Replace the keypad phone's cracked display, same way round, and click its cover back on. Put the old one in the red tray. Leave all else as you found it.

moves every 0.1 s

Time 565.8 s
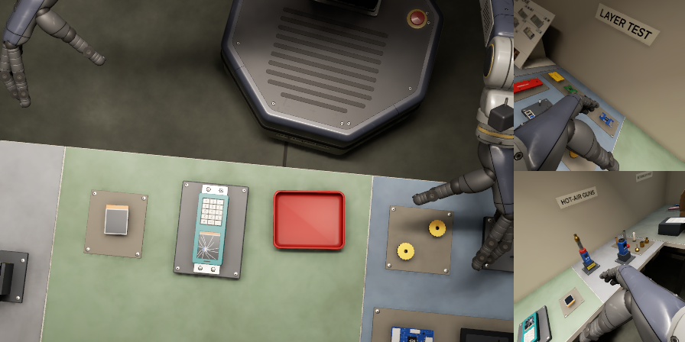C582 R432766317540561431413503451096t515488623i521606624m504606625r487607622l472604602e483793382 L568765265435551444432493573096t515512623i521394624m504394625r487393622l472396602e593792369

R501499501 L501500501
Lm500502500
Li498500500m500519499r500511501l500502501
Li496500500m500544485r500542494l502524507
Li495500500m501555462r502564467l506554496
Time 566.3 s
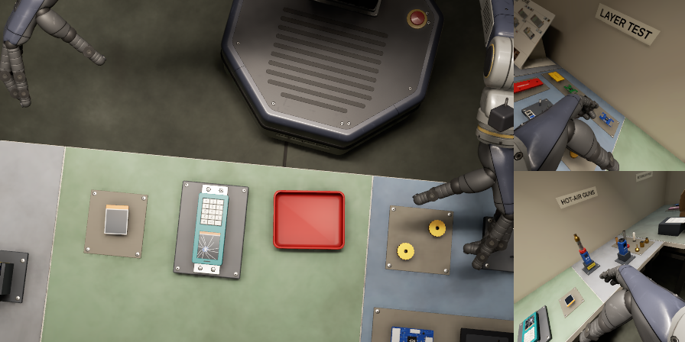C582 R433766317540561432413503451096t515488623i521606624m504606625r487607622l472604602e483793382 L568766265435551444432493573086t515512623i518395624m504427618r487422620l473410608e593792369

L500499501m502542456r503552448l507562468
Li498500500m502519468r502525456l504538454
Lm501504487l502512462
Lm501501494r500500495l500500484
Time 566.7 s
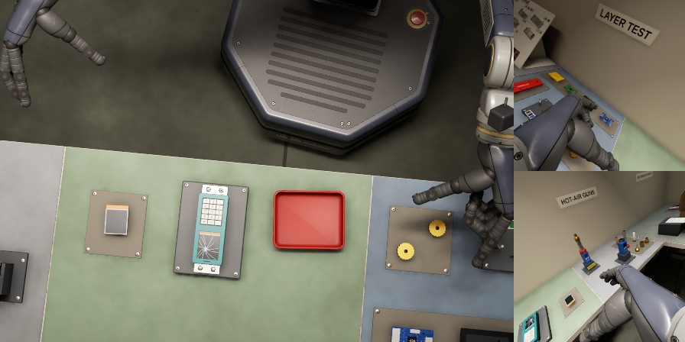C582 R433766317540561432413503451096t515488623i521606624m504606625r487607622l472604602e483793382 L568765265435551444432493573072t515512623i516395624m506456579r490461571l478461563e593792369

Lm500500495r500499495l501500494
Rm500498500 Ll500500498
Ri498500500m500481499r500489501l500498501
Ri496500500m500456485r500458494l502476507
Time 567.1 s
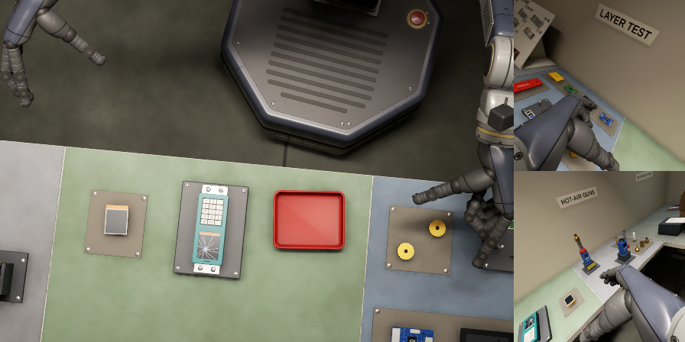C582 R433766317540561432413503451096t515488623i520606624m504595625r487600622l472603603e483793382 L568765265435551444432493573072t515512623i516395624m506456574r490460567l478461560e593792369

Ri495500500m502444462r502436467l506446496
Rm502458456r503448447l507438468
Ri498500500m502482468r502476456l504462454
Rm501496486l502488462
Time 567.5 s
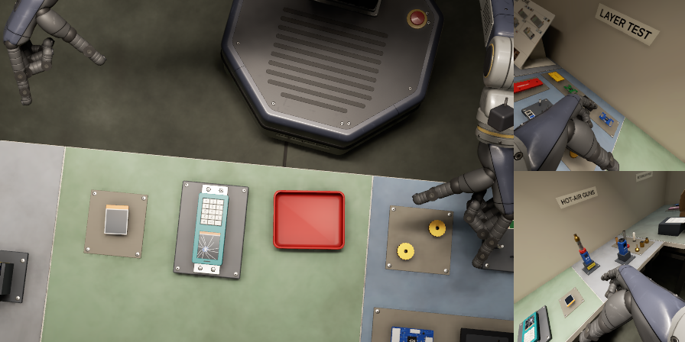C582 R433766317540561432413503451071t515488623i516604624m506544580r490539572l478538570e483793382 L568765265435551444432493573072t515512623i516395624m506456574r490460566l478461560e593792369

Rm500499494l500500484
Rt500501500i500499500m500500496r500501495l501500494 Lt500499500i500501500
R506500495499498502500t500509501i500491501m500500497 L500500499t500491501i500509501
R516499486499496505500t500513501i500488501 L498500497501499498500t500489501i500512501
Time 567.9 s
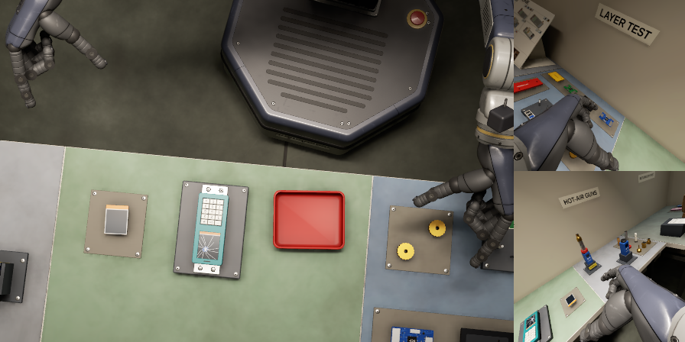C582 R434766315540561432414501449064t515493624i516599625m506544575r490540567l479539559e484793382 L568766264435551444431493572064t515507624i516401625m506456574r490460566l478461560e593792369

R526498477499494509500t500514499i499485495r500500499 L496501495502498497500t500485501i500516501
R534498469498491512500t500512494i500486490 L495502494502498496500t500487500i500514500
R538498465497490513500t500513486i501486483 L494503493502497495500t500489500i500506500
R539498465497490513500t501511484i501492489 L493502493503497495500i500504500
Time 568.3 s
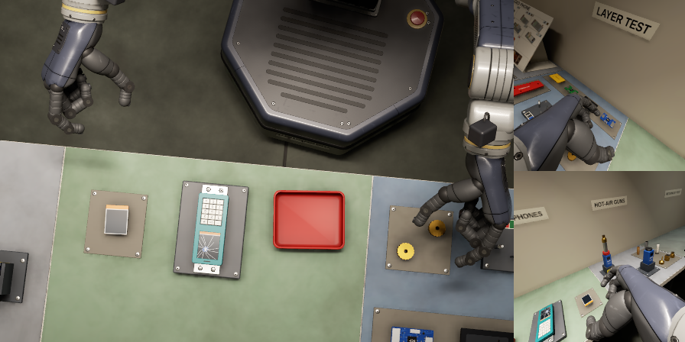C582 R450765301538566435423484438035t516511615i516579612m506544575r490540566l479539559e490793385 L565767261441557443428495570041t515492624i516415625m506456574r490460566l478461560e592793362

R539498465497490513500t500505491i500497493 L493502492503497494500t500494500i500506500r500500499
R539498464497490513500i499501500 L492502492503497494500t500487499i500515499m500500497r500500497l501499498
R539498464498490514500t500508499i501493499m500500498r500500498l500501499 L493503492502497495500t499500500i499500500m500500501r500499500l501500500
R539498465498490514500t500503498i500499499m500500499r500500499l500500501 L493502493502498496500t500503500m500500501r500500501
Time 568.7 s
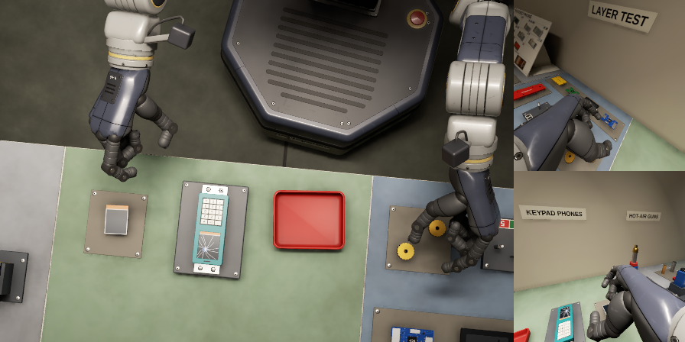C582 R467765285533572439439467428027t516518609i516575609m506544574r490540566l479539559e489793386 L562769257448564443425498566031t515485624i515422625m506456573r490460565l479461559e590793354

R539497465497490513500t500509498i501492497m500500498r500500499l500500499 L494501494502498496500l500500501
R539498465497490513500t500498498i499503499m500500501r500500501l500500501 L496501496502498497500
R538498466497490513500i500502500 L497500497501499498500
R537498467497490512500 L498500498
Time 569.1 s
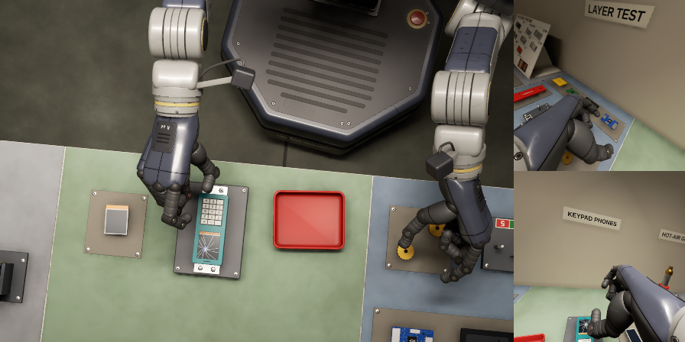C582 R484764269528575441459454422027t516518606i516576607m506544574r490540566l478539560e482793379 L560769255452568444424500565038t515489624i515417625m506456574r490460566l479461560e589793348

R530499473498492510500t500498500 L500500500500500499500
R520499483499495506500
R511498492499498503500 L500499501
R504499498
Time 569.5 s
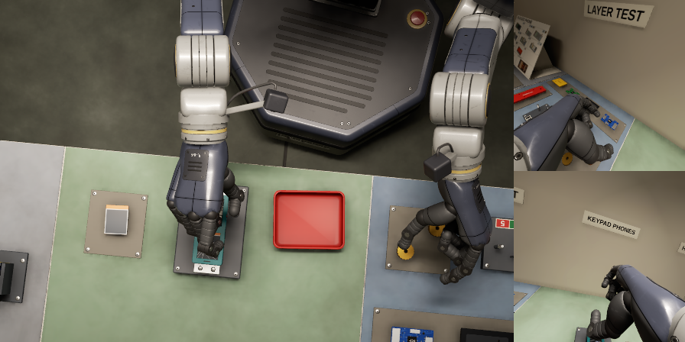C582 R492764262525577441468449420028t516517607i516576607m506544574r490540566l478539560e478792371 L560769254453568444424500565038t515489624i515417625m506456574r490460566l479461560e588793348

hold
R499500501
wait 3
R500499502 L501499502
hold
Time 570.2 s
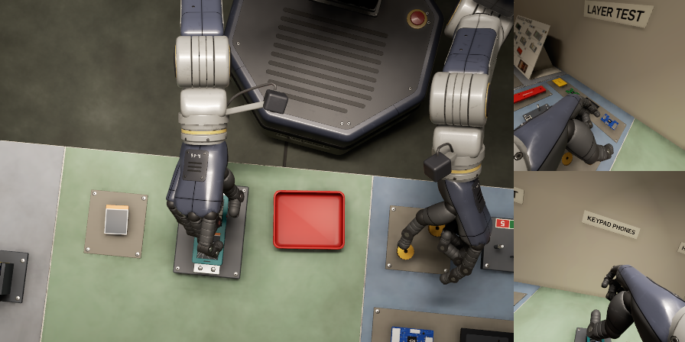C582 R492764262525577441468449420028t516517607i516576607m506544574r490540566l478539560e478792371 L560769255453568444424500565038t515489624i515417625m506456574r490460566l479461560e588793348

hold
hold
B500497501
B500491505
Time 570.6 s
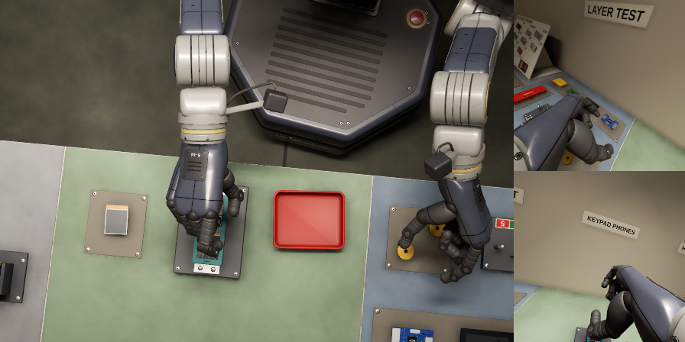C582 R492764262525577441468449420028t516517607i516576607m506544574r490540566l478539560e478792371 L560769255453568444423500564038t515489624i515417625m506456574r490460566l479461560e588793348

B501482509
B501473514
B502464518
B502456522
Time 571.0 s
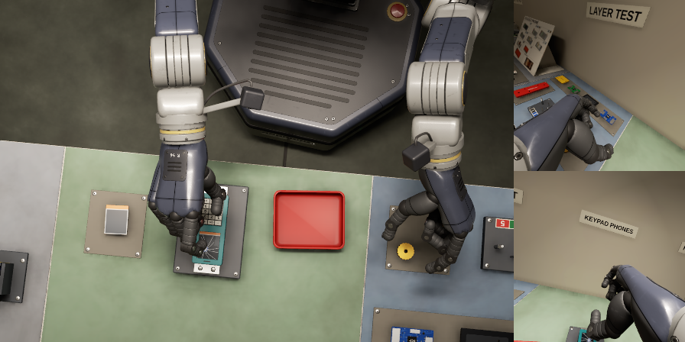C582 R485764263528577442472449419028t516517607i516576607m506544574r490540566l478539560e468792371 L554769258455568442421500561038t515489624i515417625m506456574r490460566l479461560e579793352

B502450525
B503444528
B504440531
B504436533
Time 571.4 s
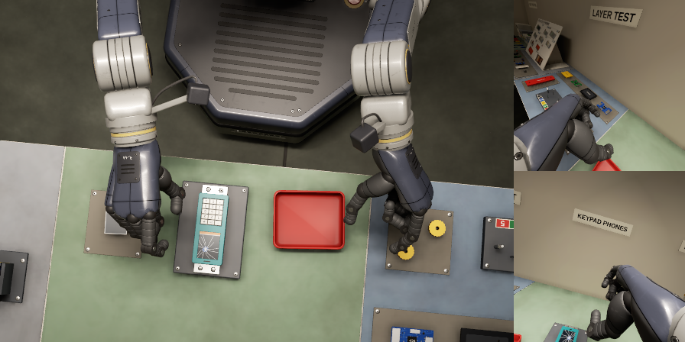C582 R471764263533577445480449416028t516517607i516576607m506544574r490540566l478539560e446792369 L540769265461568438415500553038t515489624i515417625m506456574r490460566l479461560e558793360

B504434534
B504432534
B504432534
R500499501 B504433534
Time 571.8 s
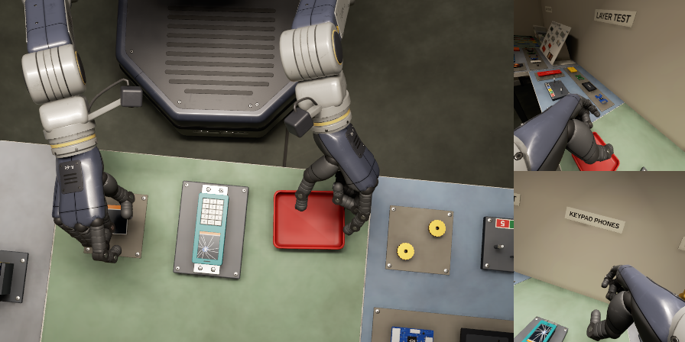C582 R455764261539577449488449415028t516517607i516576607m506544574r490540566l478539560e419792364 L524769270468568434410500544038t515489624i515417625m506456574r490460566l479461560e531793367

B504436533
B503440531
B503445528
B502450526
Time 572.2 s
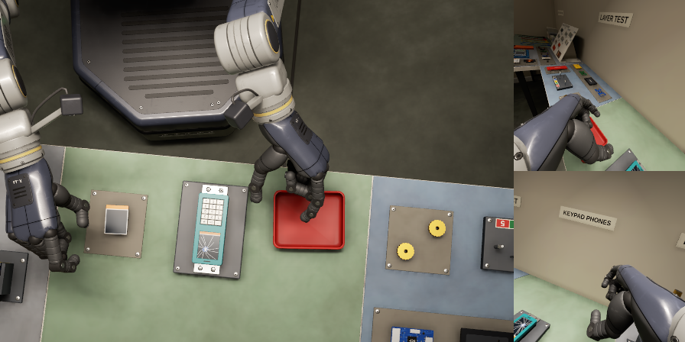C582 R441764258544576453496449414028t516517607i516576607m506544574r490540566l478539560e395792357 L509769273474568431406500535038t515489624i515417625m506456574r490460566l479461560e507793370

B502457522
B502465518
B501473514
B500481510
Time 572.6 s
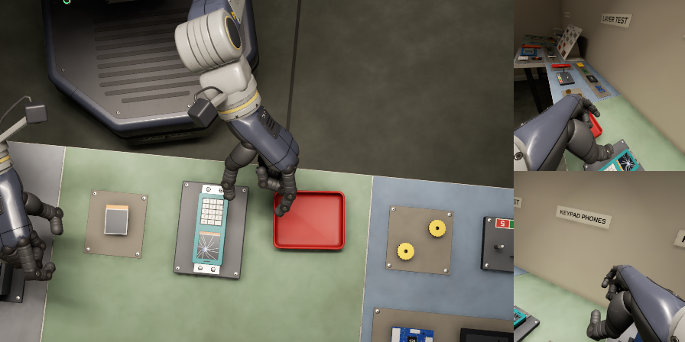C582 R434764255546577455501449414028t516517607i516576607m506544574r490540566l478539560e382792351 L501769275478568430405500530038t515489624i515417625m506456574r490460566l479461560e492793372

B500490505
hold
hold
hold
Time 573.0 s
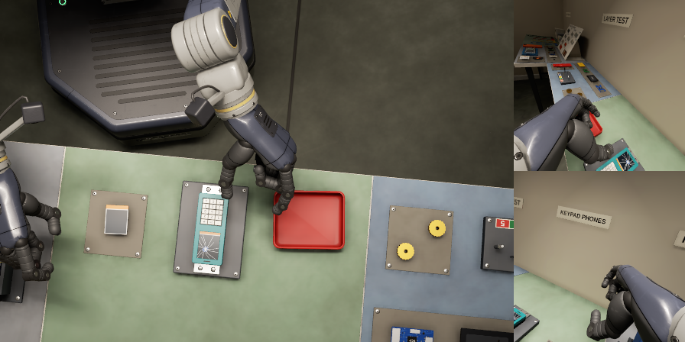C582 R434764256546577455502449414028t516517607i516576607m506544574r490540566l478539560e379792351 L501769275478568430405500530038t515489624i515417625m506456574r490460566l479461560e490793372

hold
hold
hold
hold
hold
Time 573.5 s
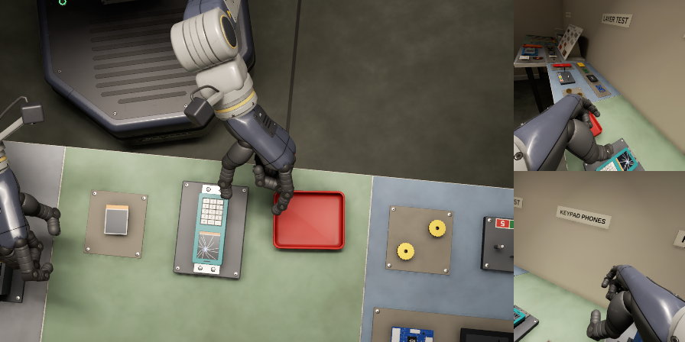C582 R434764255546577455501449414028t516517607i516576607m506544574r490540566l478539560e379792351 L500769275478568430405500530038t515489624i515417625m506456574r490460566l479461560e490793372

hold
hold
R500499501497496505500 L491509497502498500500
R501499501494491509500 L481519492504496499500
R500499501493490511500 L472527487505495498500
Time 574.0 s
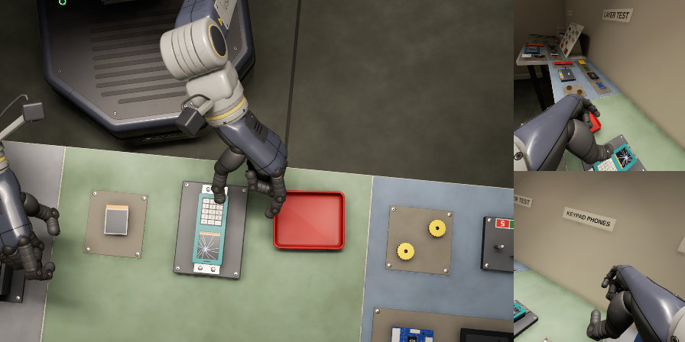C582 R434764256544578455511446417028t516517607i516576607m506544574r490540566l478539560e379791350 L496774273481570432404500527038t515489624i515417625m506456574r490460566l479461560e490793371

R500499501492490512500 L468532485506493498500
R501499501492489512500 L472534487507492498500
R501499501492489512500 L479533490508491498500
R501499502492489512500 L489528495508492499500
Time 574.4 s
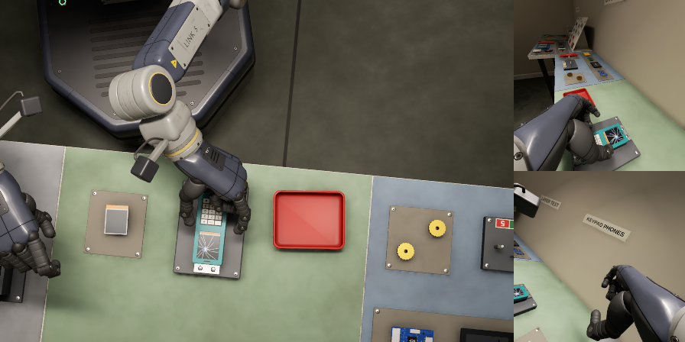C582 R434764255537579452534440427028t516517607i516576607m506544574r490540566l478539560e377791349 L485789267491578438401500515038t515489624i515417625m506456574r490460566l479461560e488792364

R501500502493489511500 L496521499507494499500
R501500502494491509500 L499515501504496500500
R500499501495494507500 L500510501
R500499501497497504500 L501505501
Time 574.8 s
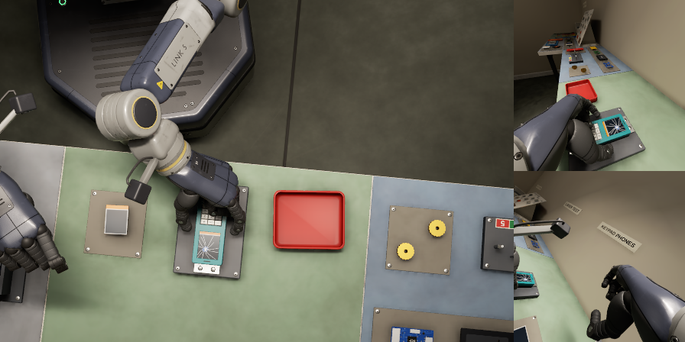C582 R434764255532580449551440439028t516517607i516576607m506544574r490540566l478539560e375790347 L484796267495582443400500508038t515489624i515417625m506456574r490460566l479461560e487791362

hold
hold
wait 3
R501499501
hold
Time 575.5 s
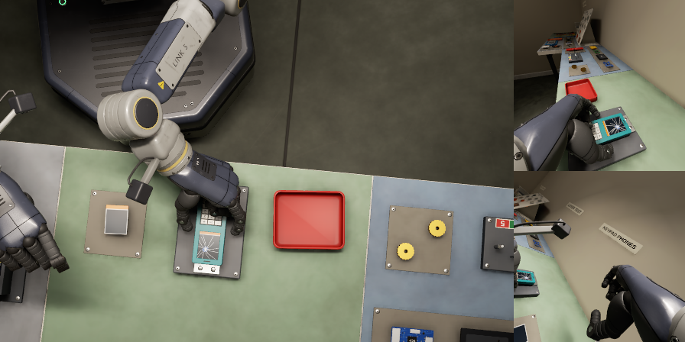C582 R434764255532580448553440440028t516517607i516576607m506544574r490540566l478539560e375790347 L484797267495582443400500509038t515489624i515417625m506456574r490460566l479461560e487791363

hold
hold
L500501501t500494500i500505500
hold
L500501501i500505500
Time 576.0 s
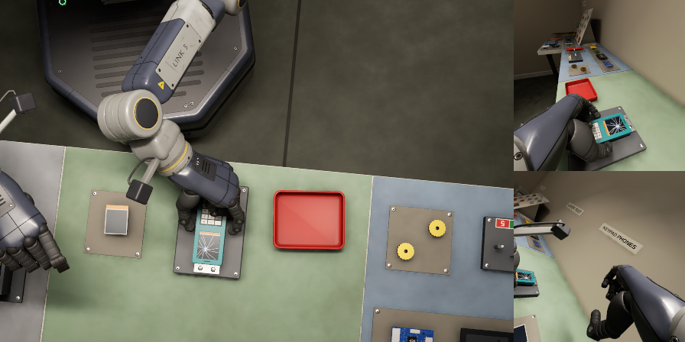C582 R434764255532580449553440440028t516517607i516576607m506544574r490540566l478539560e375790347 L484797267495582443400500509031t515485624i515421625m506456574r490460566l479461560e487791363

Lt500496500i500505500
Lt500501500i500505500
Lt500502500i500505500
Li500505500
Lt500491499i501508499m500500499r500500499
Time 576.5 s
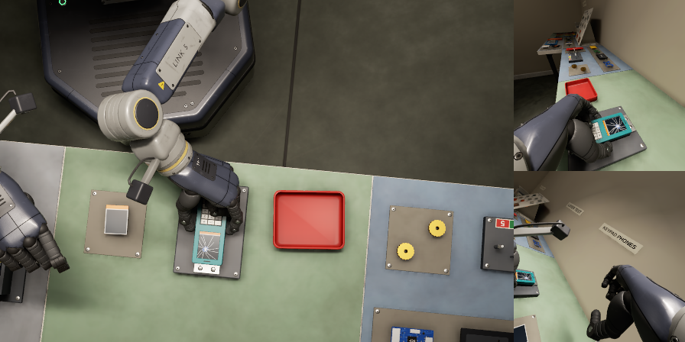C582 R434764255532580449553440440028t516517607i516576607m506544574r490540566l478539560e375790347 L484797267495582443400500509029t515486624i515426625m506456574r490460566l479461560e487791363

Lt502473494i503524493m500500497r500500497l500500498
L499499501t504459487i506538485l501500497
L499497501t504456484i506541482m500500497r500500497
L500495501t504456484i507542481m500500497r500500497l501499497
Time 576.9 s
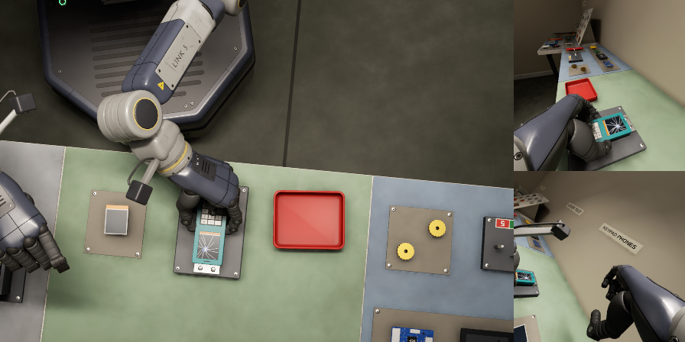C582 R434764255532580449553440440028t516517607i516576607m506544574r490540566l478539560e375790347 L484797267495582443400500509025t515481624i515427625m506456571r490460563l479461557e487791363

R500499502 L500493501m500500497r500500497
R500499502 L500491501t505456483m500500497r500500497l500500498
L500488501m500500497r500500497l500500498
L500492502
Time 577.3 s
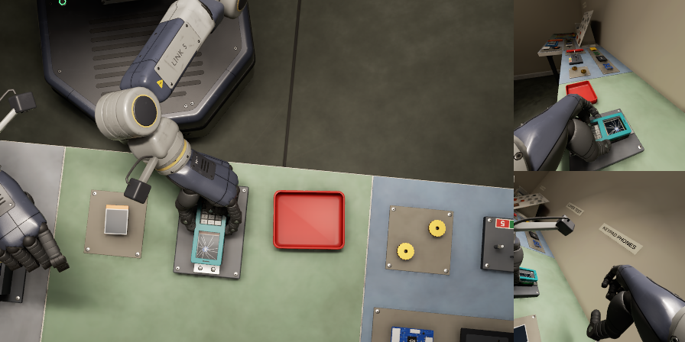C582 R434764256532579448553440440028t516517607i516576607m506544574r490540566l478539560e375790347 L484794267495582443400500509024t514481624i515427625m506456567r490460560l479460554e487791361

L500491501m500500497r500499497l500499498
L500490501
L500494501
Lm500499498r500499499l500499499
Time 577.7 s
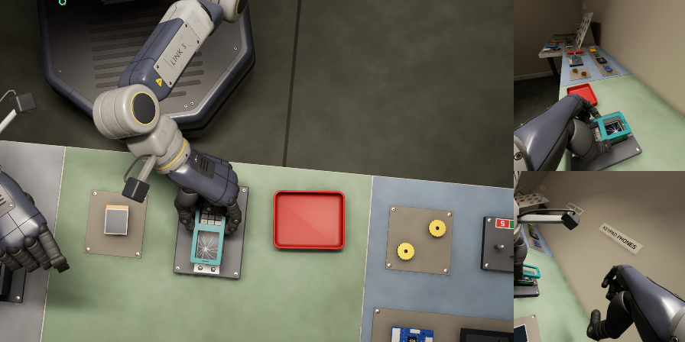C582 R434764256532580449553440440028t516517607i516576607m506544574r490540566l478539560e375790347 L484791267495582443400500509025t515481624i515427625m506456564r490459557l478459552e486790360

hold
hold
R510503501502495503500 L513497500t505463488i505536486r500499499l500499499
R520508502505491506500 L527494498t504471492i503529491
R526511502506489508500 L539492496t503476494i502524493r499499499
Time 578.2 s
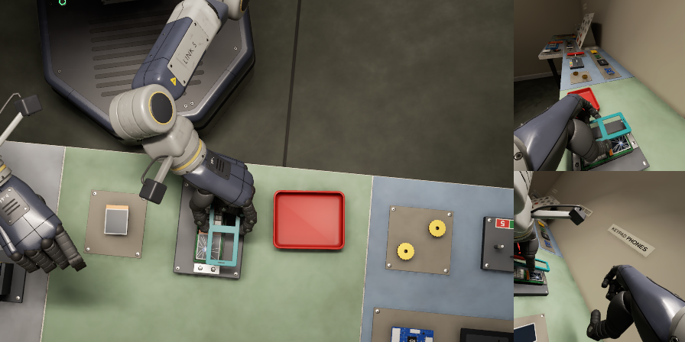C582 R440767256531584455561446442028t516517607i516576607m506544574r490540566l478539560e374789343 L492789266495582443400500509025t516482624i514427625m506455563r490458556l478458551e487791360

R529512501506488509500 L546491496t502479495i503521495r499499499
R530512502506487509500 L549490496t501482496i503518496
R530511502507486509500 L549489496t500483497i503516497
R530512502507486509500 L549489496t500485498i502515497
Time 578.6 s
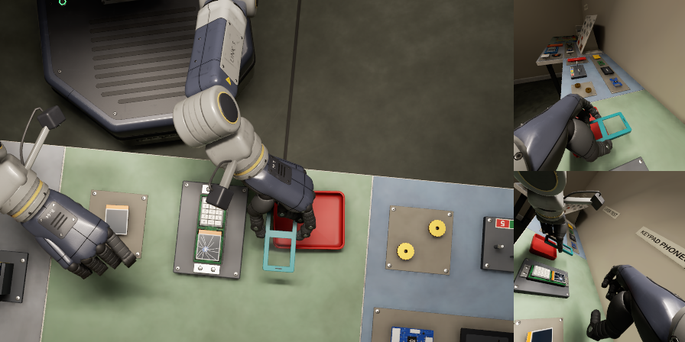C582 R453773257526592470579462452028t516517607i516576607m506544574r490540566l478539560e374783329 L513785264495582443400500509026t516482624i515427625m506455563r490457556l478458551e490790360

R530512502507487509500 L549489496500500499500t500486498
R530512502506487509500 L548489496i502514498
R531512502506487509500 L548490496t500486498i502513498
R531513502507487509500 L548490496
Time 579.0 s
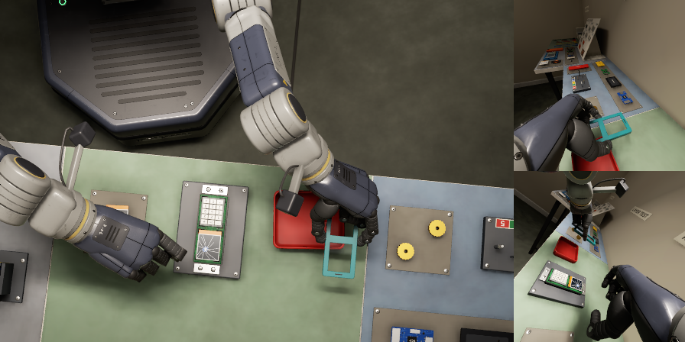C582 R466779258517597484592479466028t516517607i516576607m506544574r490540566l478539560e379774316 L535781262495582443400500509027t515483625i515427626m506455563r490457555l478458551e495788355

R530513502507487509500e519475474 L548489496t500487498
R530513502506487509500 L547490497i501513497
R530513502506487508500 L543491497
R527517503506488507500 L532492498
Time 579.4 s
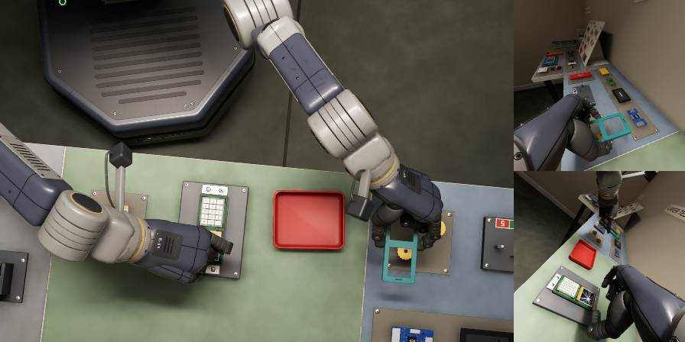C582 R479786259505600496599495484028t516517607i516576607m506544574r490540566l478539560e390763306 L555777260495582443400500509027t515483625i515427625m506455563r490457555l478458551e501785348

R522522502505490506500 L521494499i502512498e512494494
R512524502503494504500 L509497500
R503523501
R499518501
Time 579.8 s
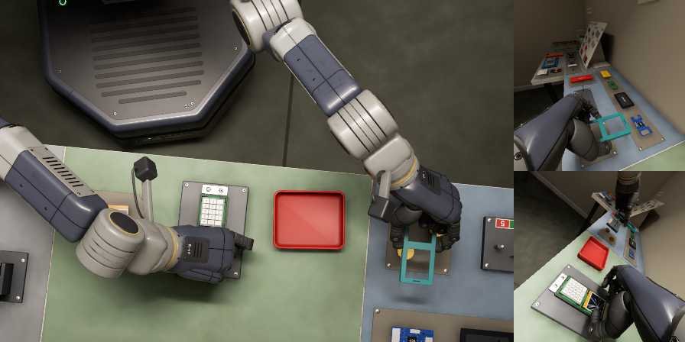C582 R484796260499600501600501492028t516517607i516576607m506544574r490540566l478539560e398759305 L559776260495582443400500509027t515482625i515427626m506455563r490457555l478458551e504783346

R498511501
hold
R499500500
hold
R499499501
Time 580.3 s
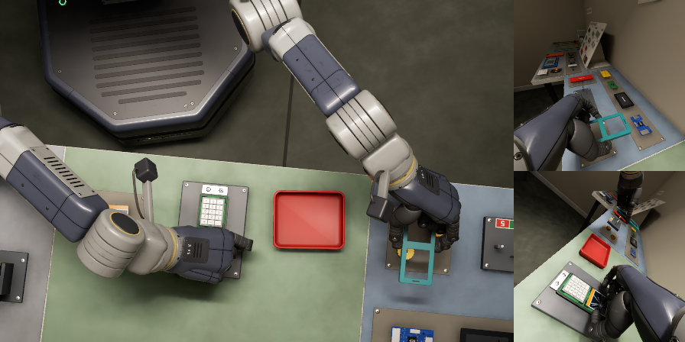C582 R484798260500600500600500491028t516517607i516576607m506544574r490540566l478539560e398761306 L559776260495582443400500509027t515482625i515427626m506455563r490457555l478458551e504783346

hold
hold
R498499501
L498498501
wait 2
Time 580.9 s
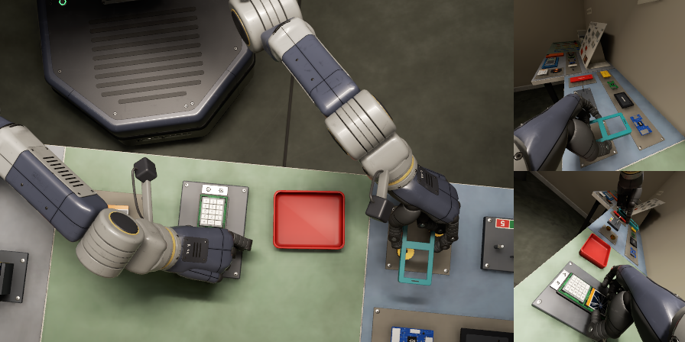C582 R484798260500600500600500491028t516517607i516576607m506544574r490540566l478539560e398761306 L559776260495582443400500509027t515482625i515427626m506455563r490457555l478458551e504783346

Lt502488498
hold
R498501500t501505500i501495500
R498504500
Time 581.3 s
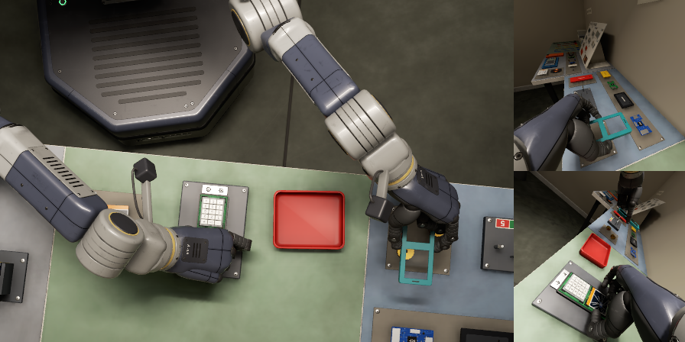C582 R484799260500600500600500491025t516519607i517574607m506544574r490540566l478539560e398761306 L559776260495582443400500509027t516483625i515427626m506455563r490457555l478458551e504783346

R498504500i500495500
R499502501t500503500i500495500
Ri500495500
Ri501495500
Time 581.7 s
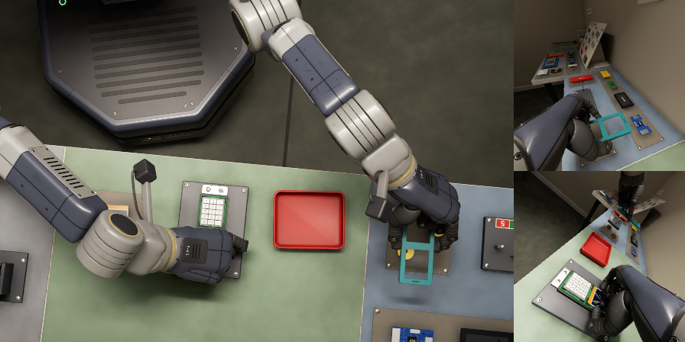C582 R483800260500600500600500491019t517522607i517568608m506544574r490540566l478539560e398761306 L559776260495582443400500509027t516483625i515427626m506455563r490457555l478458551e504783346

Rt500496499i501495500
Rt500501499i500498499m500500499r500500499
Rt500504499i500497499m500500497r500500497l501500497
Ri500498498
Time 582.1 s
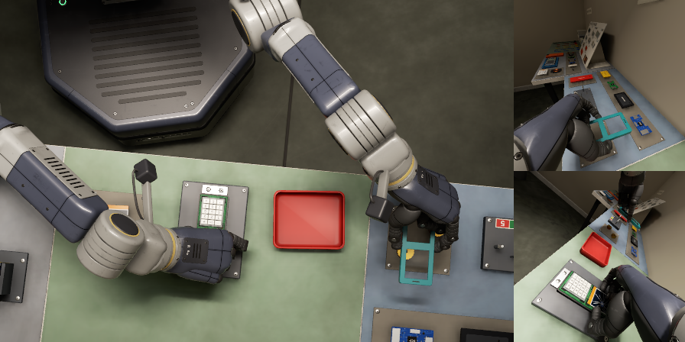C582 R484800260500600500600500491019t517522607i517568608m506544572r490540564l479539558e398761306 L559776260495582443400500509027t516483625i515427626m506455563r490457555l478458551e504783346

Rt500504499i501496498m500500497r500500497
Ri501495498m500500497r500500497l501500498
R499497501m500500497l500500498
R499494501m500500497r500500497l500500498
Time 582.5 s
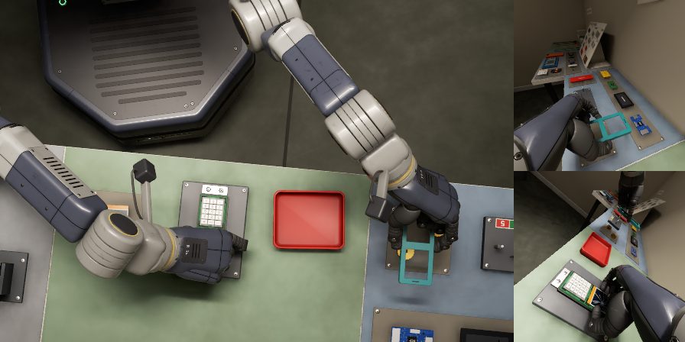C582 R483799260500600501600500491018t517523607i517568608m506544569r490540561l479539555e398761306 L559776260495582443400500509027t516483625i515427626m506455563r490457555l478458551e504783346

R500487501m500500497r500500497l500500498
R500480501 Lt500488498
R505479503496499499500m500500497r500501498l500501498
R515483507491496499500
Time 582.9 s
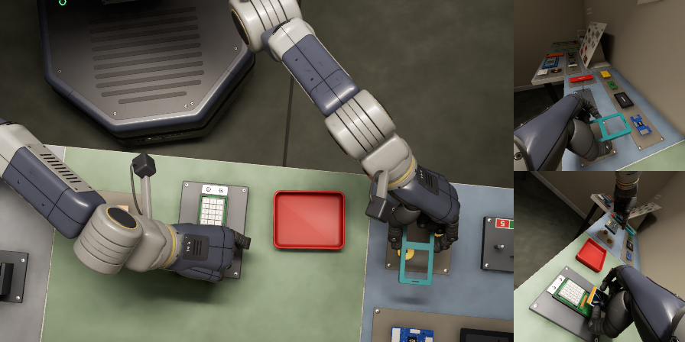C582 R486791260501600496600499493018t517523607i517568608m506544565r490541559l478540553e398759305 L559776260495582443400500509027t516483624i515427626m506455563r490457555l478458551e504783346

R523490510487494499500
R527497511485493499500m500501499r500501499l500501499
R527501511484493499500e509500502
R527501511484493499500
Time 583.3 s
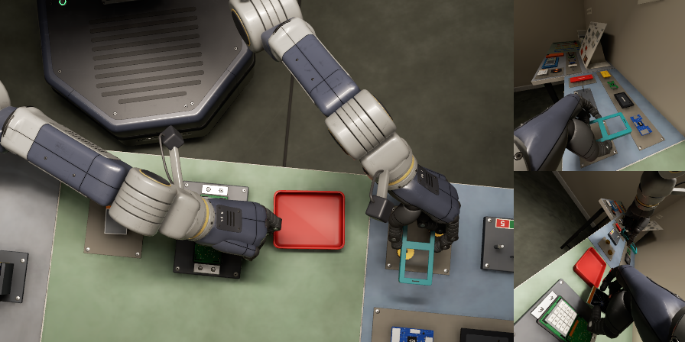C582 R498790264503596474600498504019t517523607i517568608m506545564r490542557l478541552e402759306 L559776260495582443400500509027t516483624i515427626m506455563r490457555l478458551e504783346

R527500511484493498500
R527502511484493498500
R526502510485493499500
R526501510485493499500
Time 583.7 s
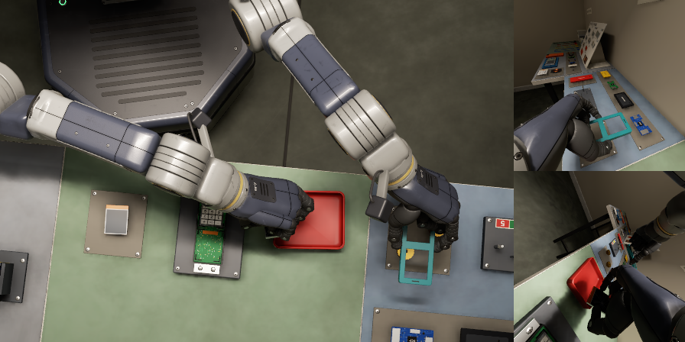C582 R510791267509588453599498515019t517523607i517568608m506545564r490542557l478541552e407760308 L559776260495582443400500509027t516483624i515427626m506455563r490457555l478458551e504783346

R526501510484493498500
R526503510484493498500
R521505509487494499500
R513509506492496499500
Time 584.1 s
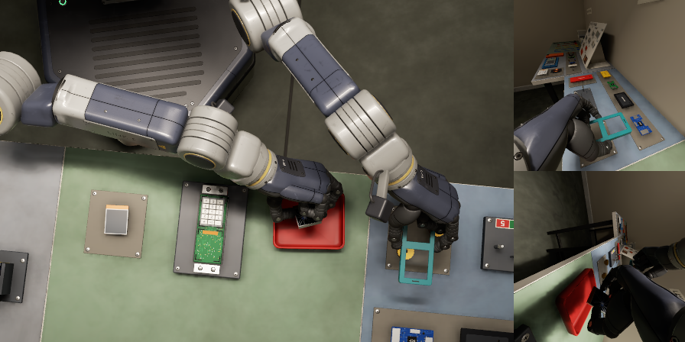C582 R521792271516576437597500525019t517523607i517568608m506545564r490542557l478541552e413760310 L559776260495582443400500509027t516483624i515427626m506455563r490457555l478458551e504783346

R505509503
R500504501499500499500
hold
hold
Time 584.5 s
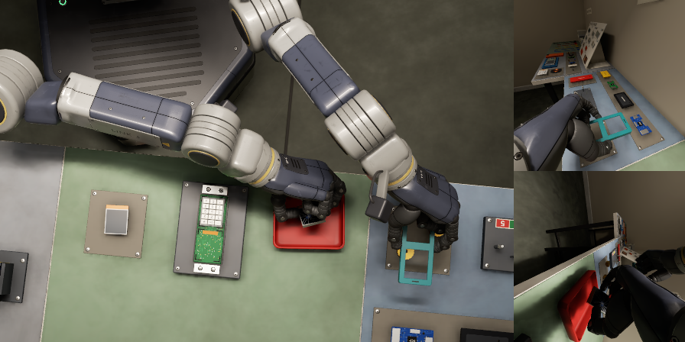C582 R522794271517574435597500526019t517523607i517568608m506545564r490542557l478541552e413761312 L559776260495582443400500509027t516483624i515427626m506455563r490457555l478458551e504783346

R499508501
R499516501
R499516499
R499512497
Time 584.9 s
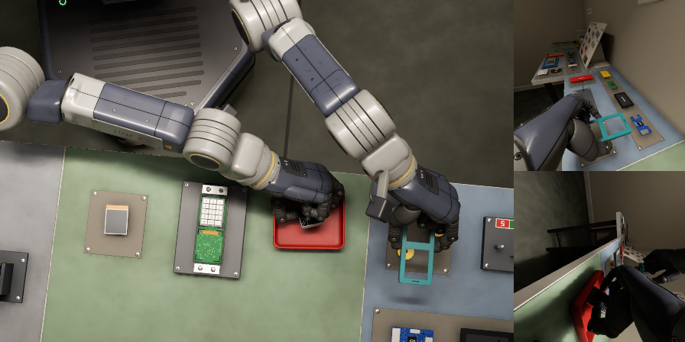C582 R522800270517574435597500526019t517523607i517568608m506545564r490542557l478541552e413762313 L559776260495582443400500509027t516483624i515427626m506455563r490457555l478458551e504783346

R500509497
R500506498
R500503499
hold
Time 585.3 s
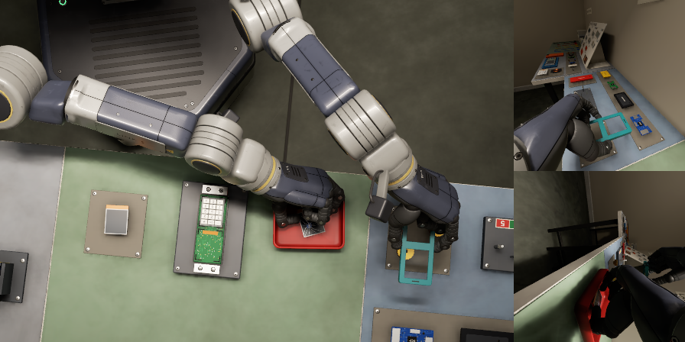C582 R523803269517574435597500526018t517523607i517568608m506545564r490542557l478541552e414763313 L559776260495582443400500509027t516483624i515427626m506455563r490457555l478458551e504783346

hold
Rt499502499i500497500
R499498501t500501500i500499500
R499496501t500499500i500501500
R499493501t500497500i500502499
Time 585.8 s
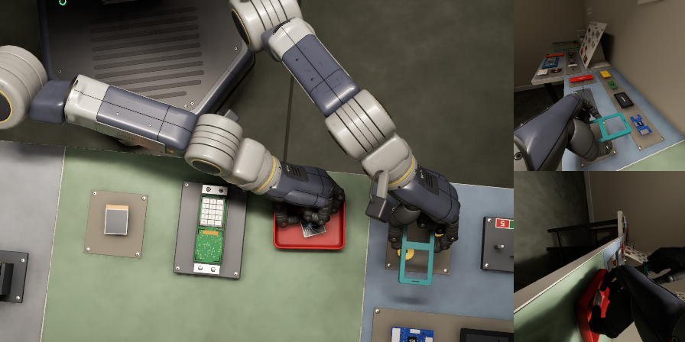C582 R523802269517574435597500526018t517523607i517568608m506545564r490542557l478541552e414762313 L559776260495582443400500509027t516483624i515427626m506455563r490457555l478458551e504783346

R499483501t500495500i500504499
R496473501t499494500i499508500m500499505r500500503l500500502
R485469501504501501500i499507500m500500506r500499504l500499503e489492489
R472472500508503501500m500500506r500499503e481496488
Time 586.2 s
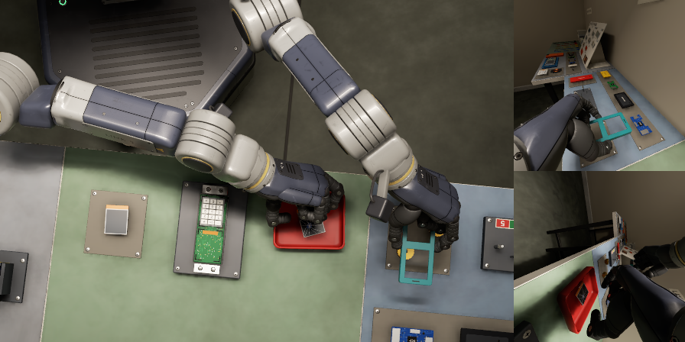C582 R518791269516577438597499525028t516517607i516576608m506544569r490541560l478541554e412760310 L559776260495582443400500509027t516483624i515427626m506455563r490457555l478458551e504783346

R460483500511505501500m500500505r500498504l501497504e473504492
R450494500514505501500m500499504l501498503
R446499500515506502500m500499503r500499503l501499503
R446500500515506502500r500500502
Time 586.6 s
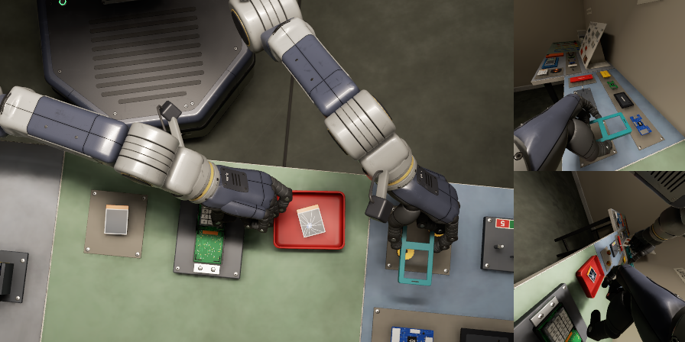C582 R497789269510588454599497516028t516517607i516577608m506543574r490539564l479538558e398764308 L559776260495582443400500509027t516483624i515427626m506455563r490457555l478458551e504783346

R446501500516506502500m500500501
R446501500516506502500r500501501l500500501
R446500500515506502500r500501501
R445500500515506502500e471505506
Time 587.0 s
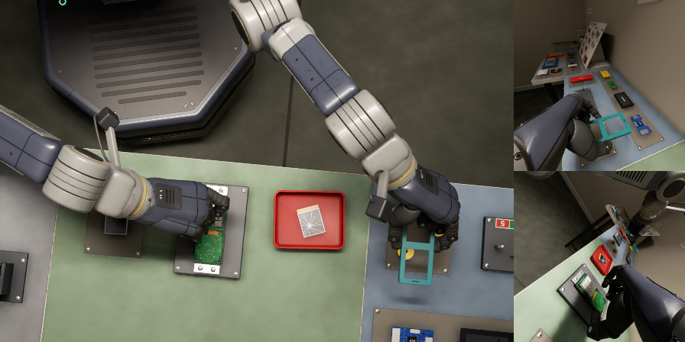C582 R473789269505597474600497507028t516517607i516577608m506544574r490540565l479538559e384769311 L559776260495582443400500509027t516483624i515427626m506455563r490457555l478458551e504783346

R445501500516506502500
R447502500516506502500l500501501
R451507500514505502500
R459513500512504501500
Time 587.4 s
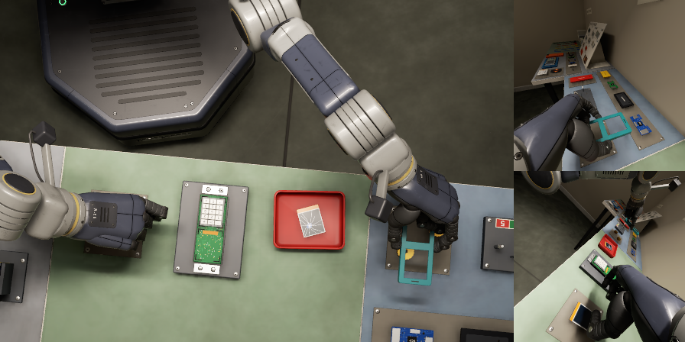C582 R451792269501600495600499498028t516517607i516577608m506544574r490540566l479539560e373772315 L559776260495582443400500509027t516483624i515427626m506455563r490457555l478458551e504783346

R476521500508503501500
R491524500
R498520501
R500512501
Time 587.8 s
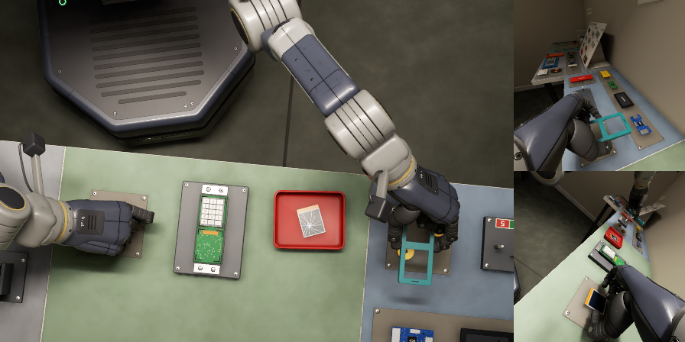C582 R447801270500600500600500496028t516517607i516577608m506544574r490540566l479539560e371775319 L559776260495582443400500509027t516483624i515427626m506455563r490457555l478458551e504783346

R500505501
hold
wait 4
R500499500
hold
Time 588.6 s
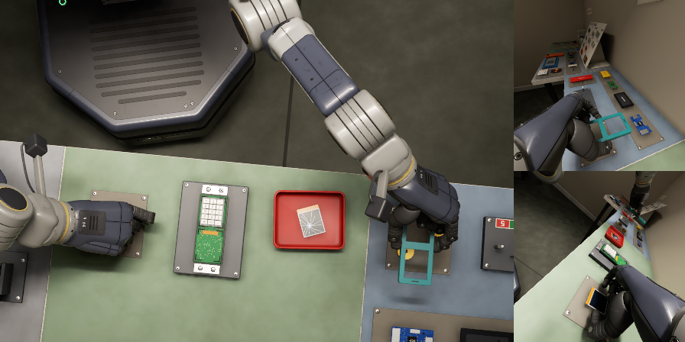C582 R447801269500600500600500496028t516517607i516577608m506544574r490540566l479539560e372776320 L559776260495582443400500509027t516483624i515427626m506455563r490457555l478458551e504783346

hold
hold
R500503501t501506499i501495500
R500506501
R499504502t501505500i501495500
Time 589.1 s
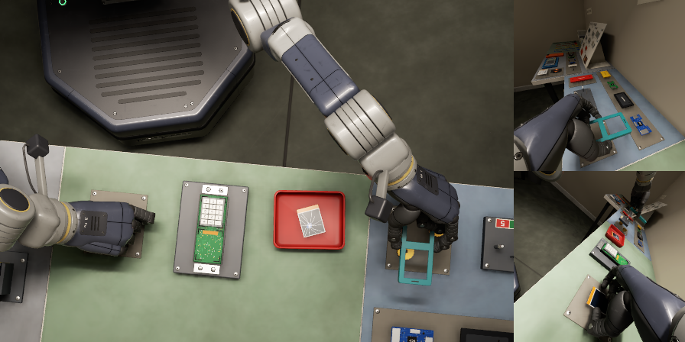C582 R448803269500600500600500496022t516522606i517573608m506544574r490540566l479539560e372776320 L559776260495582443400500509027t516483624i515427626m506455563r490457555l478458551e504783346

Ri500495500
R499500501i500495500
Rt500499500i500495500
Rt499496500i500495500
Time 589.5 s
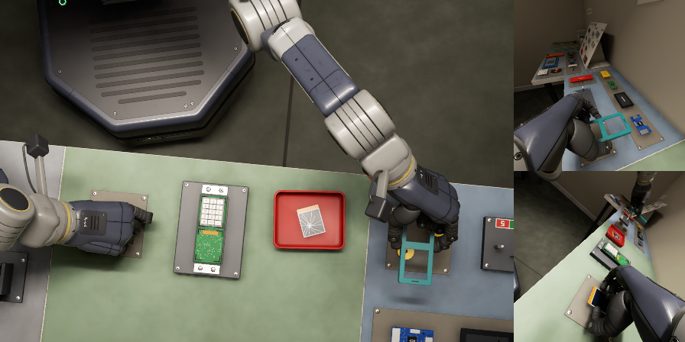C582 R447803269500600500600500496019t517522607i517568608m506544574r490540566l479539560e372776321 L559776260495582443400500509027t516483624i515427626m506455563r490457555l478458551e504783346

Rt500501499i500499499l500500499 Lt499488498
Rt500505499i500498499m500500497r500500497l500500497
Ri500499499l501500497
Rt501505499i501497499m500500497
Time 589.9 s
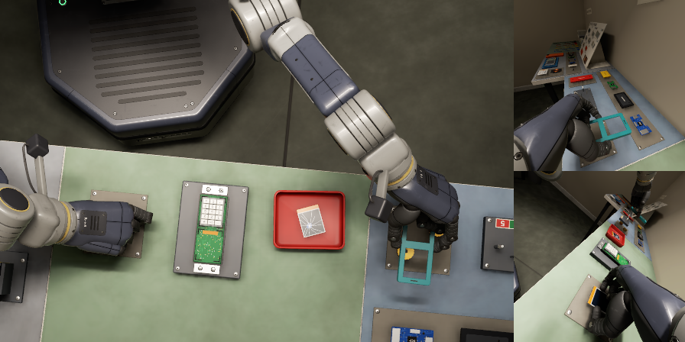C582 R447803269500600500600500496018t517523607i517568608m506544572r491540563l479539557e372776320 L559776260495582443400500509027t514483624i515427626m506455563r490457555l478458551e504783346

R500499501i501496499m500500497r500500497l501501498
R500495501m500500497l500500498
R500488501m500500497r500500497l500500498
R502477500i500495498m500500497r499500497l500500498
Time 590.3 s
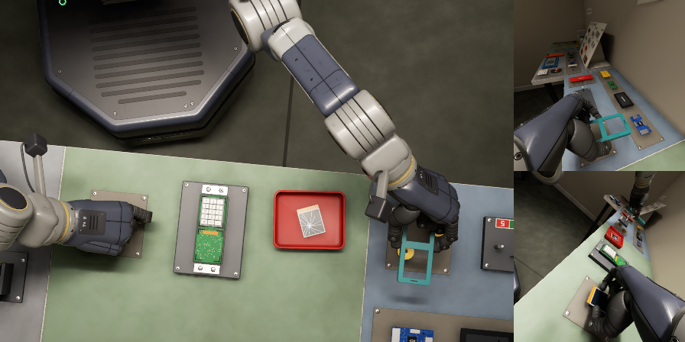C582 R448800269500600500600500496018t518523607i517569608m506544568r491540560l479540555e372776320 L559776260495582443400500509027t514483624i515427626m506455563r490457555l478458551e504783346

R507470498e501486483 Lt502488498
R524478494500501500500t499503499m500500497r500501498l500501498
R541490489500502500500
R550497487500502500500
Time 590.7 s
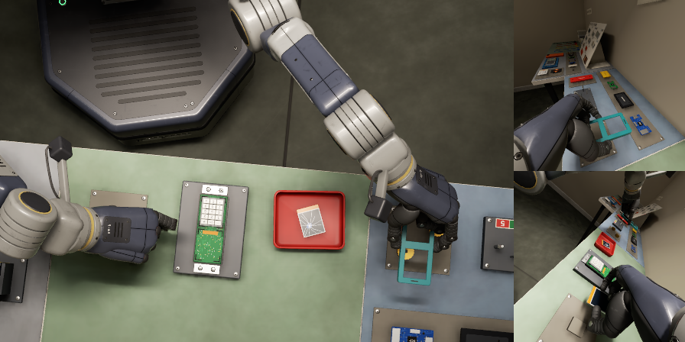C582 R461792266500600500600500494018t517523607i517569608m506544565r490541558l479541553e377769311 L559776260495582443400501509027t515483624i515427626m506455563r490457555l478458551e504783346

R551499487500502500500m500501499r499501499
R549500487499502499500
R545501488499502499500
R530506492
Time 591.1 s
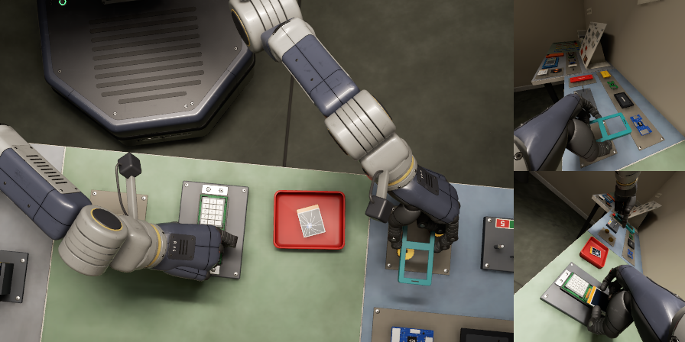C582 R482792261500600501600500492018t517523607i517569608m506545564r490542557l478541553e394760305 L559776260495582443400500509027t515483624i515427626m506455563r490457555l478458551e504783346

R514511497
R503512499
R499509500
R499505501
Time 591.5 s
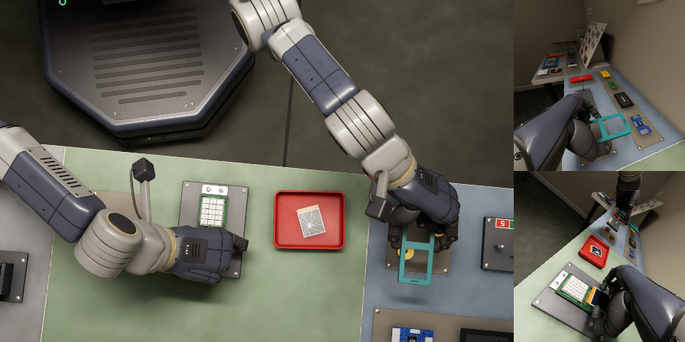C582 R484797260500600500600500492018t517523607i517569608m506545564r490542557l478541553e397760305 L559776260495582443400500509027t515483624i515427626m506455563r490457555l478458551e504783346

R499503501
R499501501
hold
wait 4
R498499501
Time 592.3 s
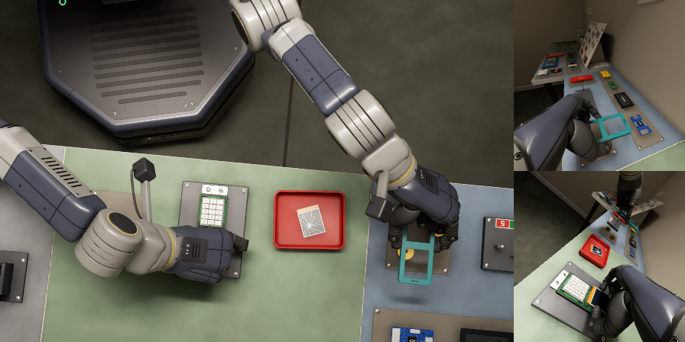C582 R484798260500600500600500492018t517523607i517569608m506545564r490542557l478541553e397760305 L559776260495582443400500509027t515483624i515427626m506455563r490457555l478458551e504783346

hold
hold
hold
R499501501505500499500
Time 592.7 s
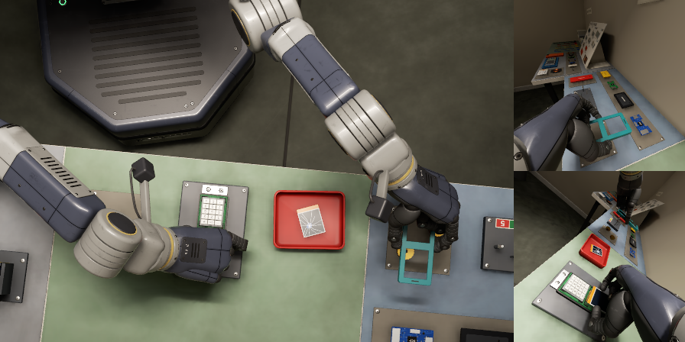C582 R483798260500600501600500492018t517523607i517569608m506545564r490542557l478541553e397760305 L559776260495582443400500509027t515483624i515427626m506455563r490457555l478458551e504783346

R498503500509500498500
R499503500507500499500
R499503501
R499501501
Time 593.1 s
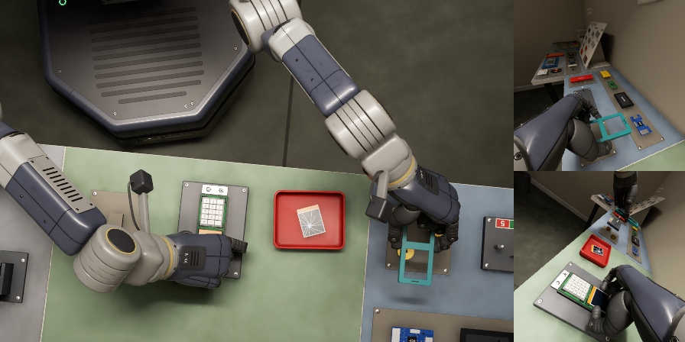C582 R483799260501600510600500492018t517523607i517569608m506545564r490542557l478541553e399759305 L559776260495582443400500509027t515483624i515427626m506455563r490457555l478458551e504783346

R499500501
R499500501
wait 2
Rt500502499i501496499r500501500
R499498501t500501500i500499500r500501500
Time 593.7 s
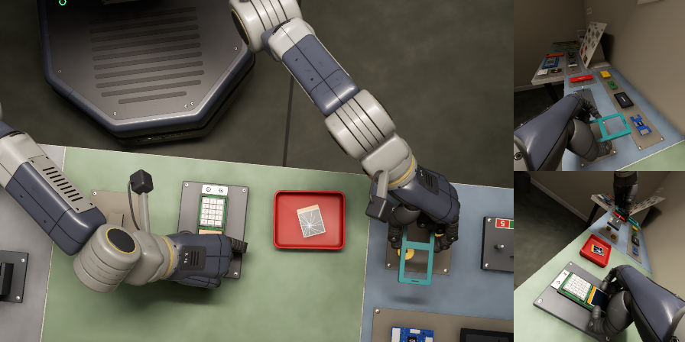C582 R483800260501600509600500491018t517523607i517569608m506545564r490542557l478541553e399759305 L559776260495582443400500509027t515483624i515427626m506455563r490457555l478458551e504783346

R499496501t500499500i500501500r500499500
R499492502t500497500i500502500r500499500 L497499501
R498482501t500496500i500504500e496493495 L486501502
R495472501498500499500t499494500i499508500m500499504r500500502l500499502 L472504504t502487498i501512498
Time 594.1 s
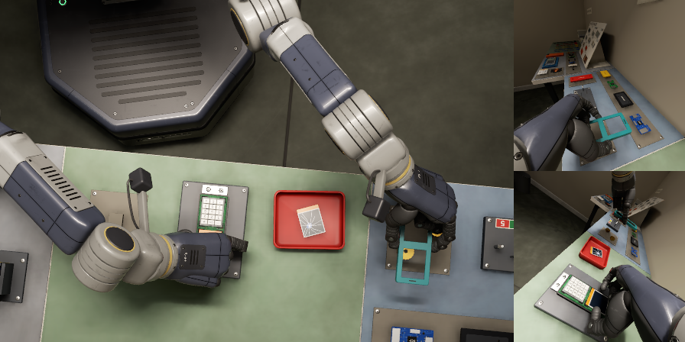C582 R483796260501600509600499491022t517521607i517571608m506545564r490541558l478541553e398758304 L557777260495582443400500509027t515483624i515427626m506455563r490457555l478458551e503784347

R483468501493500498500m500499507r500498503l500499504 L459505505
R472470501487500497500i499504499m500499507r500499506l500499503 L452506506
R466476501484500497500m500500506 L449507506
R465481501483500497500l501500502 L448508506
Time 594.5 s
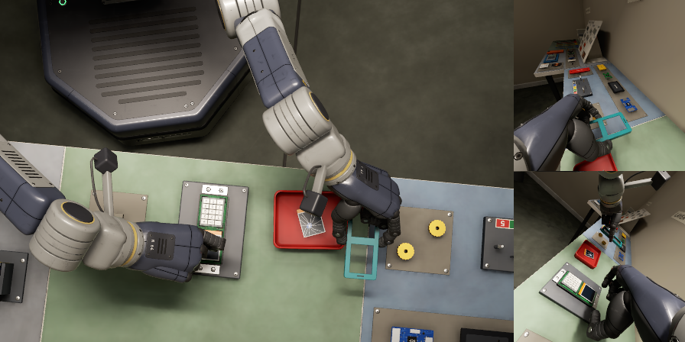C582 R473783259506600492599494492029t516516607i516577608m506543572r490540563l478540556e386762305 L537780262496582443400501509027t516482624i515426626m506455563r490457555l478458551e496788353

R465483500483501496500r500500502 L449509506
R465483500483501496500m500500501r500500502 L450509506
R465483501482500497500l500500502e471515519 L449508506
R465484501482500497500 L449507505
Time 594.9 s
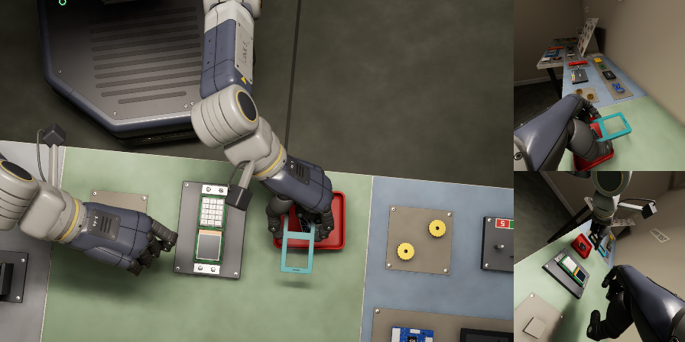C582 R458775258511593465599486494029t516516607i516577607m506543574r490540565l479540558e373770313 L514784264496582443400501509027t516482624i515426626m506455563r490457555l478458551e491790359

R465484500483500497500 L450508505
R465484500483501497500 L450509506
R466484500483501497500 L452509506
R468486500484500497500 L456510506
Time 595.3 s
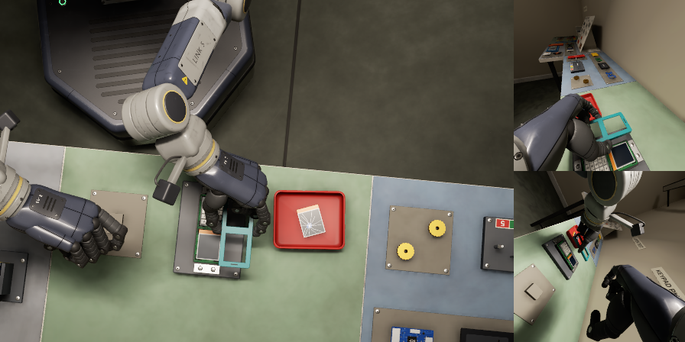C582 R442768256516580442598479498029t516516607i516577607m506543574r490540566l478540559e364778325 L492788266496582443400501509027t516482624i515426626m506455563r490457555l478458551e487790359

R475489500487500497500 L471512504
R484493500492500498500 L487514502
R494496500496500500500 L496512501
L500509500
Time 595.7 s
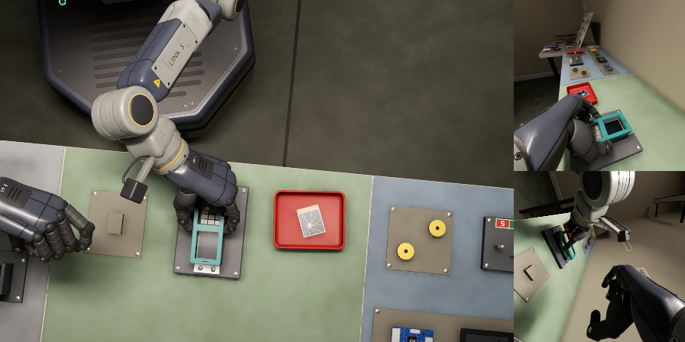C582 R435764255519571432597475501029t516516607i516577607m506543574r490540566l478540559e362781332 L483793267496582443400501509027t516482624i515427626m506455563r490457555l478458551e486791361

R501500501 L501504500t500488498
hold
hold
hold
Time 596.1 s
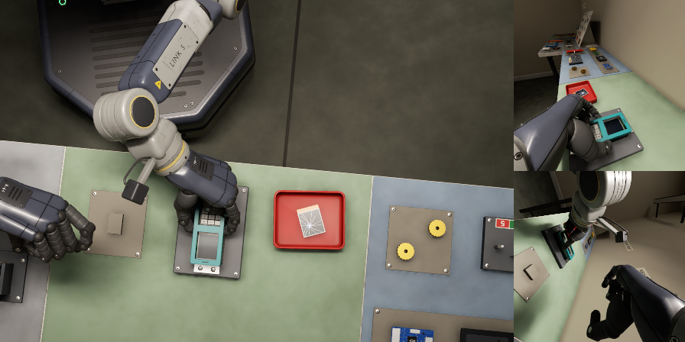C582 R435764255518571432597476501029t516516607i516577607m506543574r490540566l478540559e362781332 L484794267495582443400501509027t516483624i515427626m506455563r490457555l478458551e486791361

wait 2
R501499501 L502499501
hold
R501500501 L501500501
hold
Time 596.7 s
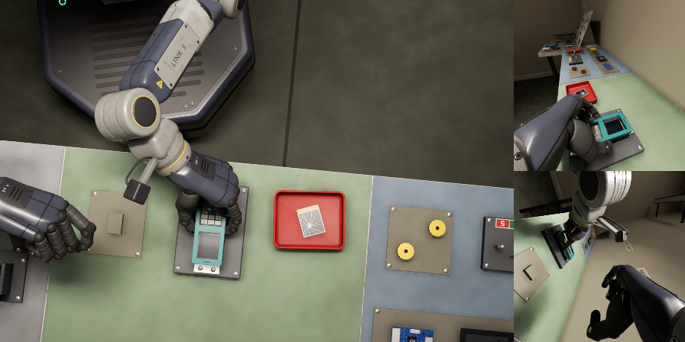C582 R435764255518571432597476501029t516516607i516577607m506543574r490540566l478540559e362781332 L484795267495582443400500509027t516483624i515427626m506455563r490457555l478458551e486791361

hold
L500501501
L500504502
L500505502500501500500
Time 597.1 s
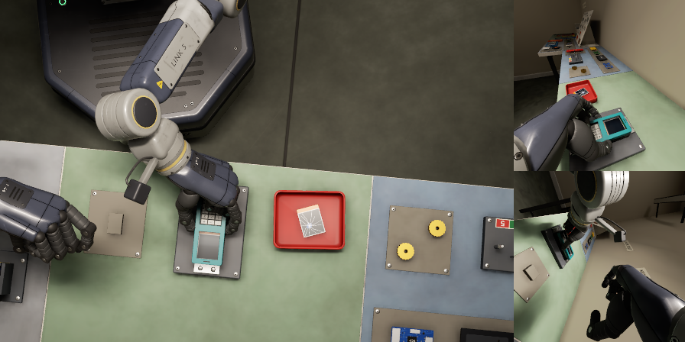C582 R435764255518571432597476501029t516516607i516577607m506543574r490540566l478540559e362781332 L484796267495582443400501509027t516483624i515427626m506455563r490457555l478458551e486791362

L500504501
L501503501
L501503501
hold
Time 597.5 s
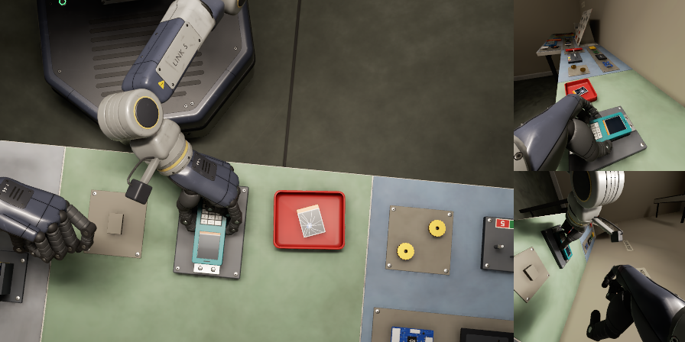C582 R435764255518571432597476501029t516516607i516577607m506543574r490540566l478540559e362781332 L484797267495582443400501510027t516482624i515427626m506455563r490457555l478458551e487791363

hold
L500499501t500491499i501510499
Lt500497500i500503500
L500497501t500501500i500499500
L500495501t500502500i500498500
L499489501t500503500i500497500
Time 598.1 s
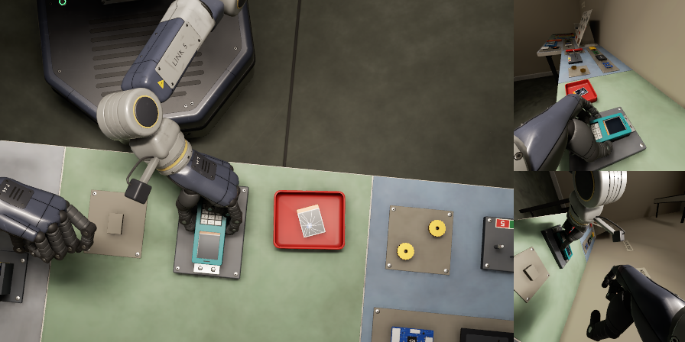C582 R435764255518571432597476501029t516516607i516577607m506543574r490540566l478540559e362781332 L484796267495582443400500510030t516485625i515424626m506455563r490457555l478458551e486791363

L497485501500502500500t500504500i500496500
L490488504500508500500t500506500i500492500m500501505r500501504l501502503
L484495507500512500500t499504500m500502507l501503504
R501499502 L483501507499512500500m500502508r500502507l500502504
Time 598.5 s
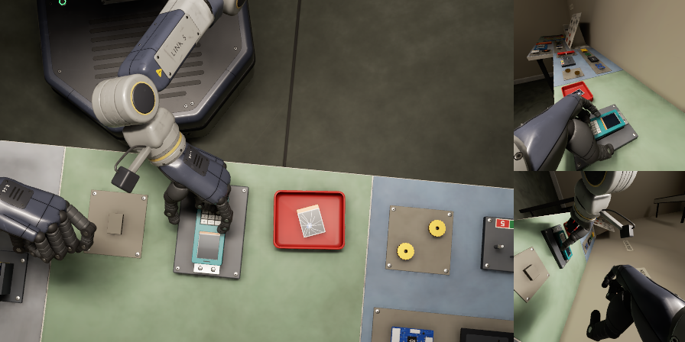C582 R435764255518571432597476501029t516516607i516577607m506543574r490540566l478540559e362781332 L479792268488582444402501522038t515490625i515417626m506457568r490459559l478460554e486791363

L486503505499510501500m500500506r500501503l501502503
L492506503500506501500m500499504r500500502l501501505
L498509501r500500502
L500510501500501500500
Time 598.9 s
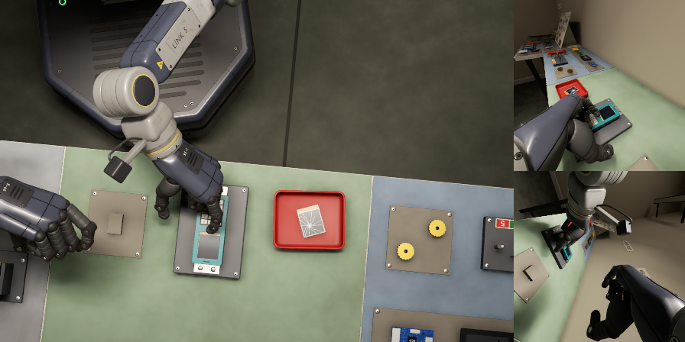C582 R435764256518571432597476501029t516516607i516577607m506543574r490540566l478540559e362781332 L476794269484581444404501529039t515490625i516416626m506456573r490459563l479461559e487792367

L500513501i500501500m500500501r500500502
L501516500i499501499r500500502
L501519500i498502499
L500518500
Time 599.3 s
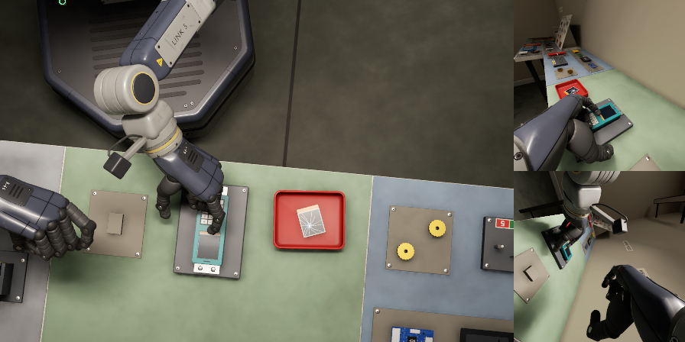C582 R435764256518570431597476501029t516516607i516577607m506543574r490540566l478540559e362781332 L476795269485580442405503529039t515490625i518415625m506457574r490459565l479461559e488792369

Lr500500501
Li496503501
L500516500
L500515500t500504500i495498501
L500508500t500506500i494496501
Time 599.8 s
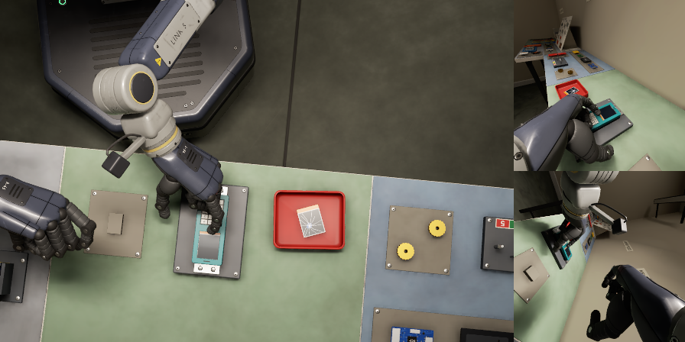C582 R435764256518570431597476501029t516516607i516577607m506543574r490540566l478540559e362781332 L475795270485580442405504530041t515492625i518415625m506457574r490459566l479461559e488793369

L501499500t500505500i494495501
L506488501503500503500i494496500
L512477504500499503500i495496499
L520469508496499503500i500499500
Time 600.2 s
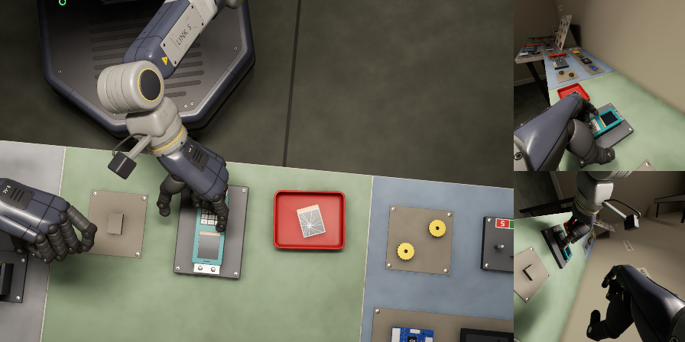C582 R435764255518571432597476501029t516516607i516577607m506543574r490540566l478540559e362781332 L479788270483581443404501530047t515496625i512410626m506457574r490459566l479461559e487792366

L528469511493500503500i503500500
L532470512492500503500i503501500
L532470512493500503500
L530471511493500502500
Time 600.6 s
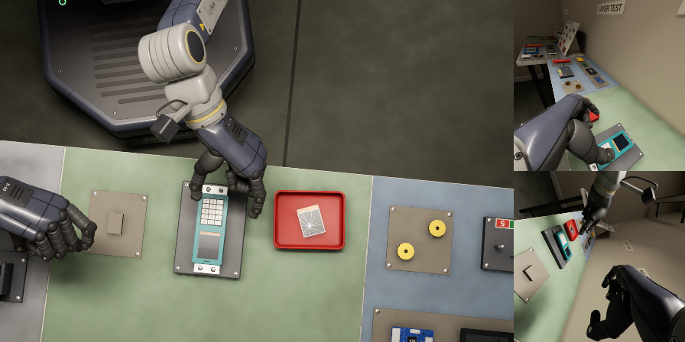C582 R435764256518571432597476501029t516516607i516577607m506543574r490540566l478540559e362781332 L492774275480573435405500530047t515496625i515411626m506457574r490459566l479461559e489793370

L527474509493500502500
L520481507495500502500
L513488505497500501500
L506494503
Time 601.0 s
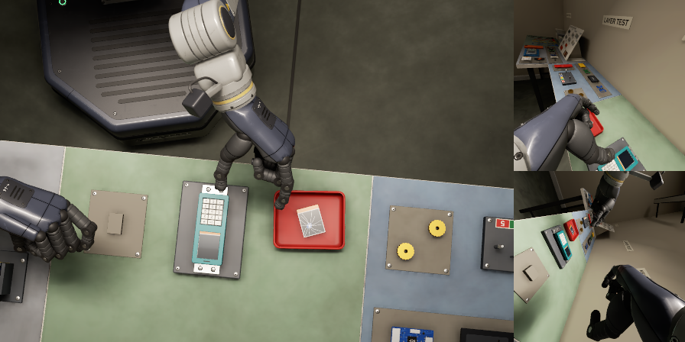C582 R435764256518571432597476501029t516516607i516577607m506543574r490540566l478540559e362781332 L500767277478568430405500530047t515496625i515411626m506457574r490459566l479461559e489793371

hold
L500500501
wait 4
L499500501
hold
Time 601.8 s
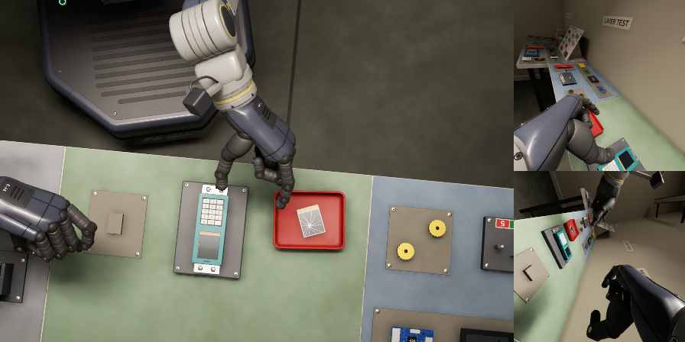C582 R435764256518571432597476501029t516516607i516577607m506543574r490540566l478540559e362781332 L500767277478568430405500530047t515496625i515411626m506457574r490459566l479461559e489793371

L500500501
hold
hold
hold
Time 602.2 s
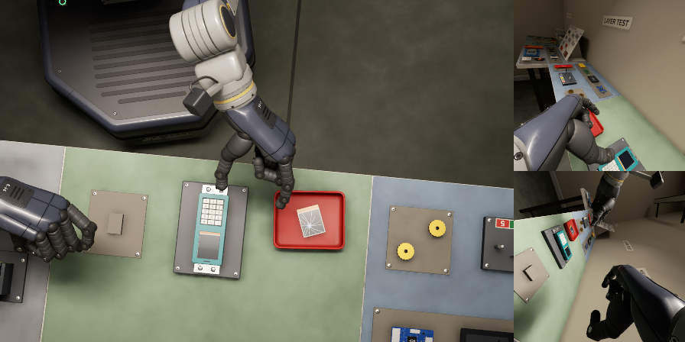C582 R435764256518571432597476501029t516516607i516577607m506543574r490540566l478540559e362781332 L500767277478568430405500530047t515496625i515411626m506457574r490459566l479461559e489793371

hold
hold
hold
hold
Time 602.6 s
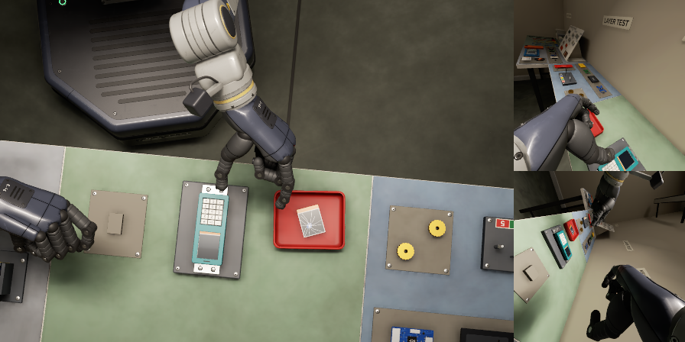C582 R435764256518571432597476501029t516516607i516577607m506543574r490540566l478540559e362781332 L500767277478568430405500530047t515496625i515411626m506457574r490459566l479461559e489793371

done
